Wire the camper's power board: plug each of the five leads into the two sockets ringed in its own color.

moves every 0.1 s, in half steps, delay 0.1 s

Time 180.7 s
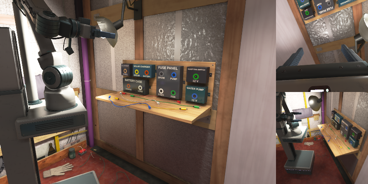C513 R465477443575507565437478575110e371435466

hold
B505500494
B518500481
B534499461
R506502503 B548498446
B554497439
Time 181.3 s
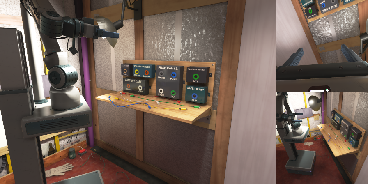C513 R472477441580507560442478579110e378435470

R501500499 B552497443
B541498454
B526499472
hold
hold
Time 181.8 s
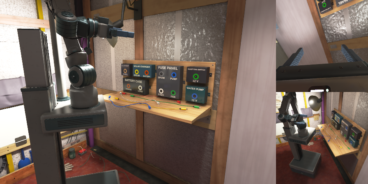C513 R488477435588507546456478587110e401435479

R497500500
hold
hold
hold
hold
R501502501
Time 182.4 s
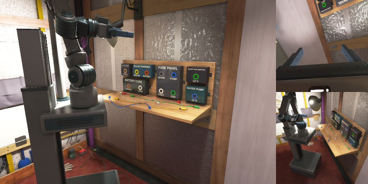C513 R487477435588507547455478587110e401435479

R504508507502496504500
R509516517502492510500
R515528528499486516500
R518538536499480521500e530492492
R518550545501476528500e542490488
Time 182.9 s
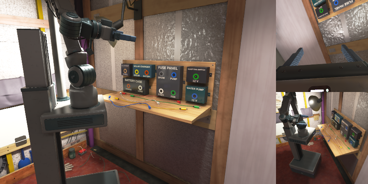C513 R489482439584513553451475584110e402434478

R517560552501472534500e545490485
R513568562501466540500e549492481
R504576568500460544500e558494478
R497582572501458548500e565494476
R483586573500454552500e569496474
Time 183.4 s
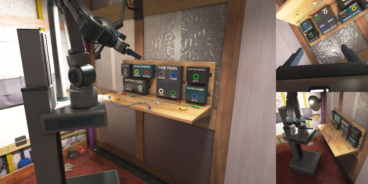C513 R493499455556537574441456567110e415432474

R470586571498450557500e574498472
R459584566496446560500
R449580559494442561500
R437572551491438561500
R431564537490434560500e587518464
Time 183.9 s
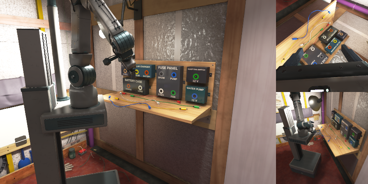C513 R485518470501552585445429544110e434432466

R428554523489430558500e585524460
R431546506487428554500e587528459
R438540493485424547500e587532464
R450536483485422539500e585538463
R465532472485420530500e583544463
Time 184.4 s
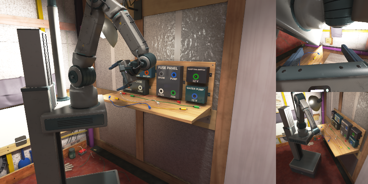C513 R466534475424540550467409523110e457438457

R482532466485418522500e578548464
R499536466486418512500e576552464
R518540470489422500500e571554466
R536542477496424490500e566556466
R552546489500430480500e560560466
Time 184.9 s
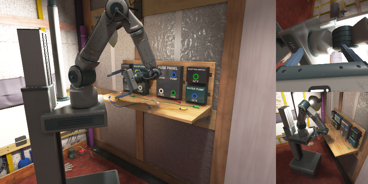C513 R465543467407532482466407511110e477451447

R564548503504436473500e554562466
R570546517508442466500e550562468
R576542531513448460500e546562469
R579536545517456456500e539560471
R579528553522466454500e535560472
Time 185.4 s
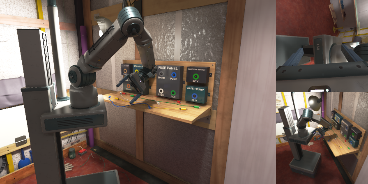C513 R482554471441557443442421481110e491467439

R578518561524474454500e529558472
R574508565527480454500e526558475
R569500566529486456500e522556477
R565490562529492458500e519550480
R561484555527496463500e517548480
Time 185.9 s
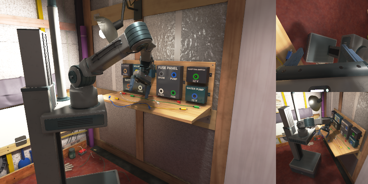C513 R501557487480585451423456454110e499482433

R555478550526500464500e514544483
R546476544525502468500e510538487
R539476537522502474500e508532489
R533478529518504478500e507528490
R527480521515504484500e504522493
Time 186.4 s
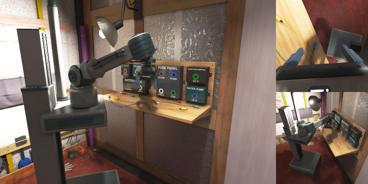C513 R514551499506595471415489449110e502493429

R519484515511504488500e503516494
R511490508507502493500e501510496
R506496506e501504499
R501498501501500499500e500502500
R500500500
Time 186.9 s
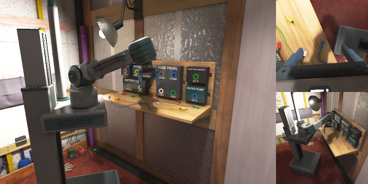C513 R518548502513597477413500451110e503496427

hold
R500500500500500500460
R499516501497500500460e497484506
R497540500494502497460e492464511
R494560500493502496463e492454520
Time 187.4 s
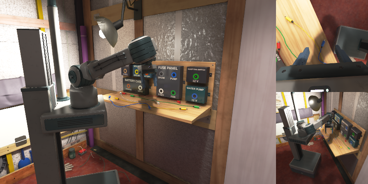C513 R518550502513596477413500451064e503496427

R494570500491502495500e503474525
R496574499491502495500e516504527
R497576500491502495500e525524529
R497568500493504496500e525528526
R497560500493502496500e523526525
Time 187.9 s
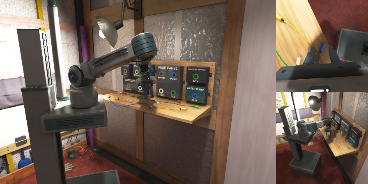C513 R517569501517593468412500453037e505492434

R497550500493502496500e520524522
R499544499494502497500
R499534499
R499526499
R499516501
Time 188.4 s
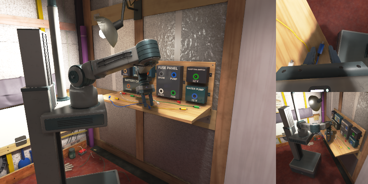C513 R516580501518591464411500455037e509498439

R500508503499500499500
R500500500
R501498499500500500463
hold
R500500500
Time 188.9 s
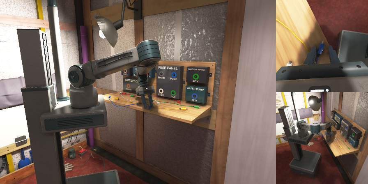C513 R516582501518591463411500455019e510499440

hold
hold
hold
hold
hold
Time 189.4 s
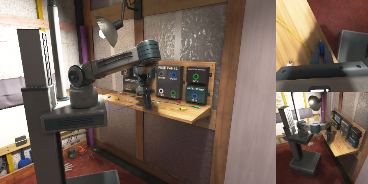C513 R516582501519591463411500455013e510499440

R501474501500486500500e493490490
R506448503500474500500
R511436503500464500500
R519442507500462500500
R529450511500460500500e481478482
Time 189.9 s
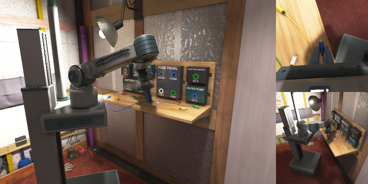C513 R518572502525591468421500438013e507494437

R536458512500460500500e485488481
R544468509500460500500e487498476
R550474506499460499500e487500476
R554480504499458499500e488506475
R557484504500458500500
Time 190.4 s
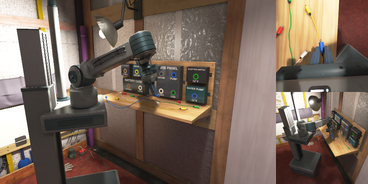C513 R528563504535591478448499415013e503491432

R557490502500460500500
R555494500501460499500
R555498500501460499500e492524470
R557500499500458500500e494528472
R557504499500458500500e495528476
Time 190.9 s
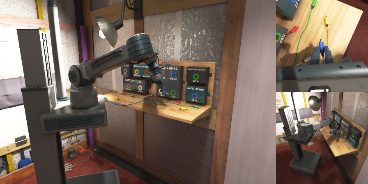C513 R541561505540591491478500402013e500494425

R554506496500460500500e494526475
R554506496501460499500e495528479
R555508495501460499500e495530479
R552510495500458500500e498530484
R552512495499458499500e501532487
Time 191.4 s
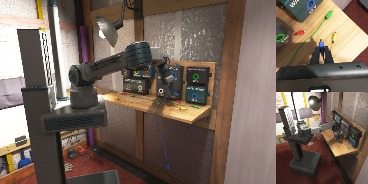C513 R556563504540591506514500401013e499501419

R552512495499460499500e504532493
R551512496500460500500e506536494
R552512497500460500500e508536500
R552512500501458499500e511536505
R552510503501458499500e516534512
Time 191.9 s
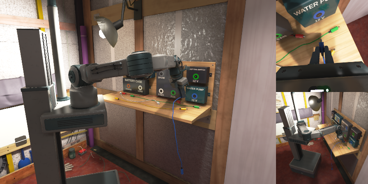C513 R571566502534592521552500415013e500510417

R550508509500460500500e519534518
R548508519499466499500
R542506526499472499500
R524502521499482499500
hold
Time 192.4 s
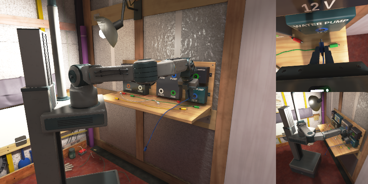C513 R582568506526591531575500434013e506517423

hold
R500500500
hold
R507500504
R520500508
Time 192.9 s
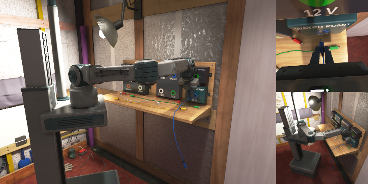C513 R583568507526591531576500435013e507517425

R526502514
R520500517
R513500515
R512498514
R515502517e509512517
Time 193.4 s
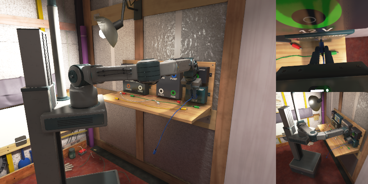C513 R587568510526592530576500435013e510517430

R520504525
R523504528
R523506528
R520506525
hold
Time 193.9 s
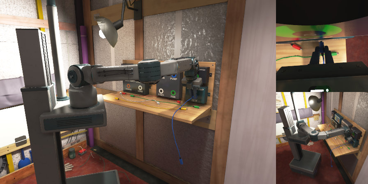C513 R588568511524593529577500436013e511518433

R517506522506500494500
hold
hold
R516506521
hold
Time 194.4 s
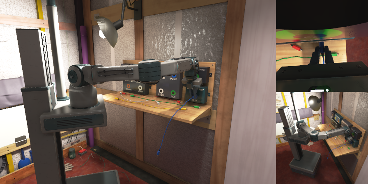C513 R588568511524593529577500436013e511518433

R517506522
hold
hold
R516506521
R509504511
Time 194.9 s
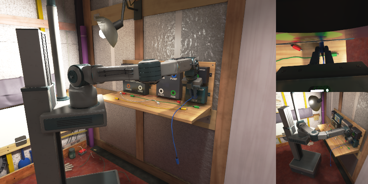C513 R588568511524593529577501436013e512518434

R499502501
R497502500
R497500500
R499500501
R497500500500500500500
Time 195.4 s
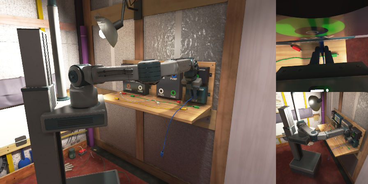C513 R588568511526591531576500435013e511518431

hold
R497500500
R499500499501500501500
hold
hold
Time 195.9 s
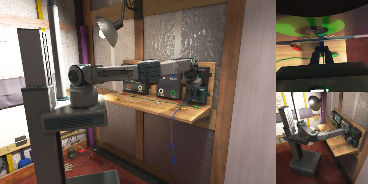C513 R588568511527591531576500435013e510518431

hold
R499500499500500500500
hold
R497500500
hold
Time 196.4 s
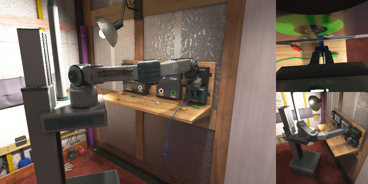C513 R588568511527591531576500435013e510518431

hold
hold
hold
hold
hold
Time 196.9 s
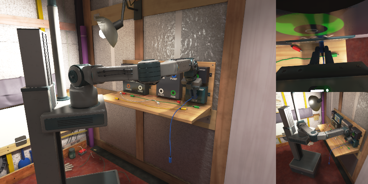C513 R588568511527591531576500435013e510518431

hold
hold
hold
hold
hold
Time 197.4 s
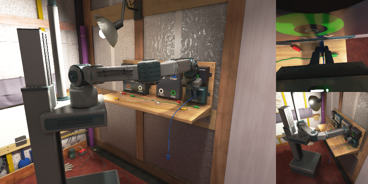C513 R588568511527591531576500435013e510518431

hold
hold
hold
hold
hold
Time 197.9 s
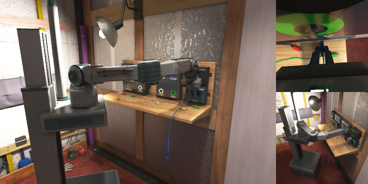C513 R588568511527591531576500435013e510518431

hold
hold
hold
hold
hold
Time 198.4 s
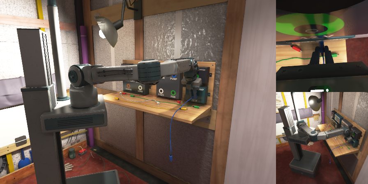C513 R588568511527591531576500435013e510518431

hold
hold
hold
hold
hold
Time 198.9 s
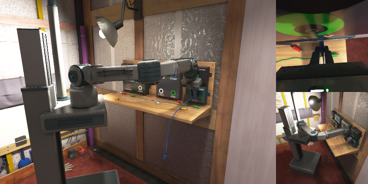C513 R588568511527591531576500435013e510518431

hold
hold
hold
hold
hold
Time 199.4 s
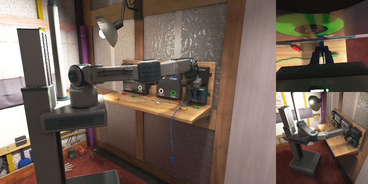C513 R588568511527591531576500435013e510518431

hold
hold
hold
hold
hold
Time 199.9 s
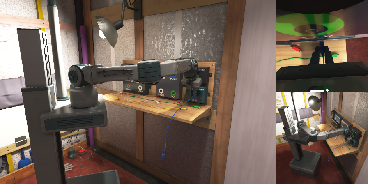C513 R588568511527591531576500435013e510518431

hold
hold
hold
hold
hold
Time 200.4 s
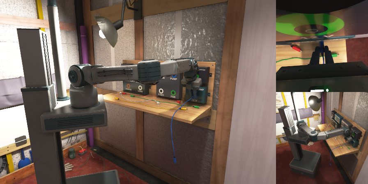C513 R588568511527591531576500435013e510518431

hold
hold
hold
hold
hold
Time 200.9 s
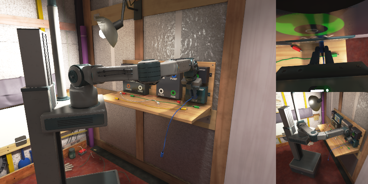C513 R588568511527591531576500435013e510518431

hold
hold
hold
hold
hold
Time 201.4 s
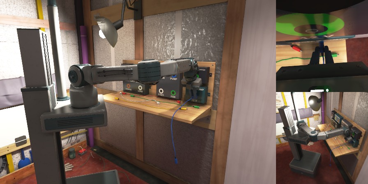C513 R588568511527591531576500435013e510518431

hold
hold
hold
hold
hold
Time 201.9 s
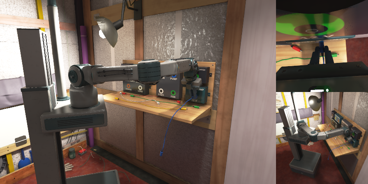C513 R588568511527591531576500435013e510518431

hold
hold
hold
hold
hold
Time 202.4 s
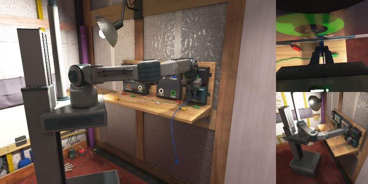C513 R588568511527591531576500435013e510518431

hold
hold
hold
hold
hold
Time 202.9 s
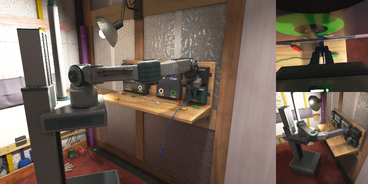C513 R588568511527591531576500435013e510518431

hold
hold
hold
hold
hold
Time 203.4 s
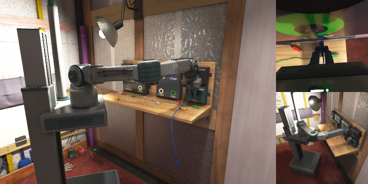C513 R588568511527591531576500435013e510518431

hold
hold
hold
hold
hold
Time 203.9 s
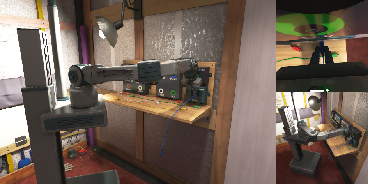C513 R588568511527591531576500435013e510518431

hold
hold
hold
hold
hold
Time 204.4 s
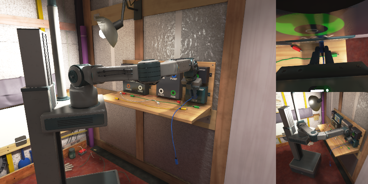C513 R588568511527591531576500435013e510518431

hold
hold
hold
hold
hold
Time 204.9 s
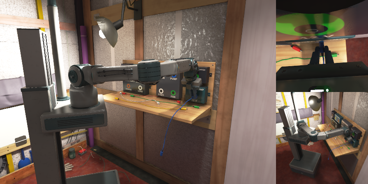C513 R588568511527591531576500435013e510518431

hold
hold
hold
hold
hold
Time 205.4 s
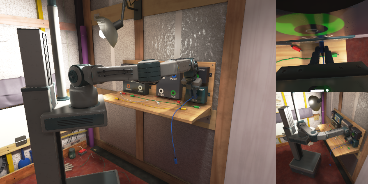C513 R588568511527591531576500435013e510518431

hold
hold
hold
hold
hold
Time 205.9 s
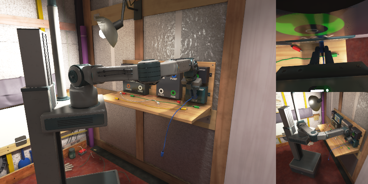C513 R588568511527591531576500435013e510518431

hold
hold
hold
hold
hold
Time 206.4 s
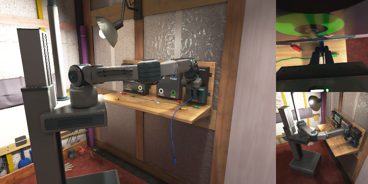C513 R588568511527591531576500435013e510518431

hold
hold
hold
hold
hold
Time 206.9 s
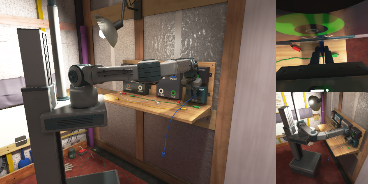C513 R588568511527591531576500435013e510518431

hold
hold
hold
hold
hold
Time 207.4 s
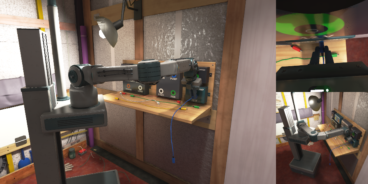C513 R588568511527591531576500435013e510518431

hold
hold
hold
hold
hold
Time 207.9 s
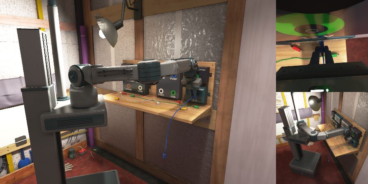C513 R588568511527591531576500435013e510518431

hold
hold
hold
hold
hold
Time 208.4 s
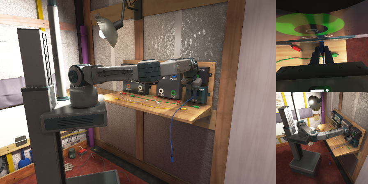C513 R588568511527591531576500435013e510518431

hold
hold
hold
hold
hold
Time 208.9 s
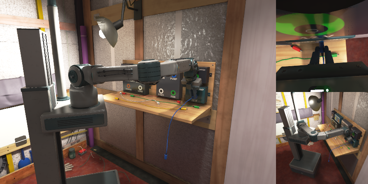C513 R588568511527591531576500435013e510518431

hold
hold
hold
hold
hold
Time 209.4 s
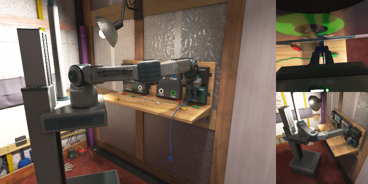C513 R588568511527591531576500435013e510518431

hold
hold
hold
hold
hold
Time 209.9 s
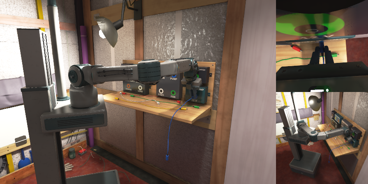C513 R588568511527591531576500435013e510518431

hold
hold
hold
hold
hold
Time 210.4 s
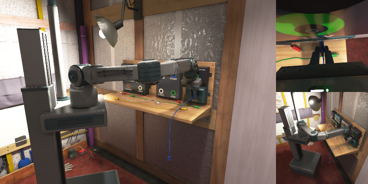C513 R588568511527591531576500435013e510518431

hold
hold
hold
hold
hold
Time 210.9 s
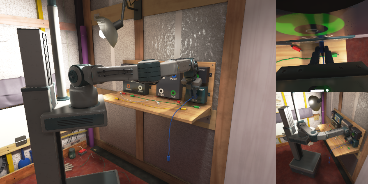C513 R588568511527591531576500435013e510518431

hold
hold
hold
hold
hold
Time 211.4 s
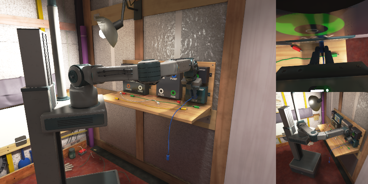C513 R588568511527591531576500435013e510518431

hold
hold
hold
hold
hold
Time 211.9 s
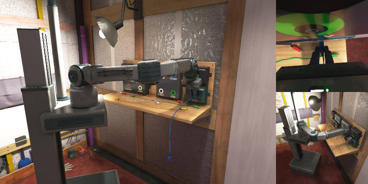C513 R588568511527591531576500435013e510518431

R497500497499500501511
hold
hold
hold
R496490493500506500500
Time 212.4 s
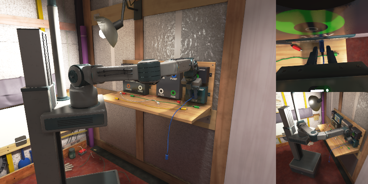C513 R588568511526591531576500435024e510518431

R488472483499518504500
R484462473499530507500e490472487
R484468476499536510500
R487480479499538510500
R488484480499540510500
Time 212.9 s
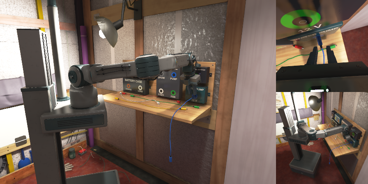C513 R585562506527593524560503420024e508513429

R490490476499540510500
R491496472500540508500e494486494
R492502470502538510500
R492508470502538510500
R495510470502540510500
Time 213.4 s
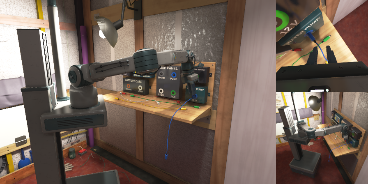C513 R583561500526595515529507404024e507507428

R498512473503540508500
R501514476503538508500e498506496
R504520479504538510500
R508522483506540508500
R513522493504540507500
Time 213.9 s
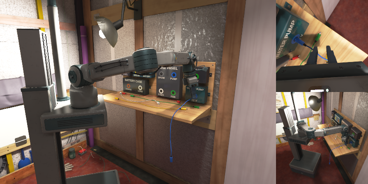C513 R583565493523597509493511401024e506507427

R513520504506538506500
R514520511507538507500e516512524
R514520511507538507500e515514522
R516520515507538507500e513518521
R516520518507536504500
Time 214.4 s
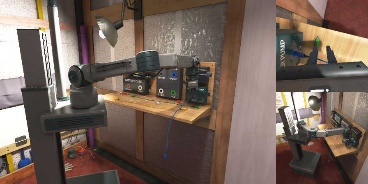C513 R586570495519598507459515410024e509509431

R516522521507534504500
R512518517506524503500
hold
hold
hold
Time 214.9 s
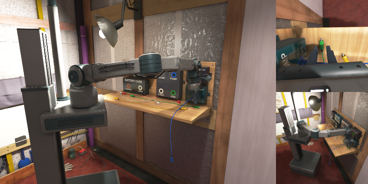C513 R589574498518598508441517421024e512512436

hold
hold
hold
hold
hold
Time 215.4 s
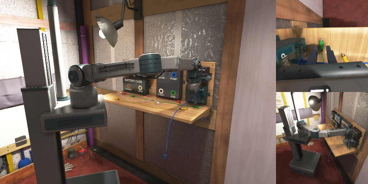C513 R589574498518598508441517421024e512511436

hold
hold
hold
hold
R502508504493502496500
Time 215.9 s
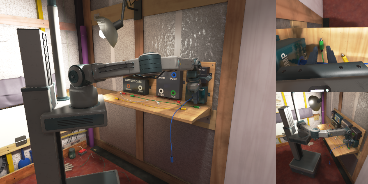C513 R589574498518598508441517421024e512511436

R503516508486504492500
R503522508481504490500
R503522503484504490500
R503524497487504493500
R501522499493502496500e504510507
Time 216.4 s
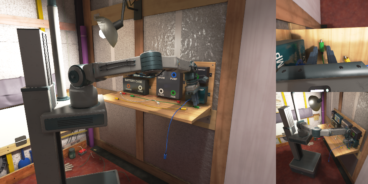C513 R590578499525597495440512421024e513510440

R500514500496500499500
hold
hold
R500500500500500500494
hold
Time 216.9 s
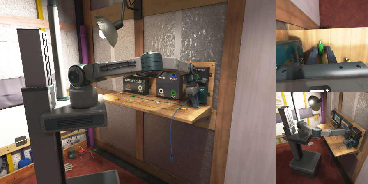C513 R590581499526596492439510421024e514511441

R500500500
hold
R499500499499500499500
R493500490493500493500
R487500482486502489500
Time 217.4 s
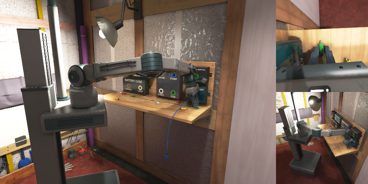C513 R590581499527596492439510421018e514511441

R483500478481502488500
R484500479481502488500
R490504485489500492500
R496508493494500497500
hold
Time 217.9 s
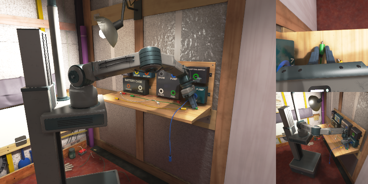C513 R586581494535591479439505421018e512506440

hold
R499500501
R499500501500500500482
hold
R500500500
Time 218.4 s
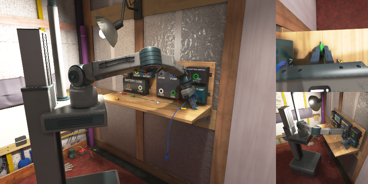C513 R586582494535591479439505421014e512506440

hold
hold
hold
hold
hold
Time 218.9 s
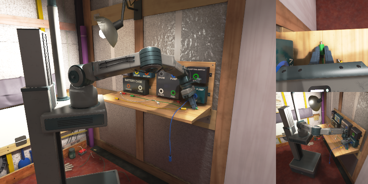C513 R586582494535591479439505421013e512506441

hold
hold
hold
hold
hold
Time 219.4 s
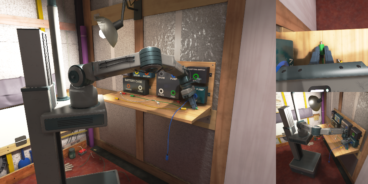C513 R586582494535591479439505421013e512506441

hold
hold
hold
hold
hold
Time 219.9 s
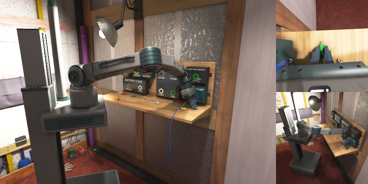C513 R586582494535591479439505421013e512506441

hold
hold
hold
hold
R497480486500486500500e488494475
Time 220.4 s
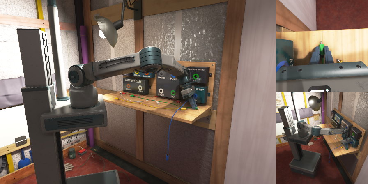C513 R586582494535591479439505421013e512506441

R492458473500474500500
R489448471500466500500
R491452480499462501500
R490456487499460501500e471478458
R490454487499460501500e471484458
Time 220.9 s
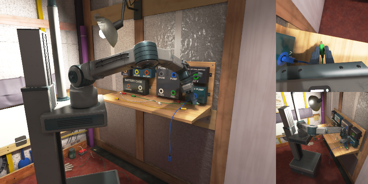C513 R585572489539591488462504408015e507501432

R489452492499460501500e472484462
R489452495497458500500e474484467
R489452497499460499500e474486469
R489452500500460500500e477490472
R489452506499460501500e481492479
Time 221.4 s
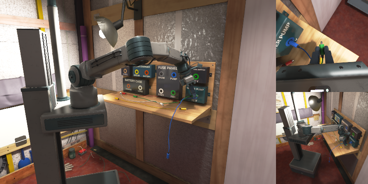C513 R581560487541591501497503400013e500496422

R489452509499460501500e485494483
R492452514499460499500e488494489
R495452517499460499500e494498494
R496456524499460499500e501502501
R496458530499460501500e507504507
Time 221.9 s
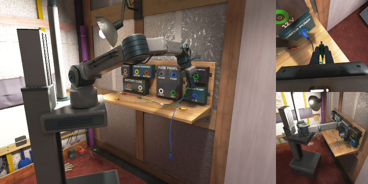C513 R579547491538591515532501405013e496495418

R501460534499460501500e513506512
R504464537499460499500
R507470539499460499500
R509472542499460499500
R518480542500464500500
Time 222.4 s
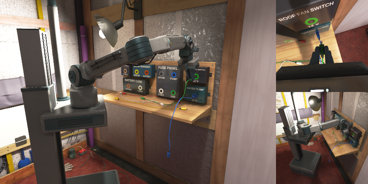C513 R580538500531591526564500423013e500496422

R523488539500472500500
R518496525500484500500e520514528
R506500511e509508511
Re503506500
hold
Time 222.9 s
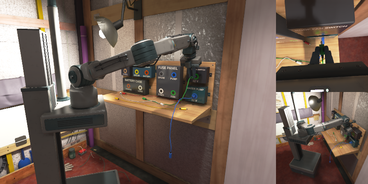C513 R583536507526591531576500435013e505499429

R500500500
hold
R510500507497498500500
R523502519496496502500
R526504525
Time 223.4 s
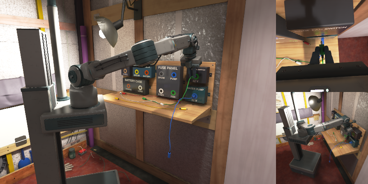C513 R585536508526592531577500436013e506499430

R522502521
R515500517500500500500
R512500514
R516502521
R522504529
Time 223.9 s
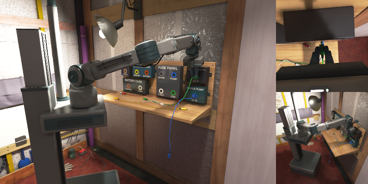C513 R588536511523593529577500436013e509499438

R525506532
R523508528
hold
R520508525
hold
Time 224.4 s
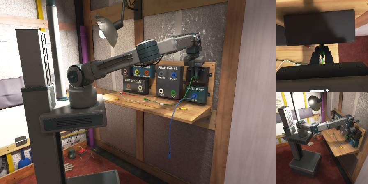C513 R589536512522593528577501436013e510498441

hold
R522506526
hold
R522504526
hold
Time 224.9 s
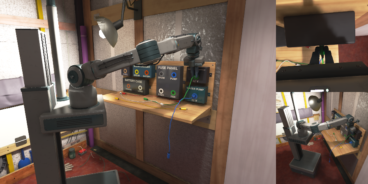C513 R589536513522594528577501436013e511498442

hold
R510502513e498510487
R500502503
R497500500
R499500501
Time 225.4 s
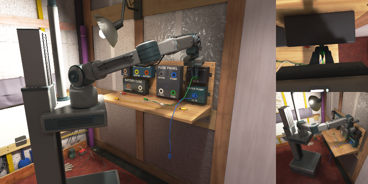C513 R589536513524593529577500436013e510499440

R499500501
R499500501
R499500501
hold
R497500500
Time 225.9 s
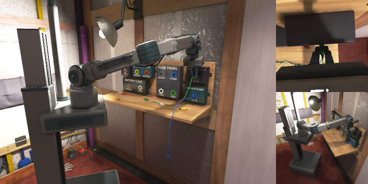C513 R589536513525592529577500436013e510499439

hold
hold
hold
hold
hold
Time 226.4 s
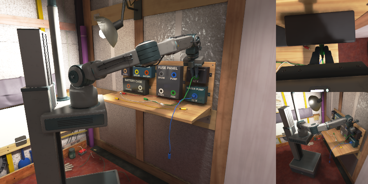C513 R589536513525592530577500436013e509499438

R497500500
R497500500499500501511
hold
hold
hold
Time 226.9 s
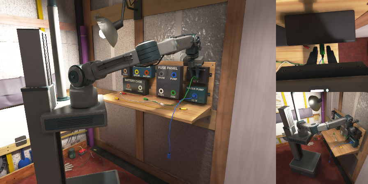C513 R589536513525592529577500436024e509499438

R491484492500494500500
R477454478500486500500
R454444476500478497500e478482465
R433464489500470497500e476492458
R421496507499464499500e481506459
R418520524499462499500e488514466
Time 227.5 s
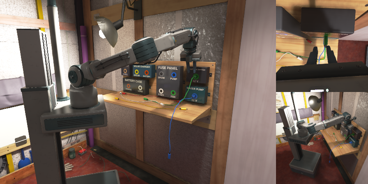C513 R583529509522592532584499445024e505496432

R416534536499462499500e494520475
R417538540499462499500e497524480
R420538540499462499500e500528486
R420540540500462497500e504530490
R422542538500462497500
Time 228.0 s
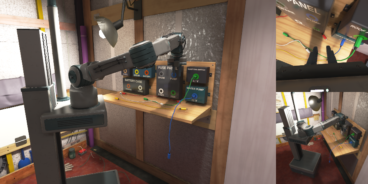C513 R562535516512592536597496476024e504501426

R422542538500462497500
R425544541501462499500
R426544543500462500500e513534507
R429546543499462499500e517538514
R430548544500462497500
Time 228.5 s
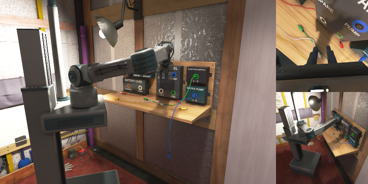C513 R542546527502592539599494510024e505508425

R432552545501462499500
R434554545501464499500
R437556545501464499500e520534531
R440558545503462497500e522542538
R454560542503464497500e521544536
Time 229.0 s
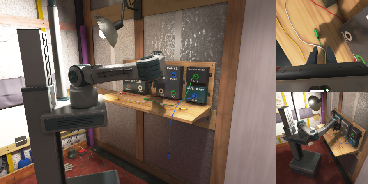C513 R523560540490592538589492545024e510516432

R474562536501470499500e519542541
R489548526500482500500e513534529
R499526513500492500500e506518514
hold
hold
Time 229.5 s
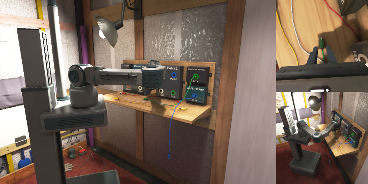C513 R516573548483592536577490563024e514526440

R500498500
hold
R499502501
R493520513
R488538521
R489542520
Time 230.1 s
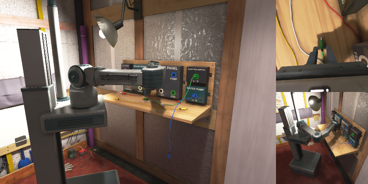C513 R516575548483592536577490563024e515526440

R496534507
R499520501500502500500e500514500
Re500510500
hold
R500498500500500500476
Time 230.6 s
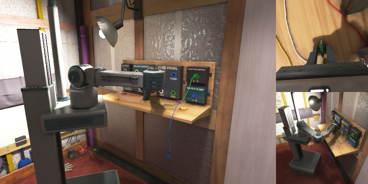C513 R514582551483592536578490562024e515529442

hold
hold
hold
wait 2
R500474492500512500500
R500448483499526501500
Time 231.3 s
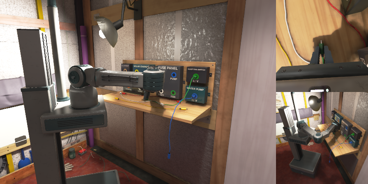C513 R514582551483592536578490562013e515529442

R502446466499536501500e484460459
R506462456499538501500e479476452
R510478446500540503500
R512484445499540504500
R517492444499540504500
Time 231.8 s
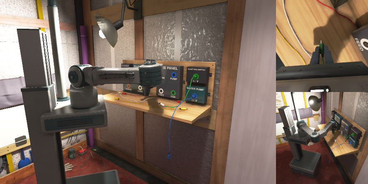C513 R515571542493592539592491537013e511522432

R526492447499540504500
R534494453500540503500e474490461
R546494461500542503500e480490472
R555496472500542503500e487490482
R559496482499540501500e496486496
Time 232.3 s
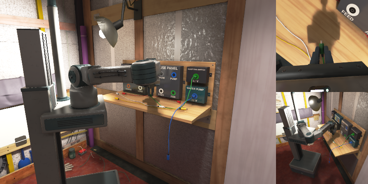C513 R523569529504592539600495502013e504518420

R561496492500540503500e503490506
R564496497500540503500e507488513
R564496500500540503500e510486518
R562498501500540503500e512490520
R561498506501542501500e513490524
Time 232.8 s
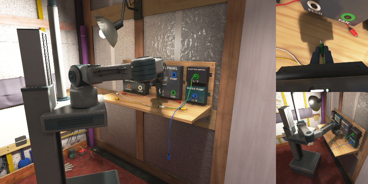C513 R539569527515592535594498466013e505514422

R560498510501540501500e516490529
R556496523501534501500e521490539
R547498529501528501500e522492543
R529500522500518500500
hold
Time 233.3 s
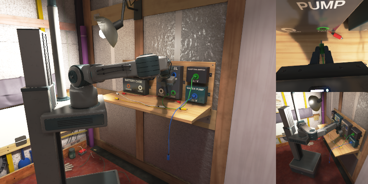C513 R553568531524593530578500438013e509512431

hold
hold
R501500501
R510500510
R517500519
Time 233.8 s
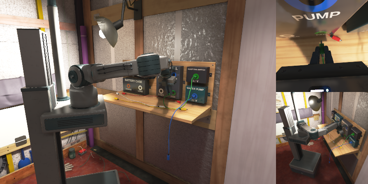C513 R555568532525592529576500435013e510512432

R519500521
R515498517
R512498514
R513500515
R519502521
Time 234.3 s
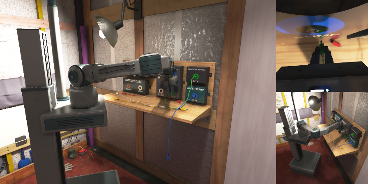C513 R558568536525593529576500435013e512511437

R523504528e512514525
R523506528e509516517
R520506525
R516506521506500494500
hold
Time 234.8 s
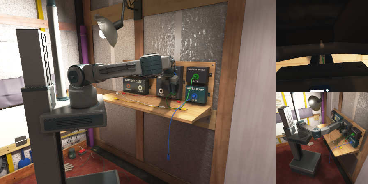C513 R560568537523594527576500435013e514512441

R515506519
R507504510
R499502501
R497500500
R497500500
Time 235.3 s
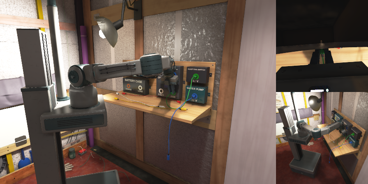C513 R560568537524593528576499435013e513512439

hold
R499500501
hold
R497500500501500501512
hold
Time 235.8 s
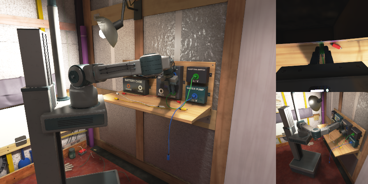C513 R560568537525592528576499435013e513512439

R499500499
hold
R497494497500498500500
R481470488500488500500
R463444481499478499500e482478469
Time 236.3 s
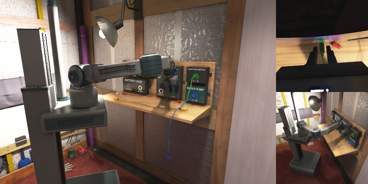C513 R559568537525593529576500435025e513512438

R442438489500470497500e482478472
R428454509499464499500e488484483
R420472526499462499500e497492497
R417486537499460499500e503498506
R416496544499460499500e509502517
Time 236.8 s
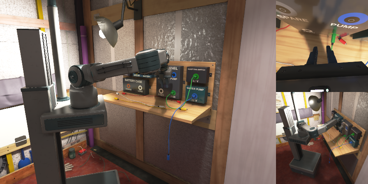C513 R544556537518592534590498457025e509507433

R418500546499460499500e512506522
R418504546500462497500e513508527
R419506544501462499500e515512531
R420508543501460499500e515510534
R420508546499460499500e518510542
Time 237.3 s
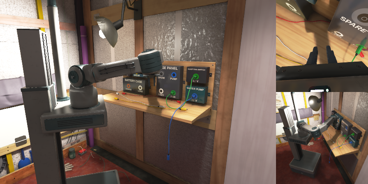C513 R525556547509592537599496488025e512509439

R419508544500462497500
R420508546501462499500
R422510544501460499500
R422510547501460499500e517514560
R423512548500462497500e517518566
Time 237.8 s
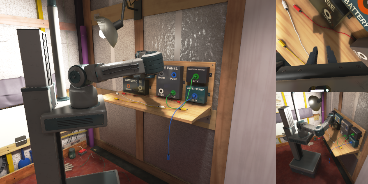C513 R503558560495592538596494526025e516510450

R425514550501462499500
R428516552501460499500
R430516555501460499500
R432518557501462499500e505516585
R438522559501462499500e502526588
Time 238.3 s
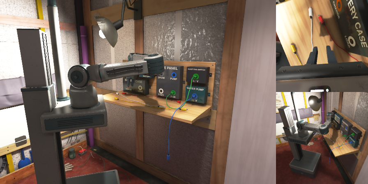C513 R483562573484592535581492558025e520513469

R446528562501462499500e498530589
R458534565501462499500e495530584
R481538560503466500500e493534568
R504540551503474500500e493532551
R512528528501486499500e496522524
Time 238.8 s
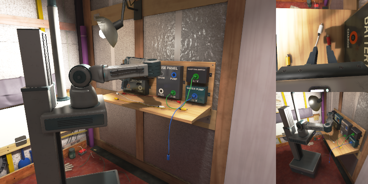C513 R471569588475592530560491580025e519521490

R504510510501494499500
hold
hold
R498518517500502500500
R492536531
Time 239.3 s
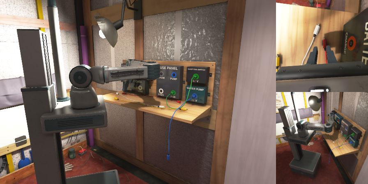C513 R473573593472592528552490585025e518524494

R491544527
R496536510
R500522500
hold
hold
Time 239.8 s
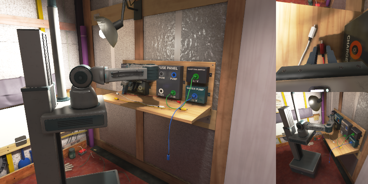C513 R471582597473592528552490585025e517527498

R500500500500500500476
hold
hold
hold
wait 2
R487472485500512500500e504492487
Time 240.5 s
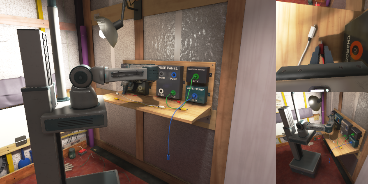C513 R471582598473592528552490585013e517527498

R471448470499524501500
R457446456499532501500
R448464453499536501500
R442476450499538501500e500458483
R438482449497538503500e500466489
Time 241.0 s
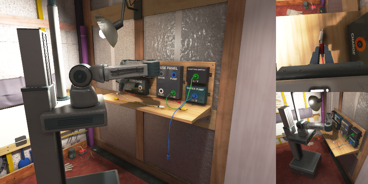C513 R464573590479592533569491572013e518519493

R438488449497538503500e497466497
R438490452499540504500e492464509
R434492456499540504500e488466524
R430492463497538503500e484472546
R426492479497538503500
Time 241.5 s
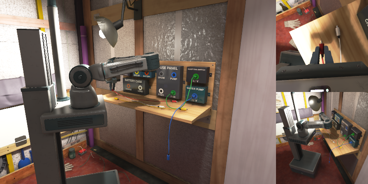C513 R449570579488592537588492547013e517510494

R425492497500540503500
R431494523500540503500
R446494545499538504500e451484597
R484496560499538504500e463494567
R525498560500540503500e484500531
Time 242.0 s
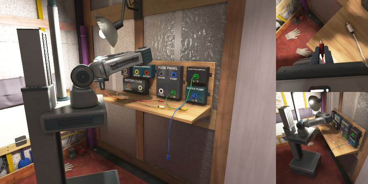C513 R430568579500592538599495511013e507503516

R559498548501540501500e500500500
R574498535500538503500e514504480
R583500527500538503500e516502471
R585502524501538501500e515502473
R584502522501538501500e512502476
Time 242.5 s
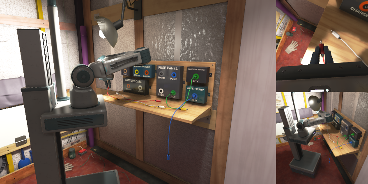C513 R444567591511593536597498477013e507503517

R584500522501540501500e511502480
R583500524501540501500e507504487
R578500528501538501500e504504493
R570500534501532501500e499506504
R559500537501526501500
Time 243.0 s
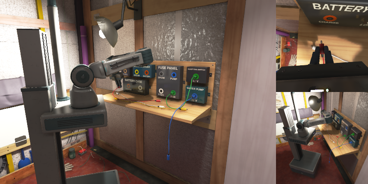C513 R463568596521593532585499448013e509504512

R534500525
hold
hold
hold
R500500500500502500500
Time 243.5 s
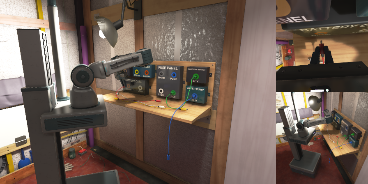C513 R473568602524592529577500436013e509505513

hold
R504500507
R513502515
R517502519
R517502517
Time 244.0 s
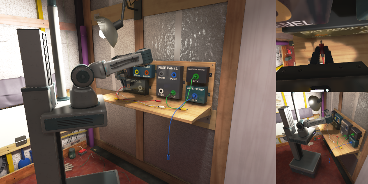C513 R474568603525592529576500435013e509505514

R513500515
R512500514
R516500518e499510507
R522502526
R525506529
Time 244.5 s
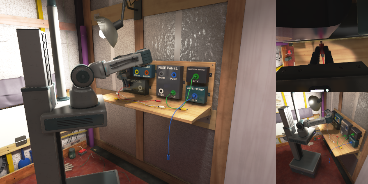C513 R477568606524593528576500435013e508506515

R522506526
R522506526
hold
hold
R520506525
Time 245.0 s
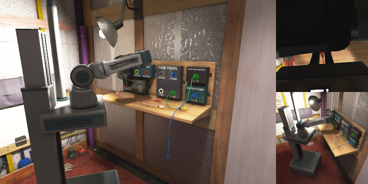C513 R478568607523594526576500435013e508506516

R522506526
hold
R519506526
hold
hold
R509504511
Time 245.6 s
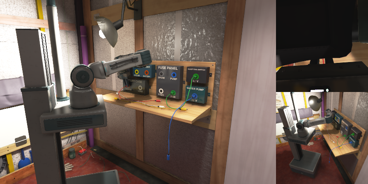C513 R478568608523594526576499435013e508506517

R499502501
R497502497
hold
hold
R499500499500498500511
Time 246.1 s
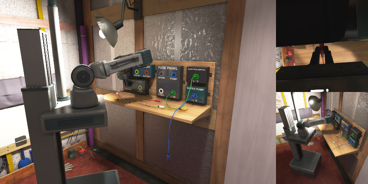C513 R478568608525592529576500435013e508505515

hold
R499500499500500500500
hold
R500496494
R497472475500506500500e504486484
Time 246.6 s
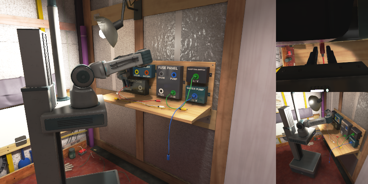C513 R477568608524593529576500435024e508505515

R499450452500512500500e508470466
R520450427500518500500e514468445
R546468414499524499500e521474426
R565486409500526500500e525486413
R570496412500526500500e522490410
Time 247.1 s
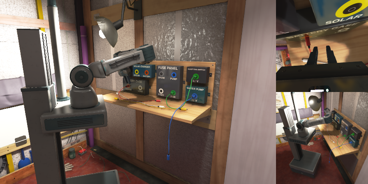C513 R481560594528592526568500427024e511500504

R573500415500526500500e518492409
R573502415500526500500e512494412
R572502416500526500500e511500411
R572502416499524499500e507500412
R572502416497524500500e501498412
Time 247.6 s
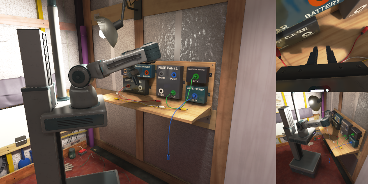C513 R500559572533592519549501413024e516498480

R573500415499526501500e497498411
R573500415500526500500e492502412
R575504416500526500500e490504418
R576508421499526499500e490510427
R579514432500526500500
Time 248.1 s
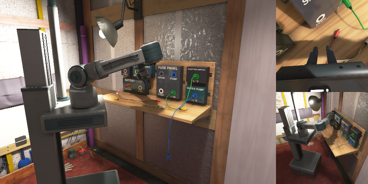C513 R520560548536593510526500404024e515499458

R571528463500522500500
R559536493500518500500
R533526509
R511510508
R500500500
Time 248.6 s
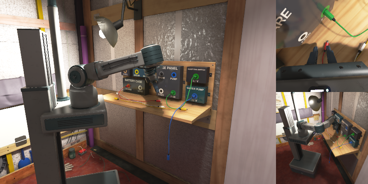C513 R535566542537593505512500401024e515502452

hold
R501502499499502499500
R501514496500510500500
R503528491500520500500e506516508
R504538487500530500500e509524511
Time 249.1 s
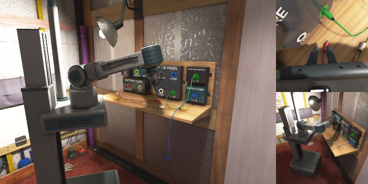C513 R535567542538592503509500400024e515502452

R503544486500534500500
R501544487500532500500
R501542490500528500500
R500536494500520500500
R500532497500514500500
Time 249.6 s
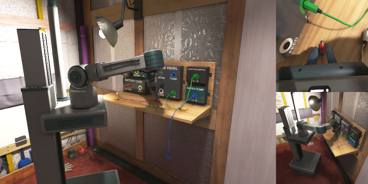C513 R535579538537592492480500402024e517508456

R501518499e504516504
R500506500
hold
R500500500500500500476
R500500500
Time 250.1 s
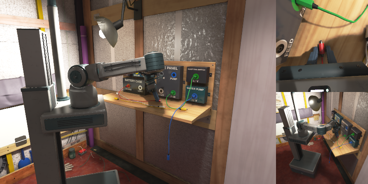C513 R535582538537592491476500403024e518511457

hold
hold
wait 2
R494470494500488500500
R489440492500478500500e487464471
R484424496500470500500e484458468
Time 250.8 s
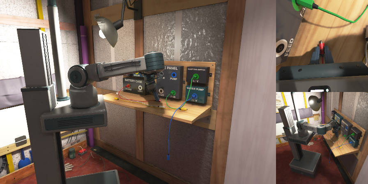C513 R535582538537592491477500403013e517509456

R486428509500466500500e487468476
R482434524500462500500
R475440532500462500500
R465448539500464500500
R458454543500464500500e498480517
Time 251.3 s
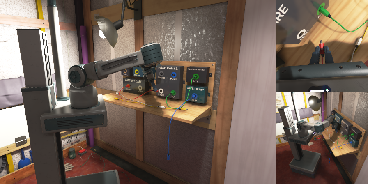C513 R531564540538592502506500400013e514500452

R454458545500464500500e500488520
R456458543500462500500e500490520
R456456541500462500500e499488521
R456456541500464500500e499486521
R454454542500464500500e499486524
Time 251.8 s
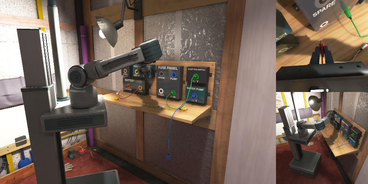C513 R519551552535592516541500409013e514496456

R456454541500464500500e499488524
R460454542500462500500e501492528
R467456546500464500500e502494532
R487466551500470500500e504498537
R507480551500476500500e505506535
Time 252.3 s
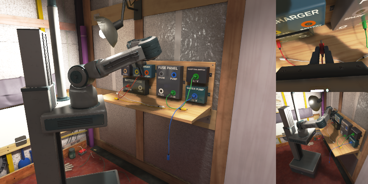C513 R509539563528592526568500427013e514493463

R513492532500486500500
R507498513
hold
hold
hold
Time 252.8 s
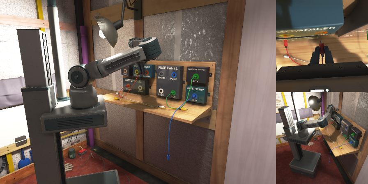C513 R510536570525592529576500435013e514494468

R509498508
R517498517
R520498519
R515500517
R512500514
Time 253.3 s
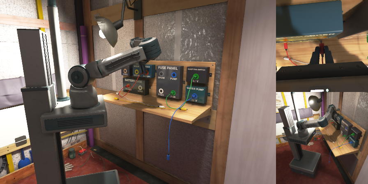C513 R513536573525593529576500435013e515494470

R513500515
R517502519e505510515
R523504528
R525504526
R520506525506500497500
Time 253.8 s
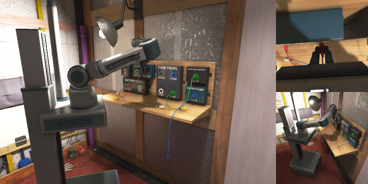C513 R514536575523594527576499435013e515494474

hold
hold
R507504510
R499502501
R497502500
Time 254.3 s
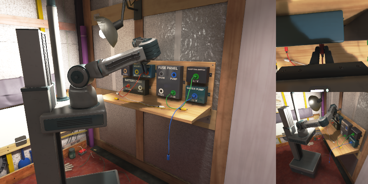C513 R515536576523594527576500435013e515494474

hold
R497500500
R499500499
hold
R499500499500500500511
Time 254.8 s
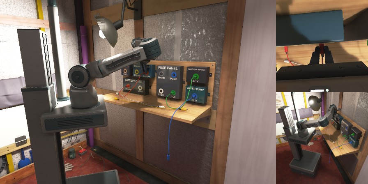C513 R515536576525592529576500435013e515494473

hold
hold
hold
R498496496
R488472478500510500500e494486486
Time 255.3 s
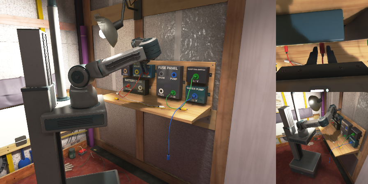C513 R515536576525592529576500435024e515494473

R482452452500520500500
R487462430500530500500
R501490415500536500500e484476435
R515516412500540500500e489494431
R522530413500540500500e490502435
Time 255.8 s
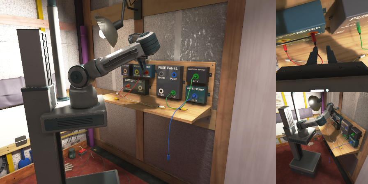C513 R512530565529592525565500424024e512488463

R528540419499540501500e490504438
R529544423499538501500e490506444
R531550427500538500500e490510449
R532552429500538500500e490514452
R532552429500540500500e491514455
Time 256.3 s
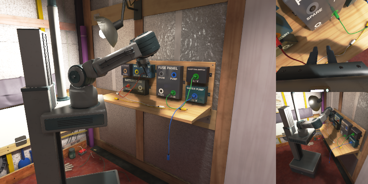C513 R519540542536592512531500405024e509489447

R531552427500540500500e489514459
R528552427500540500500e489516456
R528554427500538500500e489518459
R528552427500540500500e489518462
R525552427499540501500e489520462
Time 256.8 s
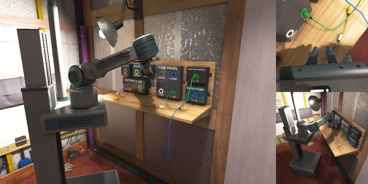C513 R527554523538592499497500400024e506494436

R522554427499538501500e489522465
R520558433500538500500e492526468
R516562449500534500500e500528480
R509560467500528500500e507532493
R505538483
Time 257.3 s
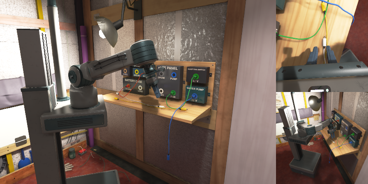C513 R533568506535593486463500407024e504500428

R501514493499506499500
hold
R499500501500500500500
R501502501
R510516501
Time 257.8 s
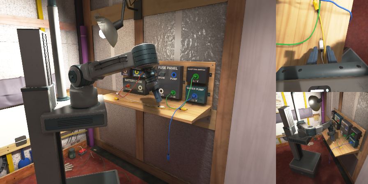C513 R533573504534592483457500410024e505502427

R520532500
R517538500500502500500
R509530503
R505516513
R507506518
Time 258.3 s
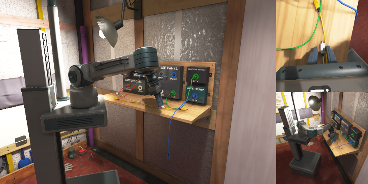C513 R536580504534592483456500410024e507506429

R506504514
R503508506e504510504
Re501510499
R500502500
hold
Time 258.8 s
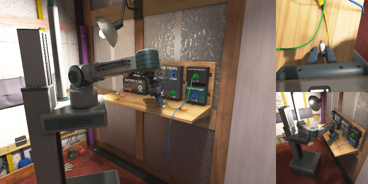C513 R538582506534592483456500410024e508508431

R500500500500500500476
hold
hold
hold
hold
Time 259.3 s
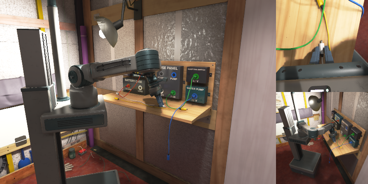C513 R538582506534592483456500410013e509508431

hold
R500478503500488500500
R500456508500474500500
R498450517500464500500e487476488
R495462528500462500500e493486493
R495474537500462500500e499490501
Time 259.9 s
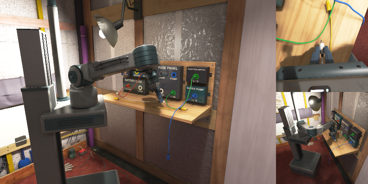C513 R537575508536592488470500405013e506504429

R494480541500462500500e503494508
R492486545500462500500e506500511
R492490545500462500500e507504513
R491492547500460500500e507504513
R491494547500460500500e509506514
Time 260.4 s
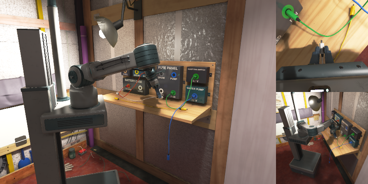C513 R536570520538592502507500400013e507503431

R491496547500462500500e510510513
R492496545500462500500
R491498547501462499500
R492498545501462499500
R494498547501462501500
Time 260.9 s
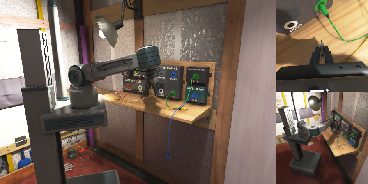C513 R533569532535592516541500409013e510504435

R497496547501460501500e510514518
R498498545500460500500e512518520
R502498544500462500500e512516522
R509498545500466500500e513516527
R518498542500474500500
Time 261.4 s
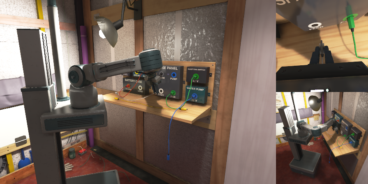C513 R533569544527593526570500428013e512507440

R515498525500484500500
hold
R500498500
hold
hold
R500500500
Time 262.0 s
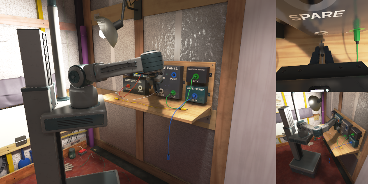C513 R535568548524593529576500435013e514509444

R506500506
R514500514501496499500
R520500519
R516500518
R513500515
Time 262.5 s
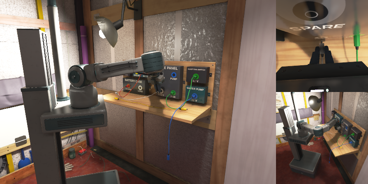C513 R538568551524592530577500437013e515509445

R512500514
R516502518
R523504525e508510524
R525506529e509518522
R523508528504498496500e506512517
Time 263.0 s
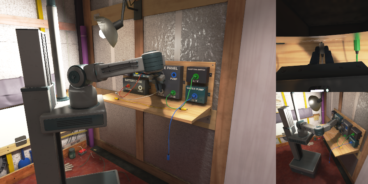C513 R540568553523593528577500437013e516509450

R519508524e504510510
Re503508508
R517508522
R512506517
R503504506
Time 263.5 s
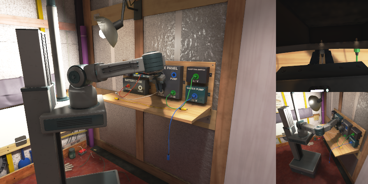C513 R541568554523593528578500437013e516510451

R497502500
R497502500
R497500500
R497500500501498501500
hold
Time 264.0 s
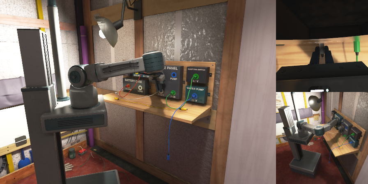C513 R541568554525592529578499437013e516509449

R497500500
R497500500501498501511
hold
hold
hold
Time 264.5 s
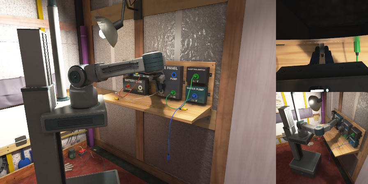C513 R541568554524592530578500437013e516510449

hold
hold
R493488487497506503500
R479462461493514504500e488470480
R472450434489522509500e479456466
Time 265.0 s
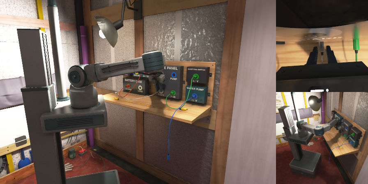C513 R539567552524593528576500435024e515509448

R471460417488530513500e475458457
R475476410486534517500e474464455
R478486404485536519500e472472451
R478494401486534520500e471480450
R480498403488534519500e468484447
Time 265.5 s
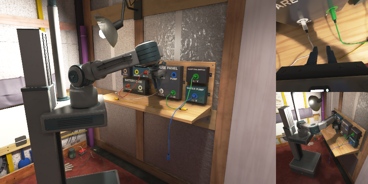C513 R533559532518597513558500419024e509499437

R480498403489536520500e466488446
R480498403489536520500e465492444
R481498404491536521500e463494443
R480498406493534521500e459496441
R480500406495534523500e455500440
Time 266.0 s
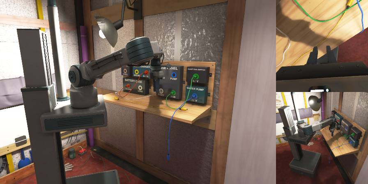C513 R527558505501600500527500404024e500497423

R481504407495534523500e453504442
R485508408496536521500e454510444
R490514410498536523500e455514446
R494524411500534523500e456520450
R500530414500534523500e461526454
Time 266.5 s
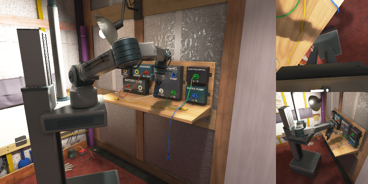C513 R524560483484599500499500400024e488498408

R505536419502534521514e465530461
R510542423505534521500e470536465
R514548428505534521500e477546469
R517552430508536521500
R518554435508536521500
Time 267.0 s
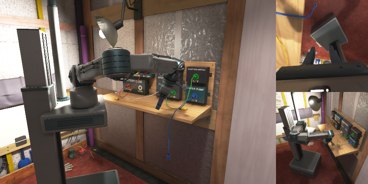C513 R525571461465593513466500406038e480507398

R520556436509534520500
R520558442510534518500e485552483
R521564446512534517500e488560486
R523568453512534517500e494568492
R525574463512534517500e497568497
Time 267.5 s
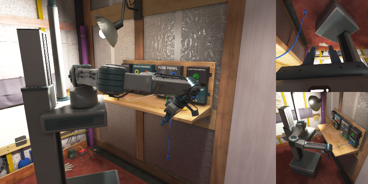C513 R530585447457584532441500419038e476520393

R526578473515534517500e500570503
R528582482516534515500e503574508
R528584491516536512500e503576511
R525588499517536511500e499578513
R526586505519534510500e502580518
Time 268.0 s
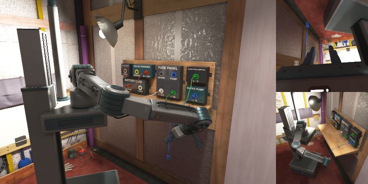C513 R537607440460571558417499444038e477539394

R527586509519534510500e503576523
R529586511519534510500e510558527
R527586509520536508500e518544528
R527582506520534505500e520538531
R526578505516528504500e525540538
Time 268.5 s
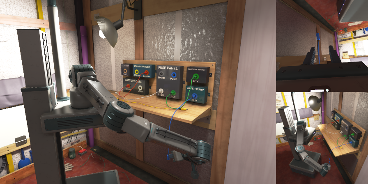C513 R544629442476556580404499472038e479556400

R520558505510520501500e520534531
R511528503
R501506499
R500498500500500500500
hold
R500500500
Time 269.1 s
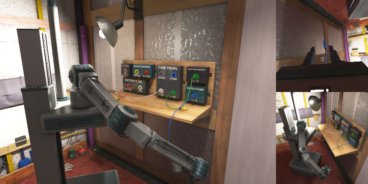C513 R547639443485550585401500483038e483563406

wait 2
R488508530503500500492e496496493
R477518561507500501500e496492493
R471524583510500501500e498496496
R473522583510500501500
R479514568507500501500
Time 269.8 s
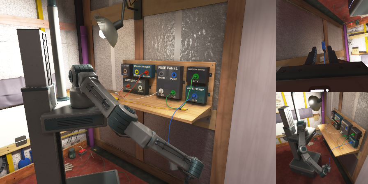C513 R544642453485547587401500483030e482562406

R487508548e506494503
R493502524e510488501
hold
R500500500
R501500499500500500470
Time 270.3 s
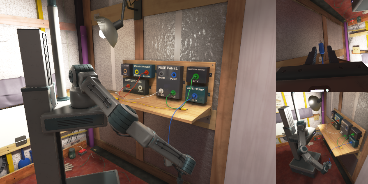C513 R541644464485544589401500483030e483562406

hold
hold
hold
hold
hold
R483476483493492499500
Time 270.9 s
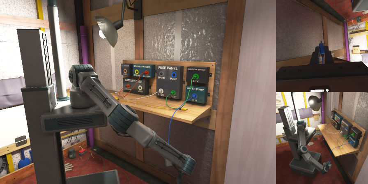C513 R541644463485544589401500483013e483562406

R468454467486482497500
R462440456479474493500
R464442463479468493500
R467438468477466492500
R471436475477468492500e507406490
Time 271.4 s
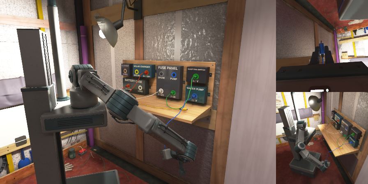C513 R533632455471557577407500464013e483545400

R474432481477468489500e506406494
R478432485479468488500e503406500
R481430490480468486500
R484430493480468486500
R487428499481468485500
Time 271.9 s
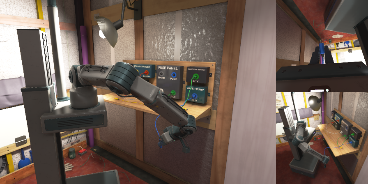C513 R527615451460574554420500440013e484520399

R490430502481468485500e500414520
R492430506483468483500
R495428509484470482500
R497430511485470481500
R500430514485468481500e486424529
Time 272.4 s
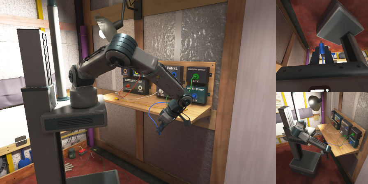C513 R525597453461587530440500420013e484497404

R500430517488468480500
R502430521490468479500
R503432523491470478500
R505434527491470478500
R506434528491468478500e474442527
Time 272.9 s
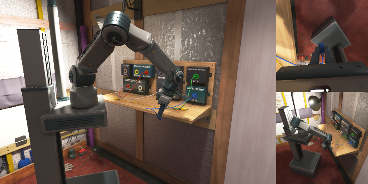C513 R526579458473596510464500407013e479477412

R509434531494468477500
R511438532497470477500
R511444529498474479500
R505464518498484487500
hold
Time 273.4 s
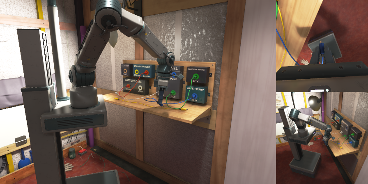C513 R528563465491600501490500401013e472463419

hold
R500500500500500500500
hold
hold
R503500503500498500500
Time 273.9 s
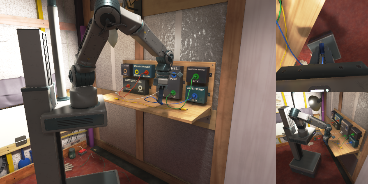C513 R528562466491600501491500400013e470462420

R510500518500490497500e511512497
R524496542500476489500e523522497
R537492571501460482500e538532498
R547484601502448474500e551542499
R555476622506440470500e562558499
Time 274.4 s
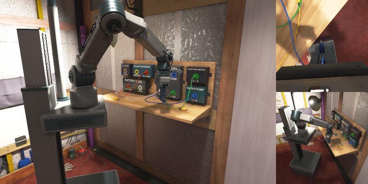C513 R532562473498600500507500400013e475466420

R554464632511440466500e566572497
R550456633515442467500e568582499
R544450628518448470500e567588503
R539446618519456471500e564592509
R535442605521462476500e557590513
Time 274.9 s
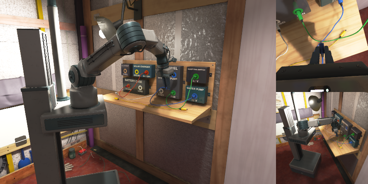C513 R546551509524596517558500419013e492484420

R529442591521468478500e551584522
R526448574518476481500e543576522
R520456558515484484500e534562522
R515468539513490490500e524546518
R509480522508494494500e513528510
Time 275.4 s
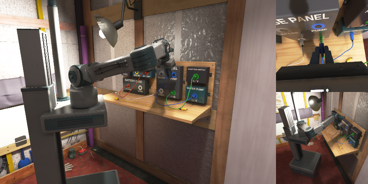C513 R553539528533587536574500433013e504504425

R504492510e506512506
hold
hold
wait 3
R497500500
hold
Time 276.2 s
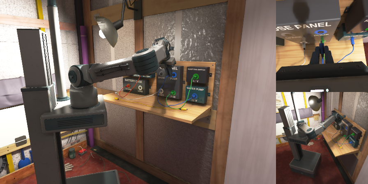C513 R554536531534585540576500435013e506508427

hold
hold
R514500514501502499500
R525498526
R525498526501502499500
R516498518
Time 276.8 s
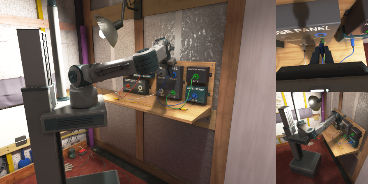C513 R556536534535585540575500434013e508507429

R512500514
R515502517e510506518
R519502521e512506522
R525506529e515508528
R523506528
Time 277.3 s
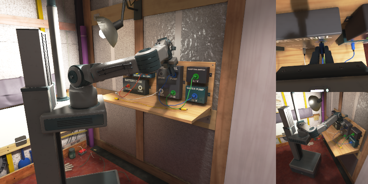C513 R559536536534585540575500434013e510507434

R522506526
R517506522
hold
R515506519
R509504511
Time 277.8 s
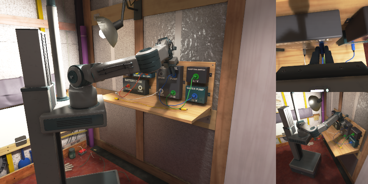C513 R560536538534586538575500434013e510507436

R500500503
R499500501504498496500
R499500501
R499500501
R499500501
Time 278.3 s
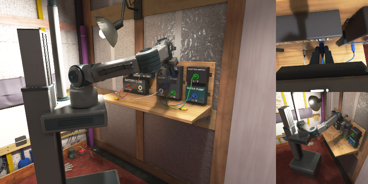C513 R560536538535585540575500434013e510507434

R499500501501500501511
hold
R500500500
hold
R496494496500498500500
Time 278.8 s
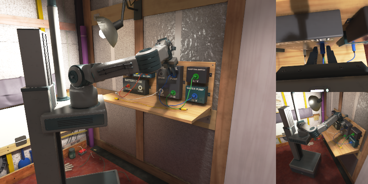C513 R559536538535585540575500434024e510507434

R473472482500492500500
R444450471500486500500e478486465
R413452483499480499500e479488466
R393472508500474500500e487494479
R385494528500470500500e494498492
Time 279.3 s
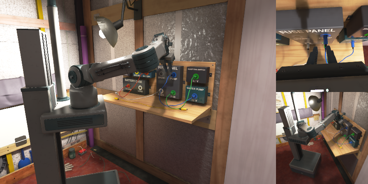C513 R552529533533584543579500439024e506505428

R385508536500470500500e503504503
R386518546500470500500e512508517
R388522551499470501500e516504527
R391524553499472501500e521504534
R394526553501472501500e522504543
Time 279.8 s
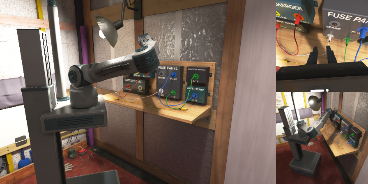C513 R520530543520584550593499463024e507505429

R398532557501472501500e525506552
R401536560500470500500e528506563
R407540566500470500500e528508574
R411546567499472501500e529510583
R417550570501472501500e526516589
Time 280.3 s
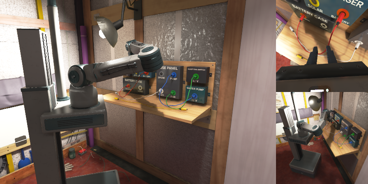C513 R497538557508584553599499485024e514506444

R420552572501472501500e523522597
R424554574500472500500e521526600
R425554575500470500500e514526604
R425554575500470500500e508528605
R427554574501472501500e502532602
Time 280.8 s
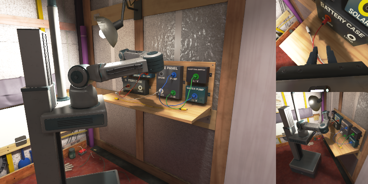C513 R474553577493585553599500513024e519511469

R429558574501472501500e495540603
R435562574500472500500e491540599
R455566565500476500500e490542577
R477560550501482501500e490544554
R494538527501490501500
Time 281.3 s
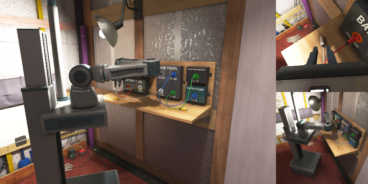C513 R457568596480585549593500537024e518520494

R499514510
hold
hold
hold
hold
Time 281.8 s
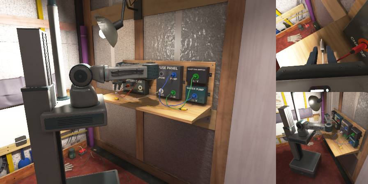C513 R456574600478584549591500541024e518525498

R501498499
R501496499
hold
hold
hold
R493522510
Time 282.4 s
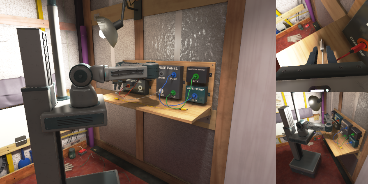C513 R456573600478584549591500541024e518524497

R489542520
R490546519
R496534507e496524510
R500520500
hold
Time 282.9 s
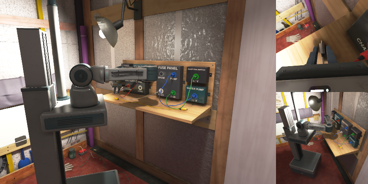C513 R455582603478584549591500541024e517528501

hold
R499498499500502500476
hold
hold
hold
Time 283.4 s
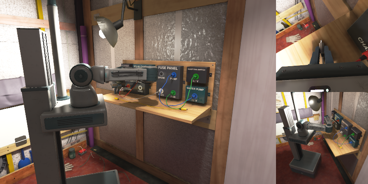C513 R455582603478584549592500540013e517529501

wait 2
R501466501501510499500
R501434501501522499500
R501418496500530500500e497446506
R505424486499534501500e497452500
R515430476500538500500e500450489
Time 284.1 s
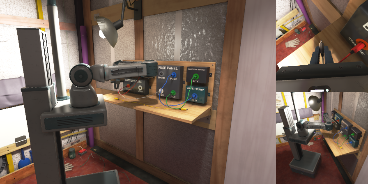C513 R455570602486584552597500525013e516522501

R525436463500538500500e501448476
R539454454500538500500e506460459
R551472447500538500500e509474447
R560490446500538500500
R562500446500536500500
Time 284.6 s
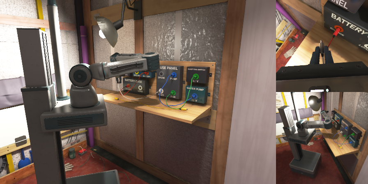C513 R464557591505584554600500491013e517511494

R565508449499536499500
R565516452499538499500e507500449
R566524458500538500500e505510457
R566532463500538500500e506516462
R569538474500536500500e504516473
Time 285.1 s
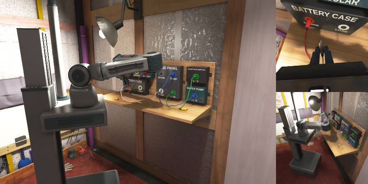C513 R479560580520584550593500462013e519510480

R568540487500536500500e503518489
R565530507500532500500e500514508
R553516523500524500500e499506521
R532506522500514500500e499506521
hold
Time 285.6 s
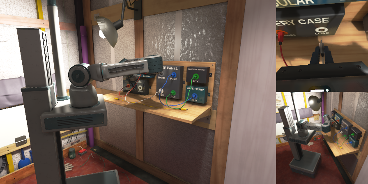C513 R497568579534584541577500436013e520514478

hold
hold
hold
hold
R510498513
R520498522
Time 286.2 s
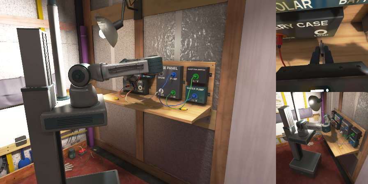C513 R497568580535584541576500435013e520515479

R522500524
R516500518
R513500515
R512500517
R516502521
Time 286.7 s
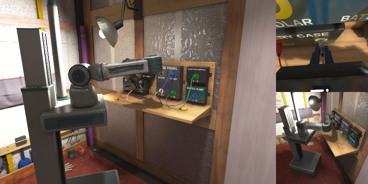C513 R501568585534584541576500436013e520514482

R523504528
R525506526
R520506525
hold
hold
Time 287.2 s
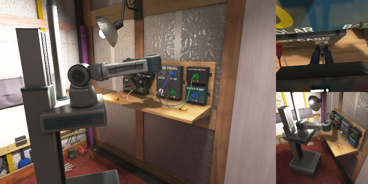C513 R502568586533586539576500436013e519514483

R517504522
R519504524
hold
hold
R509502511e501510496
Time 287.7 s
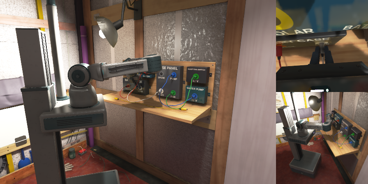C513 R502568586533586539576500435013e519514484

R500500500e501508490
R499500499e503508489
hold
R500498497
hold
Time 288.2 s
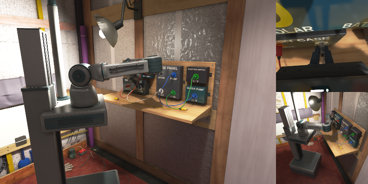C513 R502568586535585541576500435013e520515483

R499498499500500500511
hold
hold
hold
R498498496500498500500
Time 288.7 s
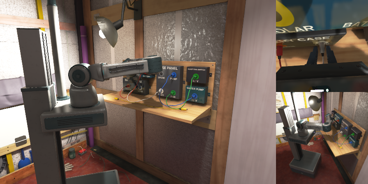C513 R502568586534585541576500435024e520515483

R486480486499488499500
R473462474497476500500
R465460472497468500500
R464470477496464502500e499492466
R461480485496462502500e499498475
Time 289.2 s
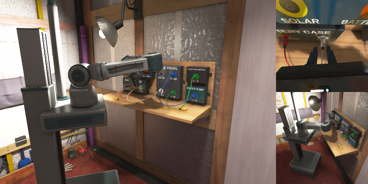C513 R498562582529585544585499447024e519511477

R456486491496460502500e500500483
R454492487494460500500e501502484
R456500483494462500500e501506484
R458504477496462499500e502510477
R460506473497462500500e501514476
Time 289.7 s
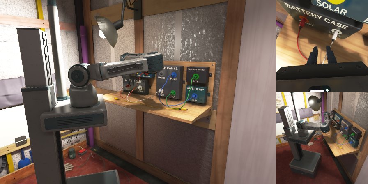C513 R487559578512587547598498479024e519511472

R463508470496462499500e501514476
R464510468494462500500
R465510467496462499500
R468508464496462499500
R468510464496462499500e500514477
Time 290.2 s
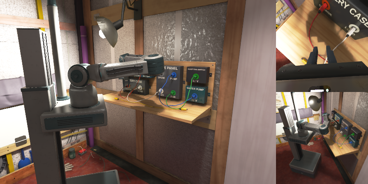C513 R477561571497589546599497513024e520514465

R470510465496462499500e500522483
R468510464496460496500
R468510464496460496500
R470510465497462497500
R470512465497462497500e500516489
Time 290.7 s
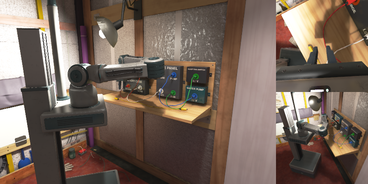C513 R470564562485590540590495543024e519517461

R475518468497462497500e500524494
R481528474497462497500e500530500
R490538485497466497500
R494540492497472497500
R500526497499484499500
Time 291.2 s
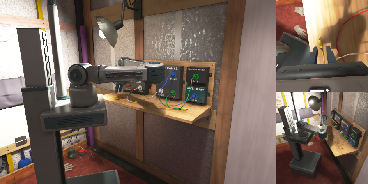C513 R463570554475592530568495573024e520523459

R501510499
hold
hold
hold
hold
R489520509
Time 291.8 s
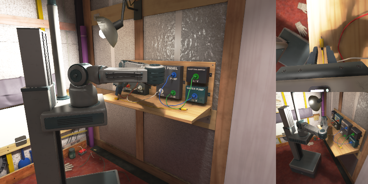C513 R463573554473592528563495578024e520525459

R479538516e503522528
R482544516e502528527
R494536506e499520513
R500520500e500508500
R499508499500502500500e499508501
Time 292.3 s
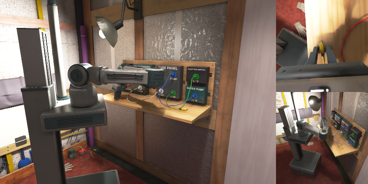C513 R460582556473592528563495577024e520529464

hold
R500498500500500500476
hold
hold
hold
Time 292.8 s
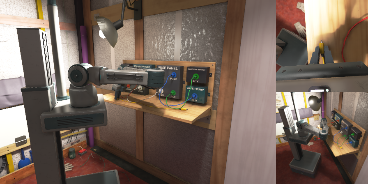C513 R460582556473592528563495577013e520530464

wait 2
R499476513500512500500
R499454527500524500500
R497448538500534500500
R495456543499538501500e501464548
R495462545499538501500e500468552
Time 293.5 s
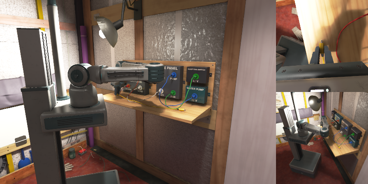C513 R460575561478592531574495567013e521524468

R497466547500538500500e498466551
R495468548501538501500e495464551
R494470550501538501500e493468557
R494470550500538503500
R495470548499538501500
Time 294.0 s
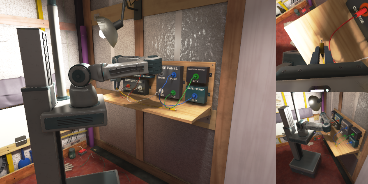C513 R459565574490592537593496535013e520515482

R498468545500540500500
R498466545501540501500
R500464544501538501500e481466548
R502462541501538501500e478468549
R504460540500538500500e478466546
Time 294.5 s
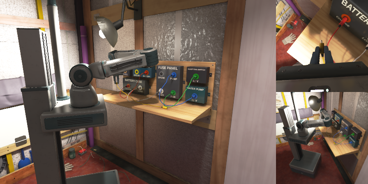C513 R458557586502592538600498501013e516505496

R505456538500538500500
R506456537501538501500
R506456534501538501500
R509456534501538501500
R511456535501538501500e471468536
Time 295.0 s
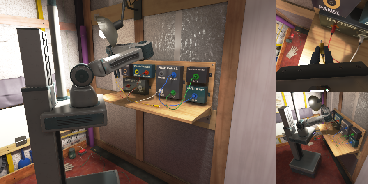C513 R460547595513592536596498471013e509495506

R515460536500538503500e472474535
R518464536500538500500e472476535
R526474539500534500500
R528484538500526500500
R522494524501516501500
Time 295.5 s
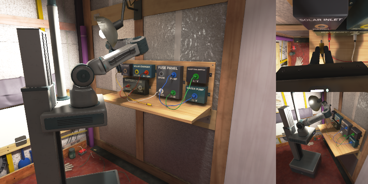C513 R465537605524592530579499439013e502488515

R507498510
R501498501
hold
hold
R506498508
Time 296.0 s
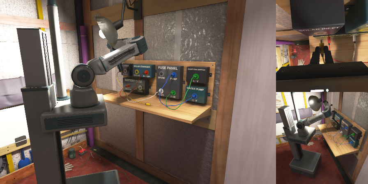C513 R466536607525592529576500435013e501487517

R512496517
R515498519
R512500517
R513500515
R513500515e499510510
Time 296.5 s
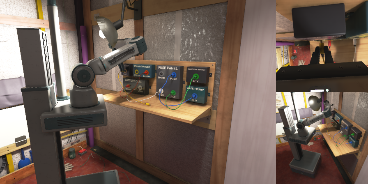C513 R469536611525592529576500435013e500488519

R517502519
R525504526
R523504528
hold
R519504524507500496500
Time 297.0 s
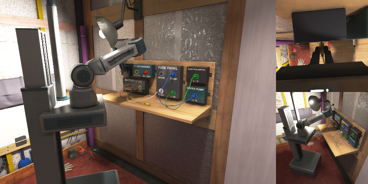C513 R470536612523594526576499435013e499489521

hold
hold
R520504525
R523504525
hold
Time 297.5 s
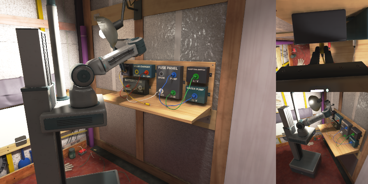C513 R471536613523594526576499436013e499489521

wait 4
R520504525
hold
hold
R510502510
R501500499
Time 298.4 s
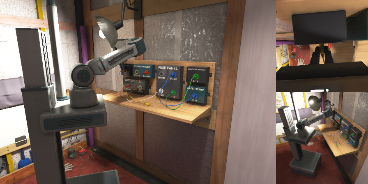C513 R471536613523594526576499436013e499489521

R498500496
hold
hold
R498498496499500499511
hold
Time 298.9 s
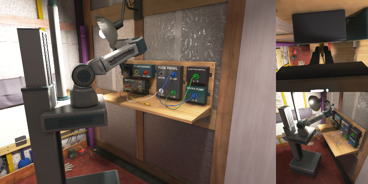C513 R471536613525592529577500436018e500488519

R497494494500502500500e501502501
R498472476500512500500e501486487
R502448452501522501500e501468470
R523446430501530501500e507460449
R548464421501536501500e516468435
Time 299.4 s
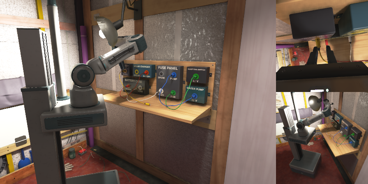C513 R471529606527592527570501428024e500485517

R566484419500540500500e520478430
R569494419500542500500e520486430
R566502419500542500500e520488427
R563508417501540501500e518492426
R556516413501540501500e517496425
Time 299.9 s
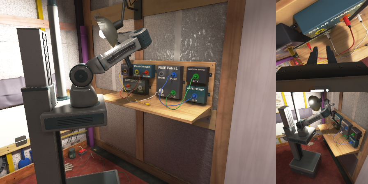C513 R487526585535592517540501408024e505479499

R550522410500540500500e514498425
R542526407500540500500e510498426
R538530406500542500500e508500425
R535536406500542500500e506502428
R533542407500540500500e504506429
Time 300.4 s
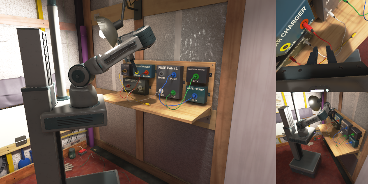C513 R499533562538592504505503400024e508479479

R531548410500540500500e504510432
R531554413501540501500e503514436
R528558419501540501500e503516442
R528562422500540500500e503518448
R527568426501540499500e503522453
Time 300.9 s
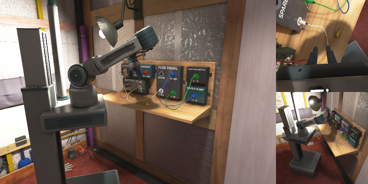C513 R506546539537592492469504405024e509482462

R525572430501542499500e505528457
R525574433501542499500e505532463
R523576439500540500500e508534469
R517576453500534500500e511536480
R511570469500526500500e513536493
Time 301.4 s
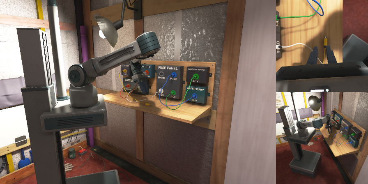C513 R512563523534592480440505420024e510489451

R505544483500516500500
R503516494
hold
hold
hold
R504522496497496503500
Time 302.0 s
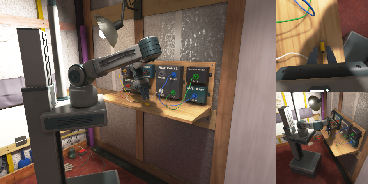C513 R514573519531592476430505429024e512494450

R510542493494494506500
R508546494494496506500
R503534500497498503500e510524507
R500518500
R500506500
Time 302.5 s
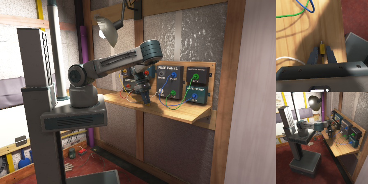C513 R515580518529592474432501427024e514498451

hold
R500500500500500500476
hold
hold
hold
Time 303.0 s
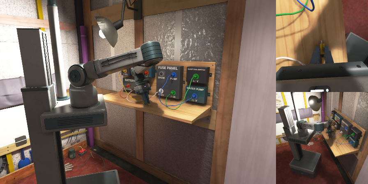C513 R515582518528592474432500426013e514499451

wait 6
R497468506500488500500
R496434513500476500500e484460490
R491418524500468500500e483454495
R485424536500464500500e486462506
R481430546497460500500e490464516
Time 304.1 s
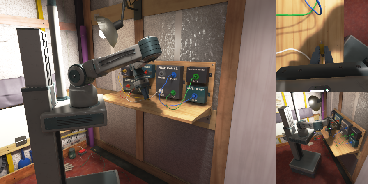C513 R515571521532592479443500418013e512493450

R481434551499460499500e493470521
R488436555500460500500e495474523
R494436558500460500500e496478521
R500436561500460500500e496482524
R503438561500460500500e498486523
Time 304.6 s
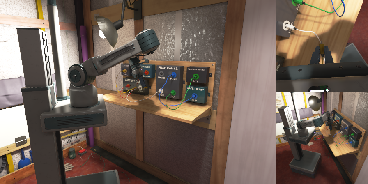C513 R511554534537592490476500403013e510485455

R508438561500462500500e499490521
R508438561500462500500e499492524
R507440562500462500500e501494528
R501444565500460500500e502494532
R492452569501460499500e504496540
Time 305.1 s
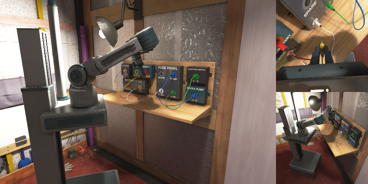C513 R512538550538592503510499401013e509483462

R478462573501460499500e502498547
R460478570500460500500e502502549
R449494565500460500500e504506551
R439510558500460500500e505512547
R433520552500460500500e507516545
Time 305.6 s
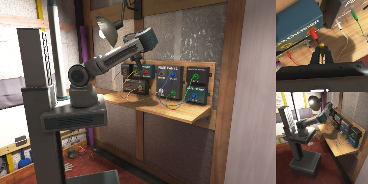C513 R505530568534592517545499411013e510482474

R432526551500460500500e507520545
R440526554501462501500e507522548
R464522557501468501500e505524547
R490514557500474500500e504522542
R502506538500484500500
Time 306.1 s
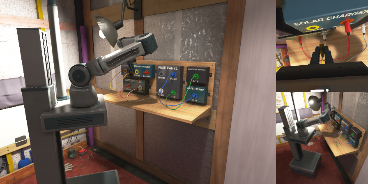C513 R491536582527592527572500430013e512487486

R503502514
hold
hold
hold
R510496510
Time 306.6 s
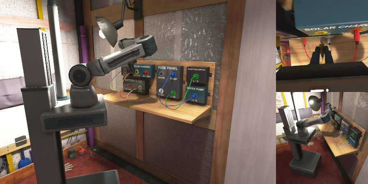C513 R491537587525592529576500436013e512489489

R519496521
R520498522
R515498517
R513498512
R513500515
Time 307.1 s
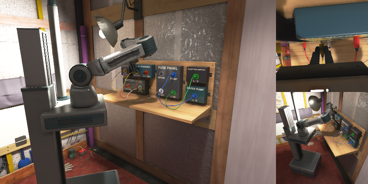C513 R494536590525592529576500436013e512489492

R519504521e502512513
R525506529
R523506528
hold
hold
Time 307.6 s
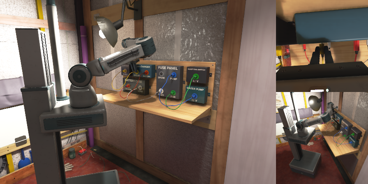C513 R495536592523594526577499436013e511490495

hold
R519506524
R520506525
hold
hold
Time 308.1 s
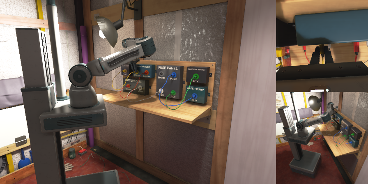C513 R496536592523594526576499435013e511490495

R509504511
R500502500
R499502499
hold
R500500497
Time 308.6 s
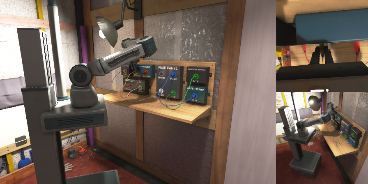C513 R496536592525592529576499436013e512490493

hold
R499500499500500500512
hold
hold
hold
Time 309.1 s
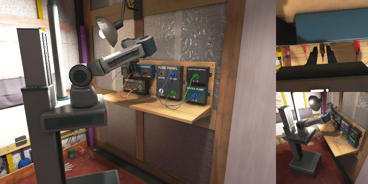C513 R496536592525592529576499436025e511490493

R500496497
R490476487e498492493
R480452475500500500540e494480486
R474434469500500500540e490468482
R475428471500500500531e485462481
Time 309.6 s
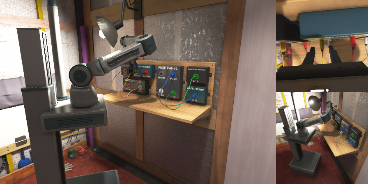C513 R493530589525592529576500436055e511488491

R481434476e487466485
R484446482e487474490
R490468490
R496488496
hold
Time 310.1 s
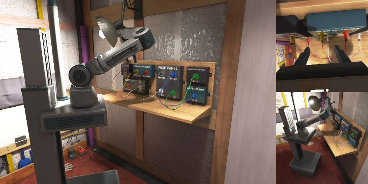C513 R489517584525592529576500436071e508480488

hold
hold
hold
R501500499
hold
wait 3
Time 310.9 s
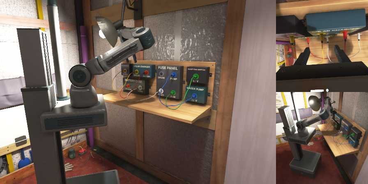C513 R489517584525592529576500436071e508480487

hold
hold
hold
hold
hold
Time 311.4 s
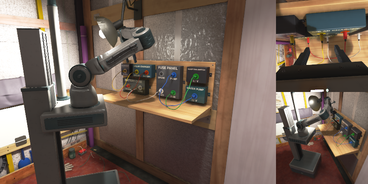C513 R489517584525592529576500436071e508480487

done
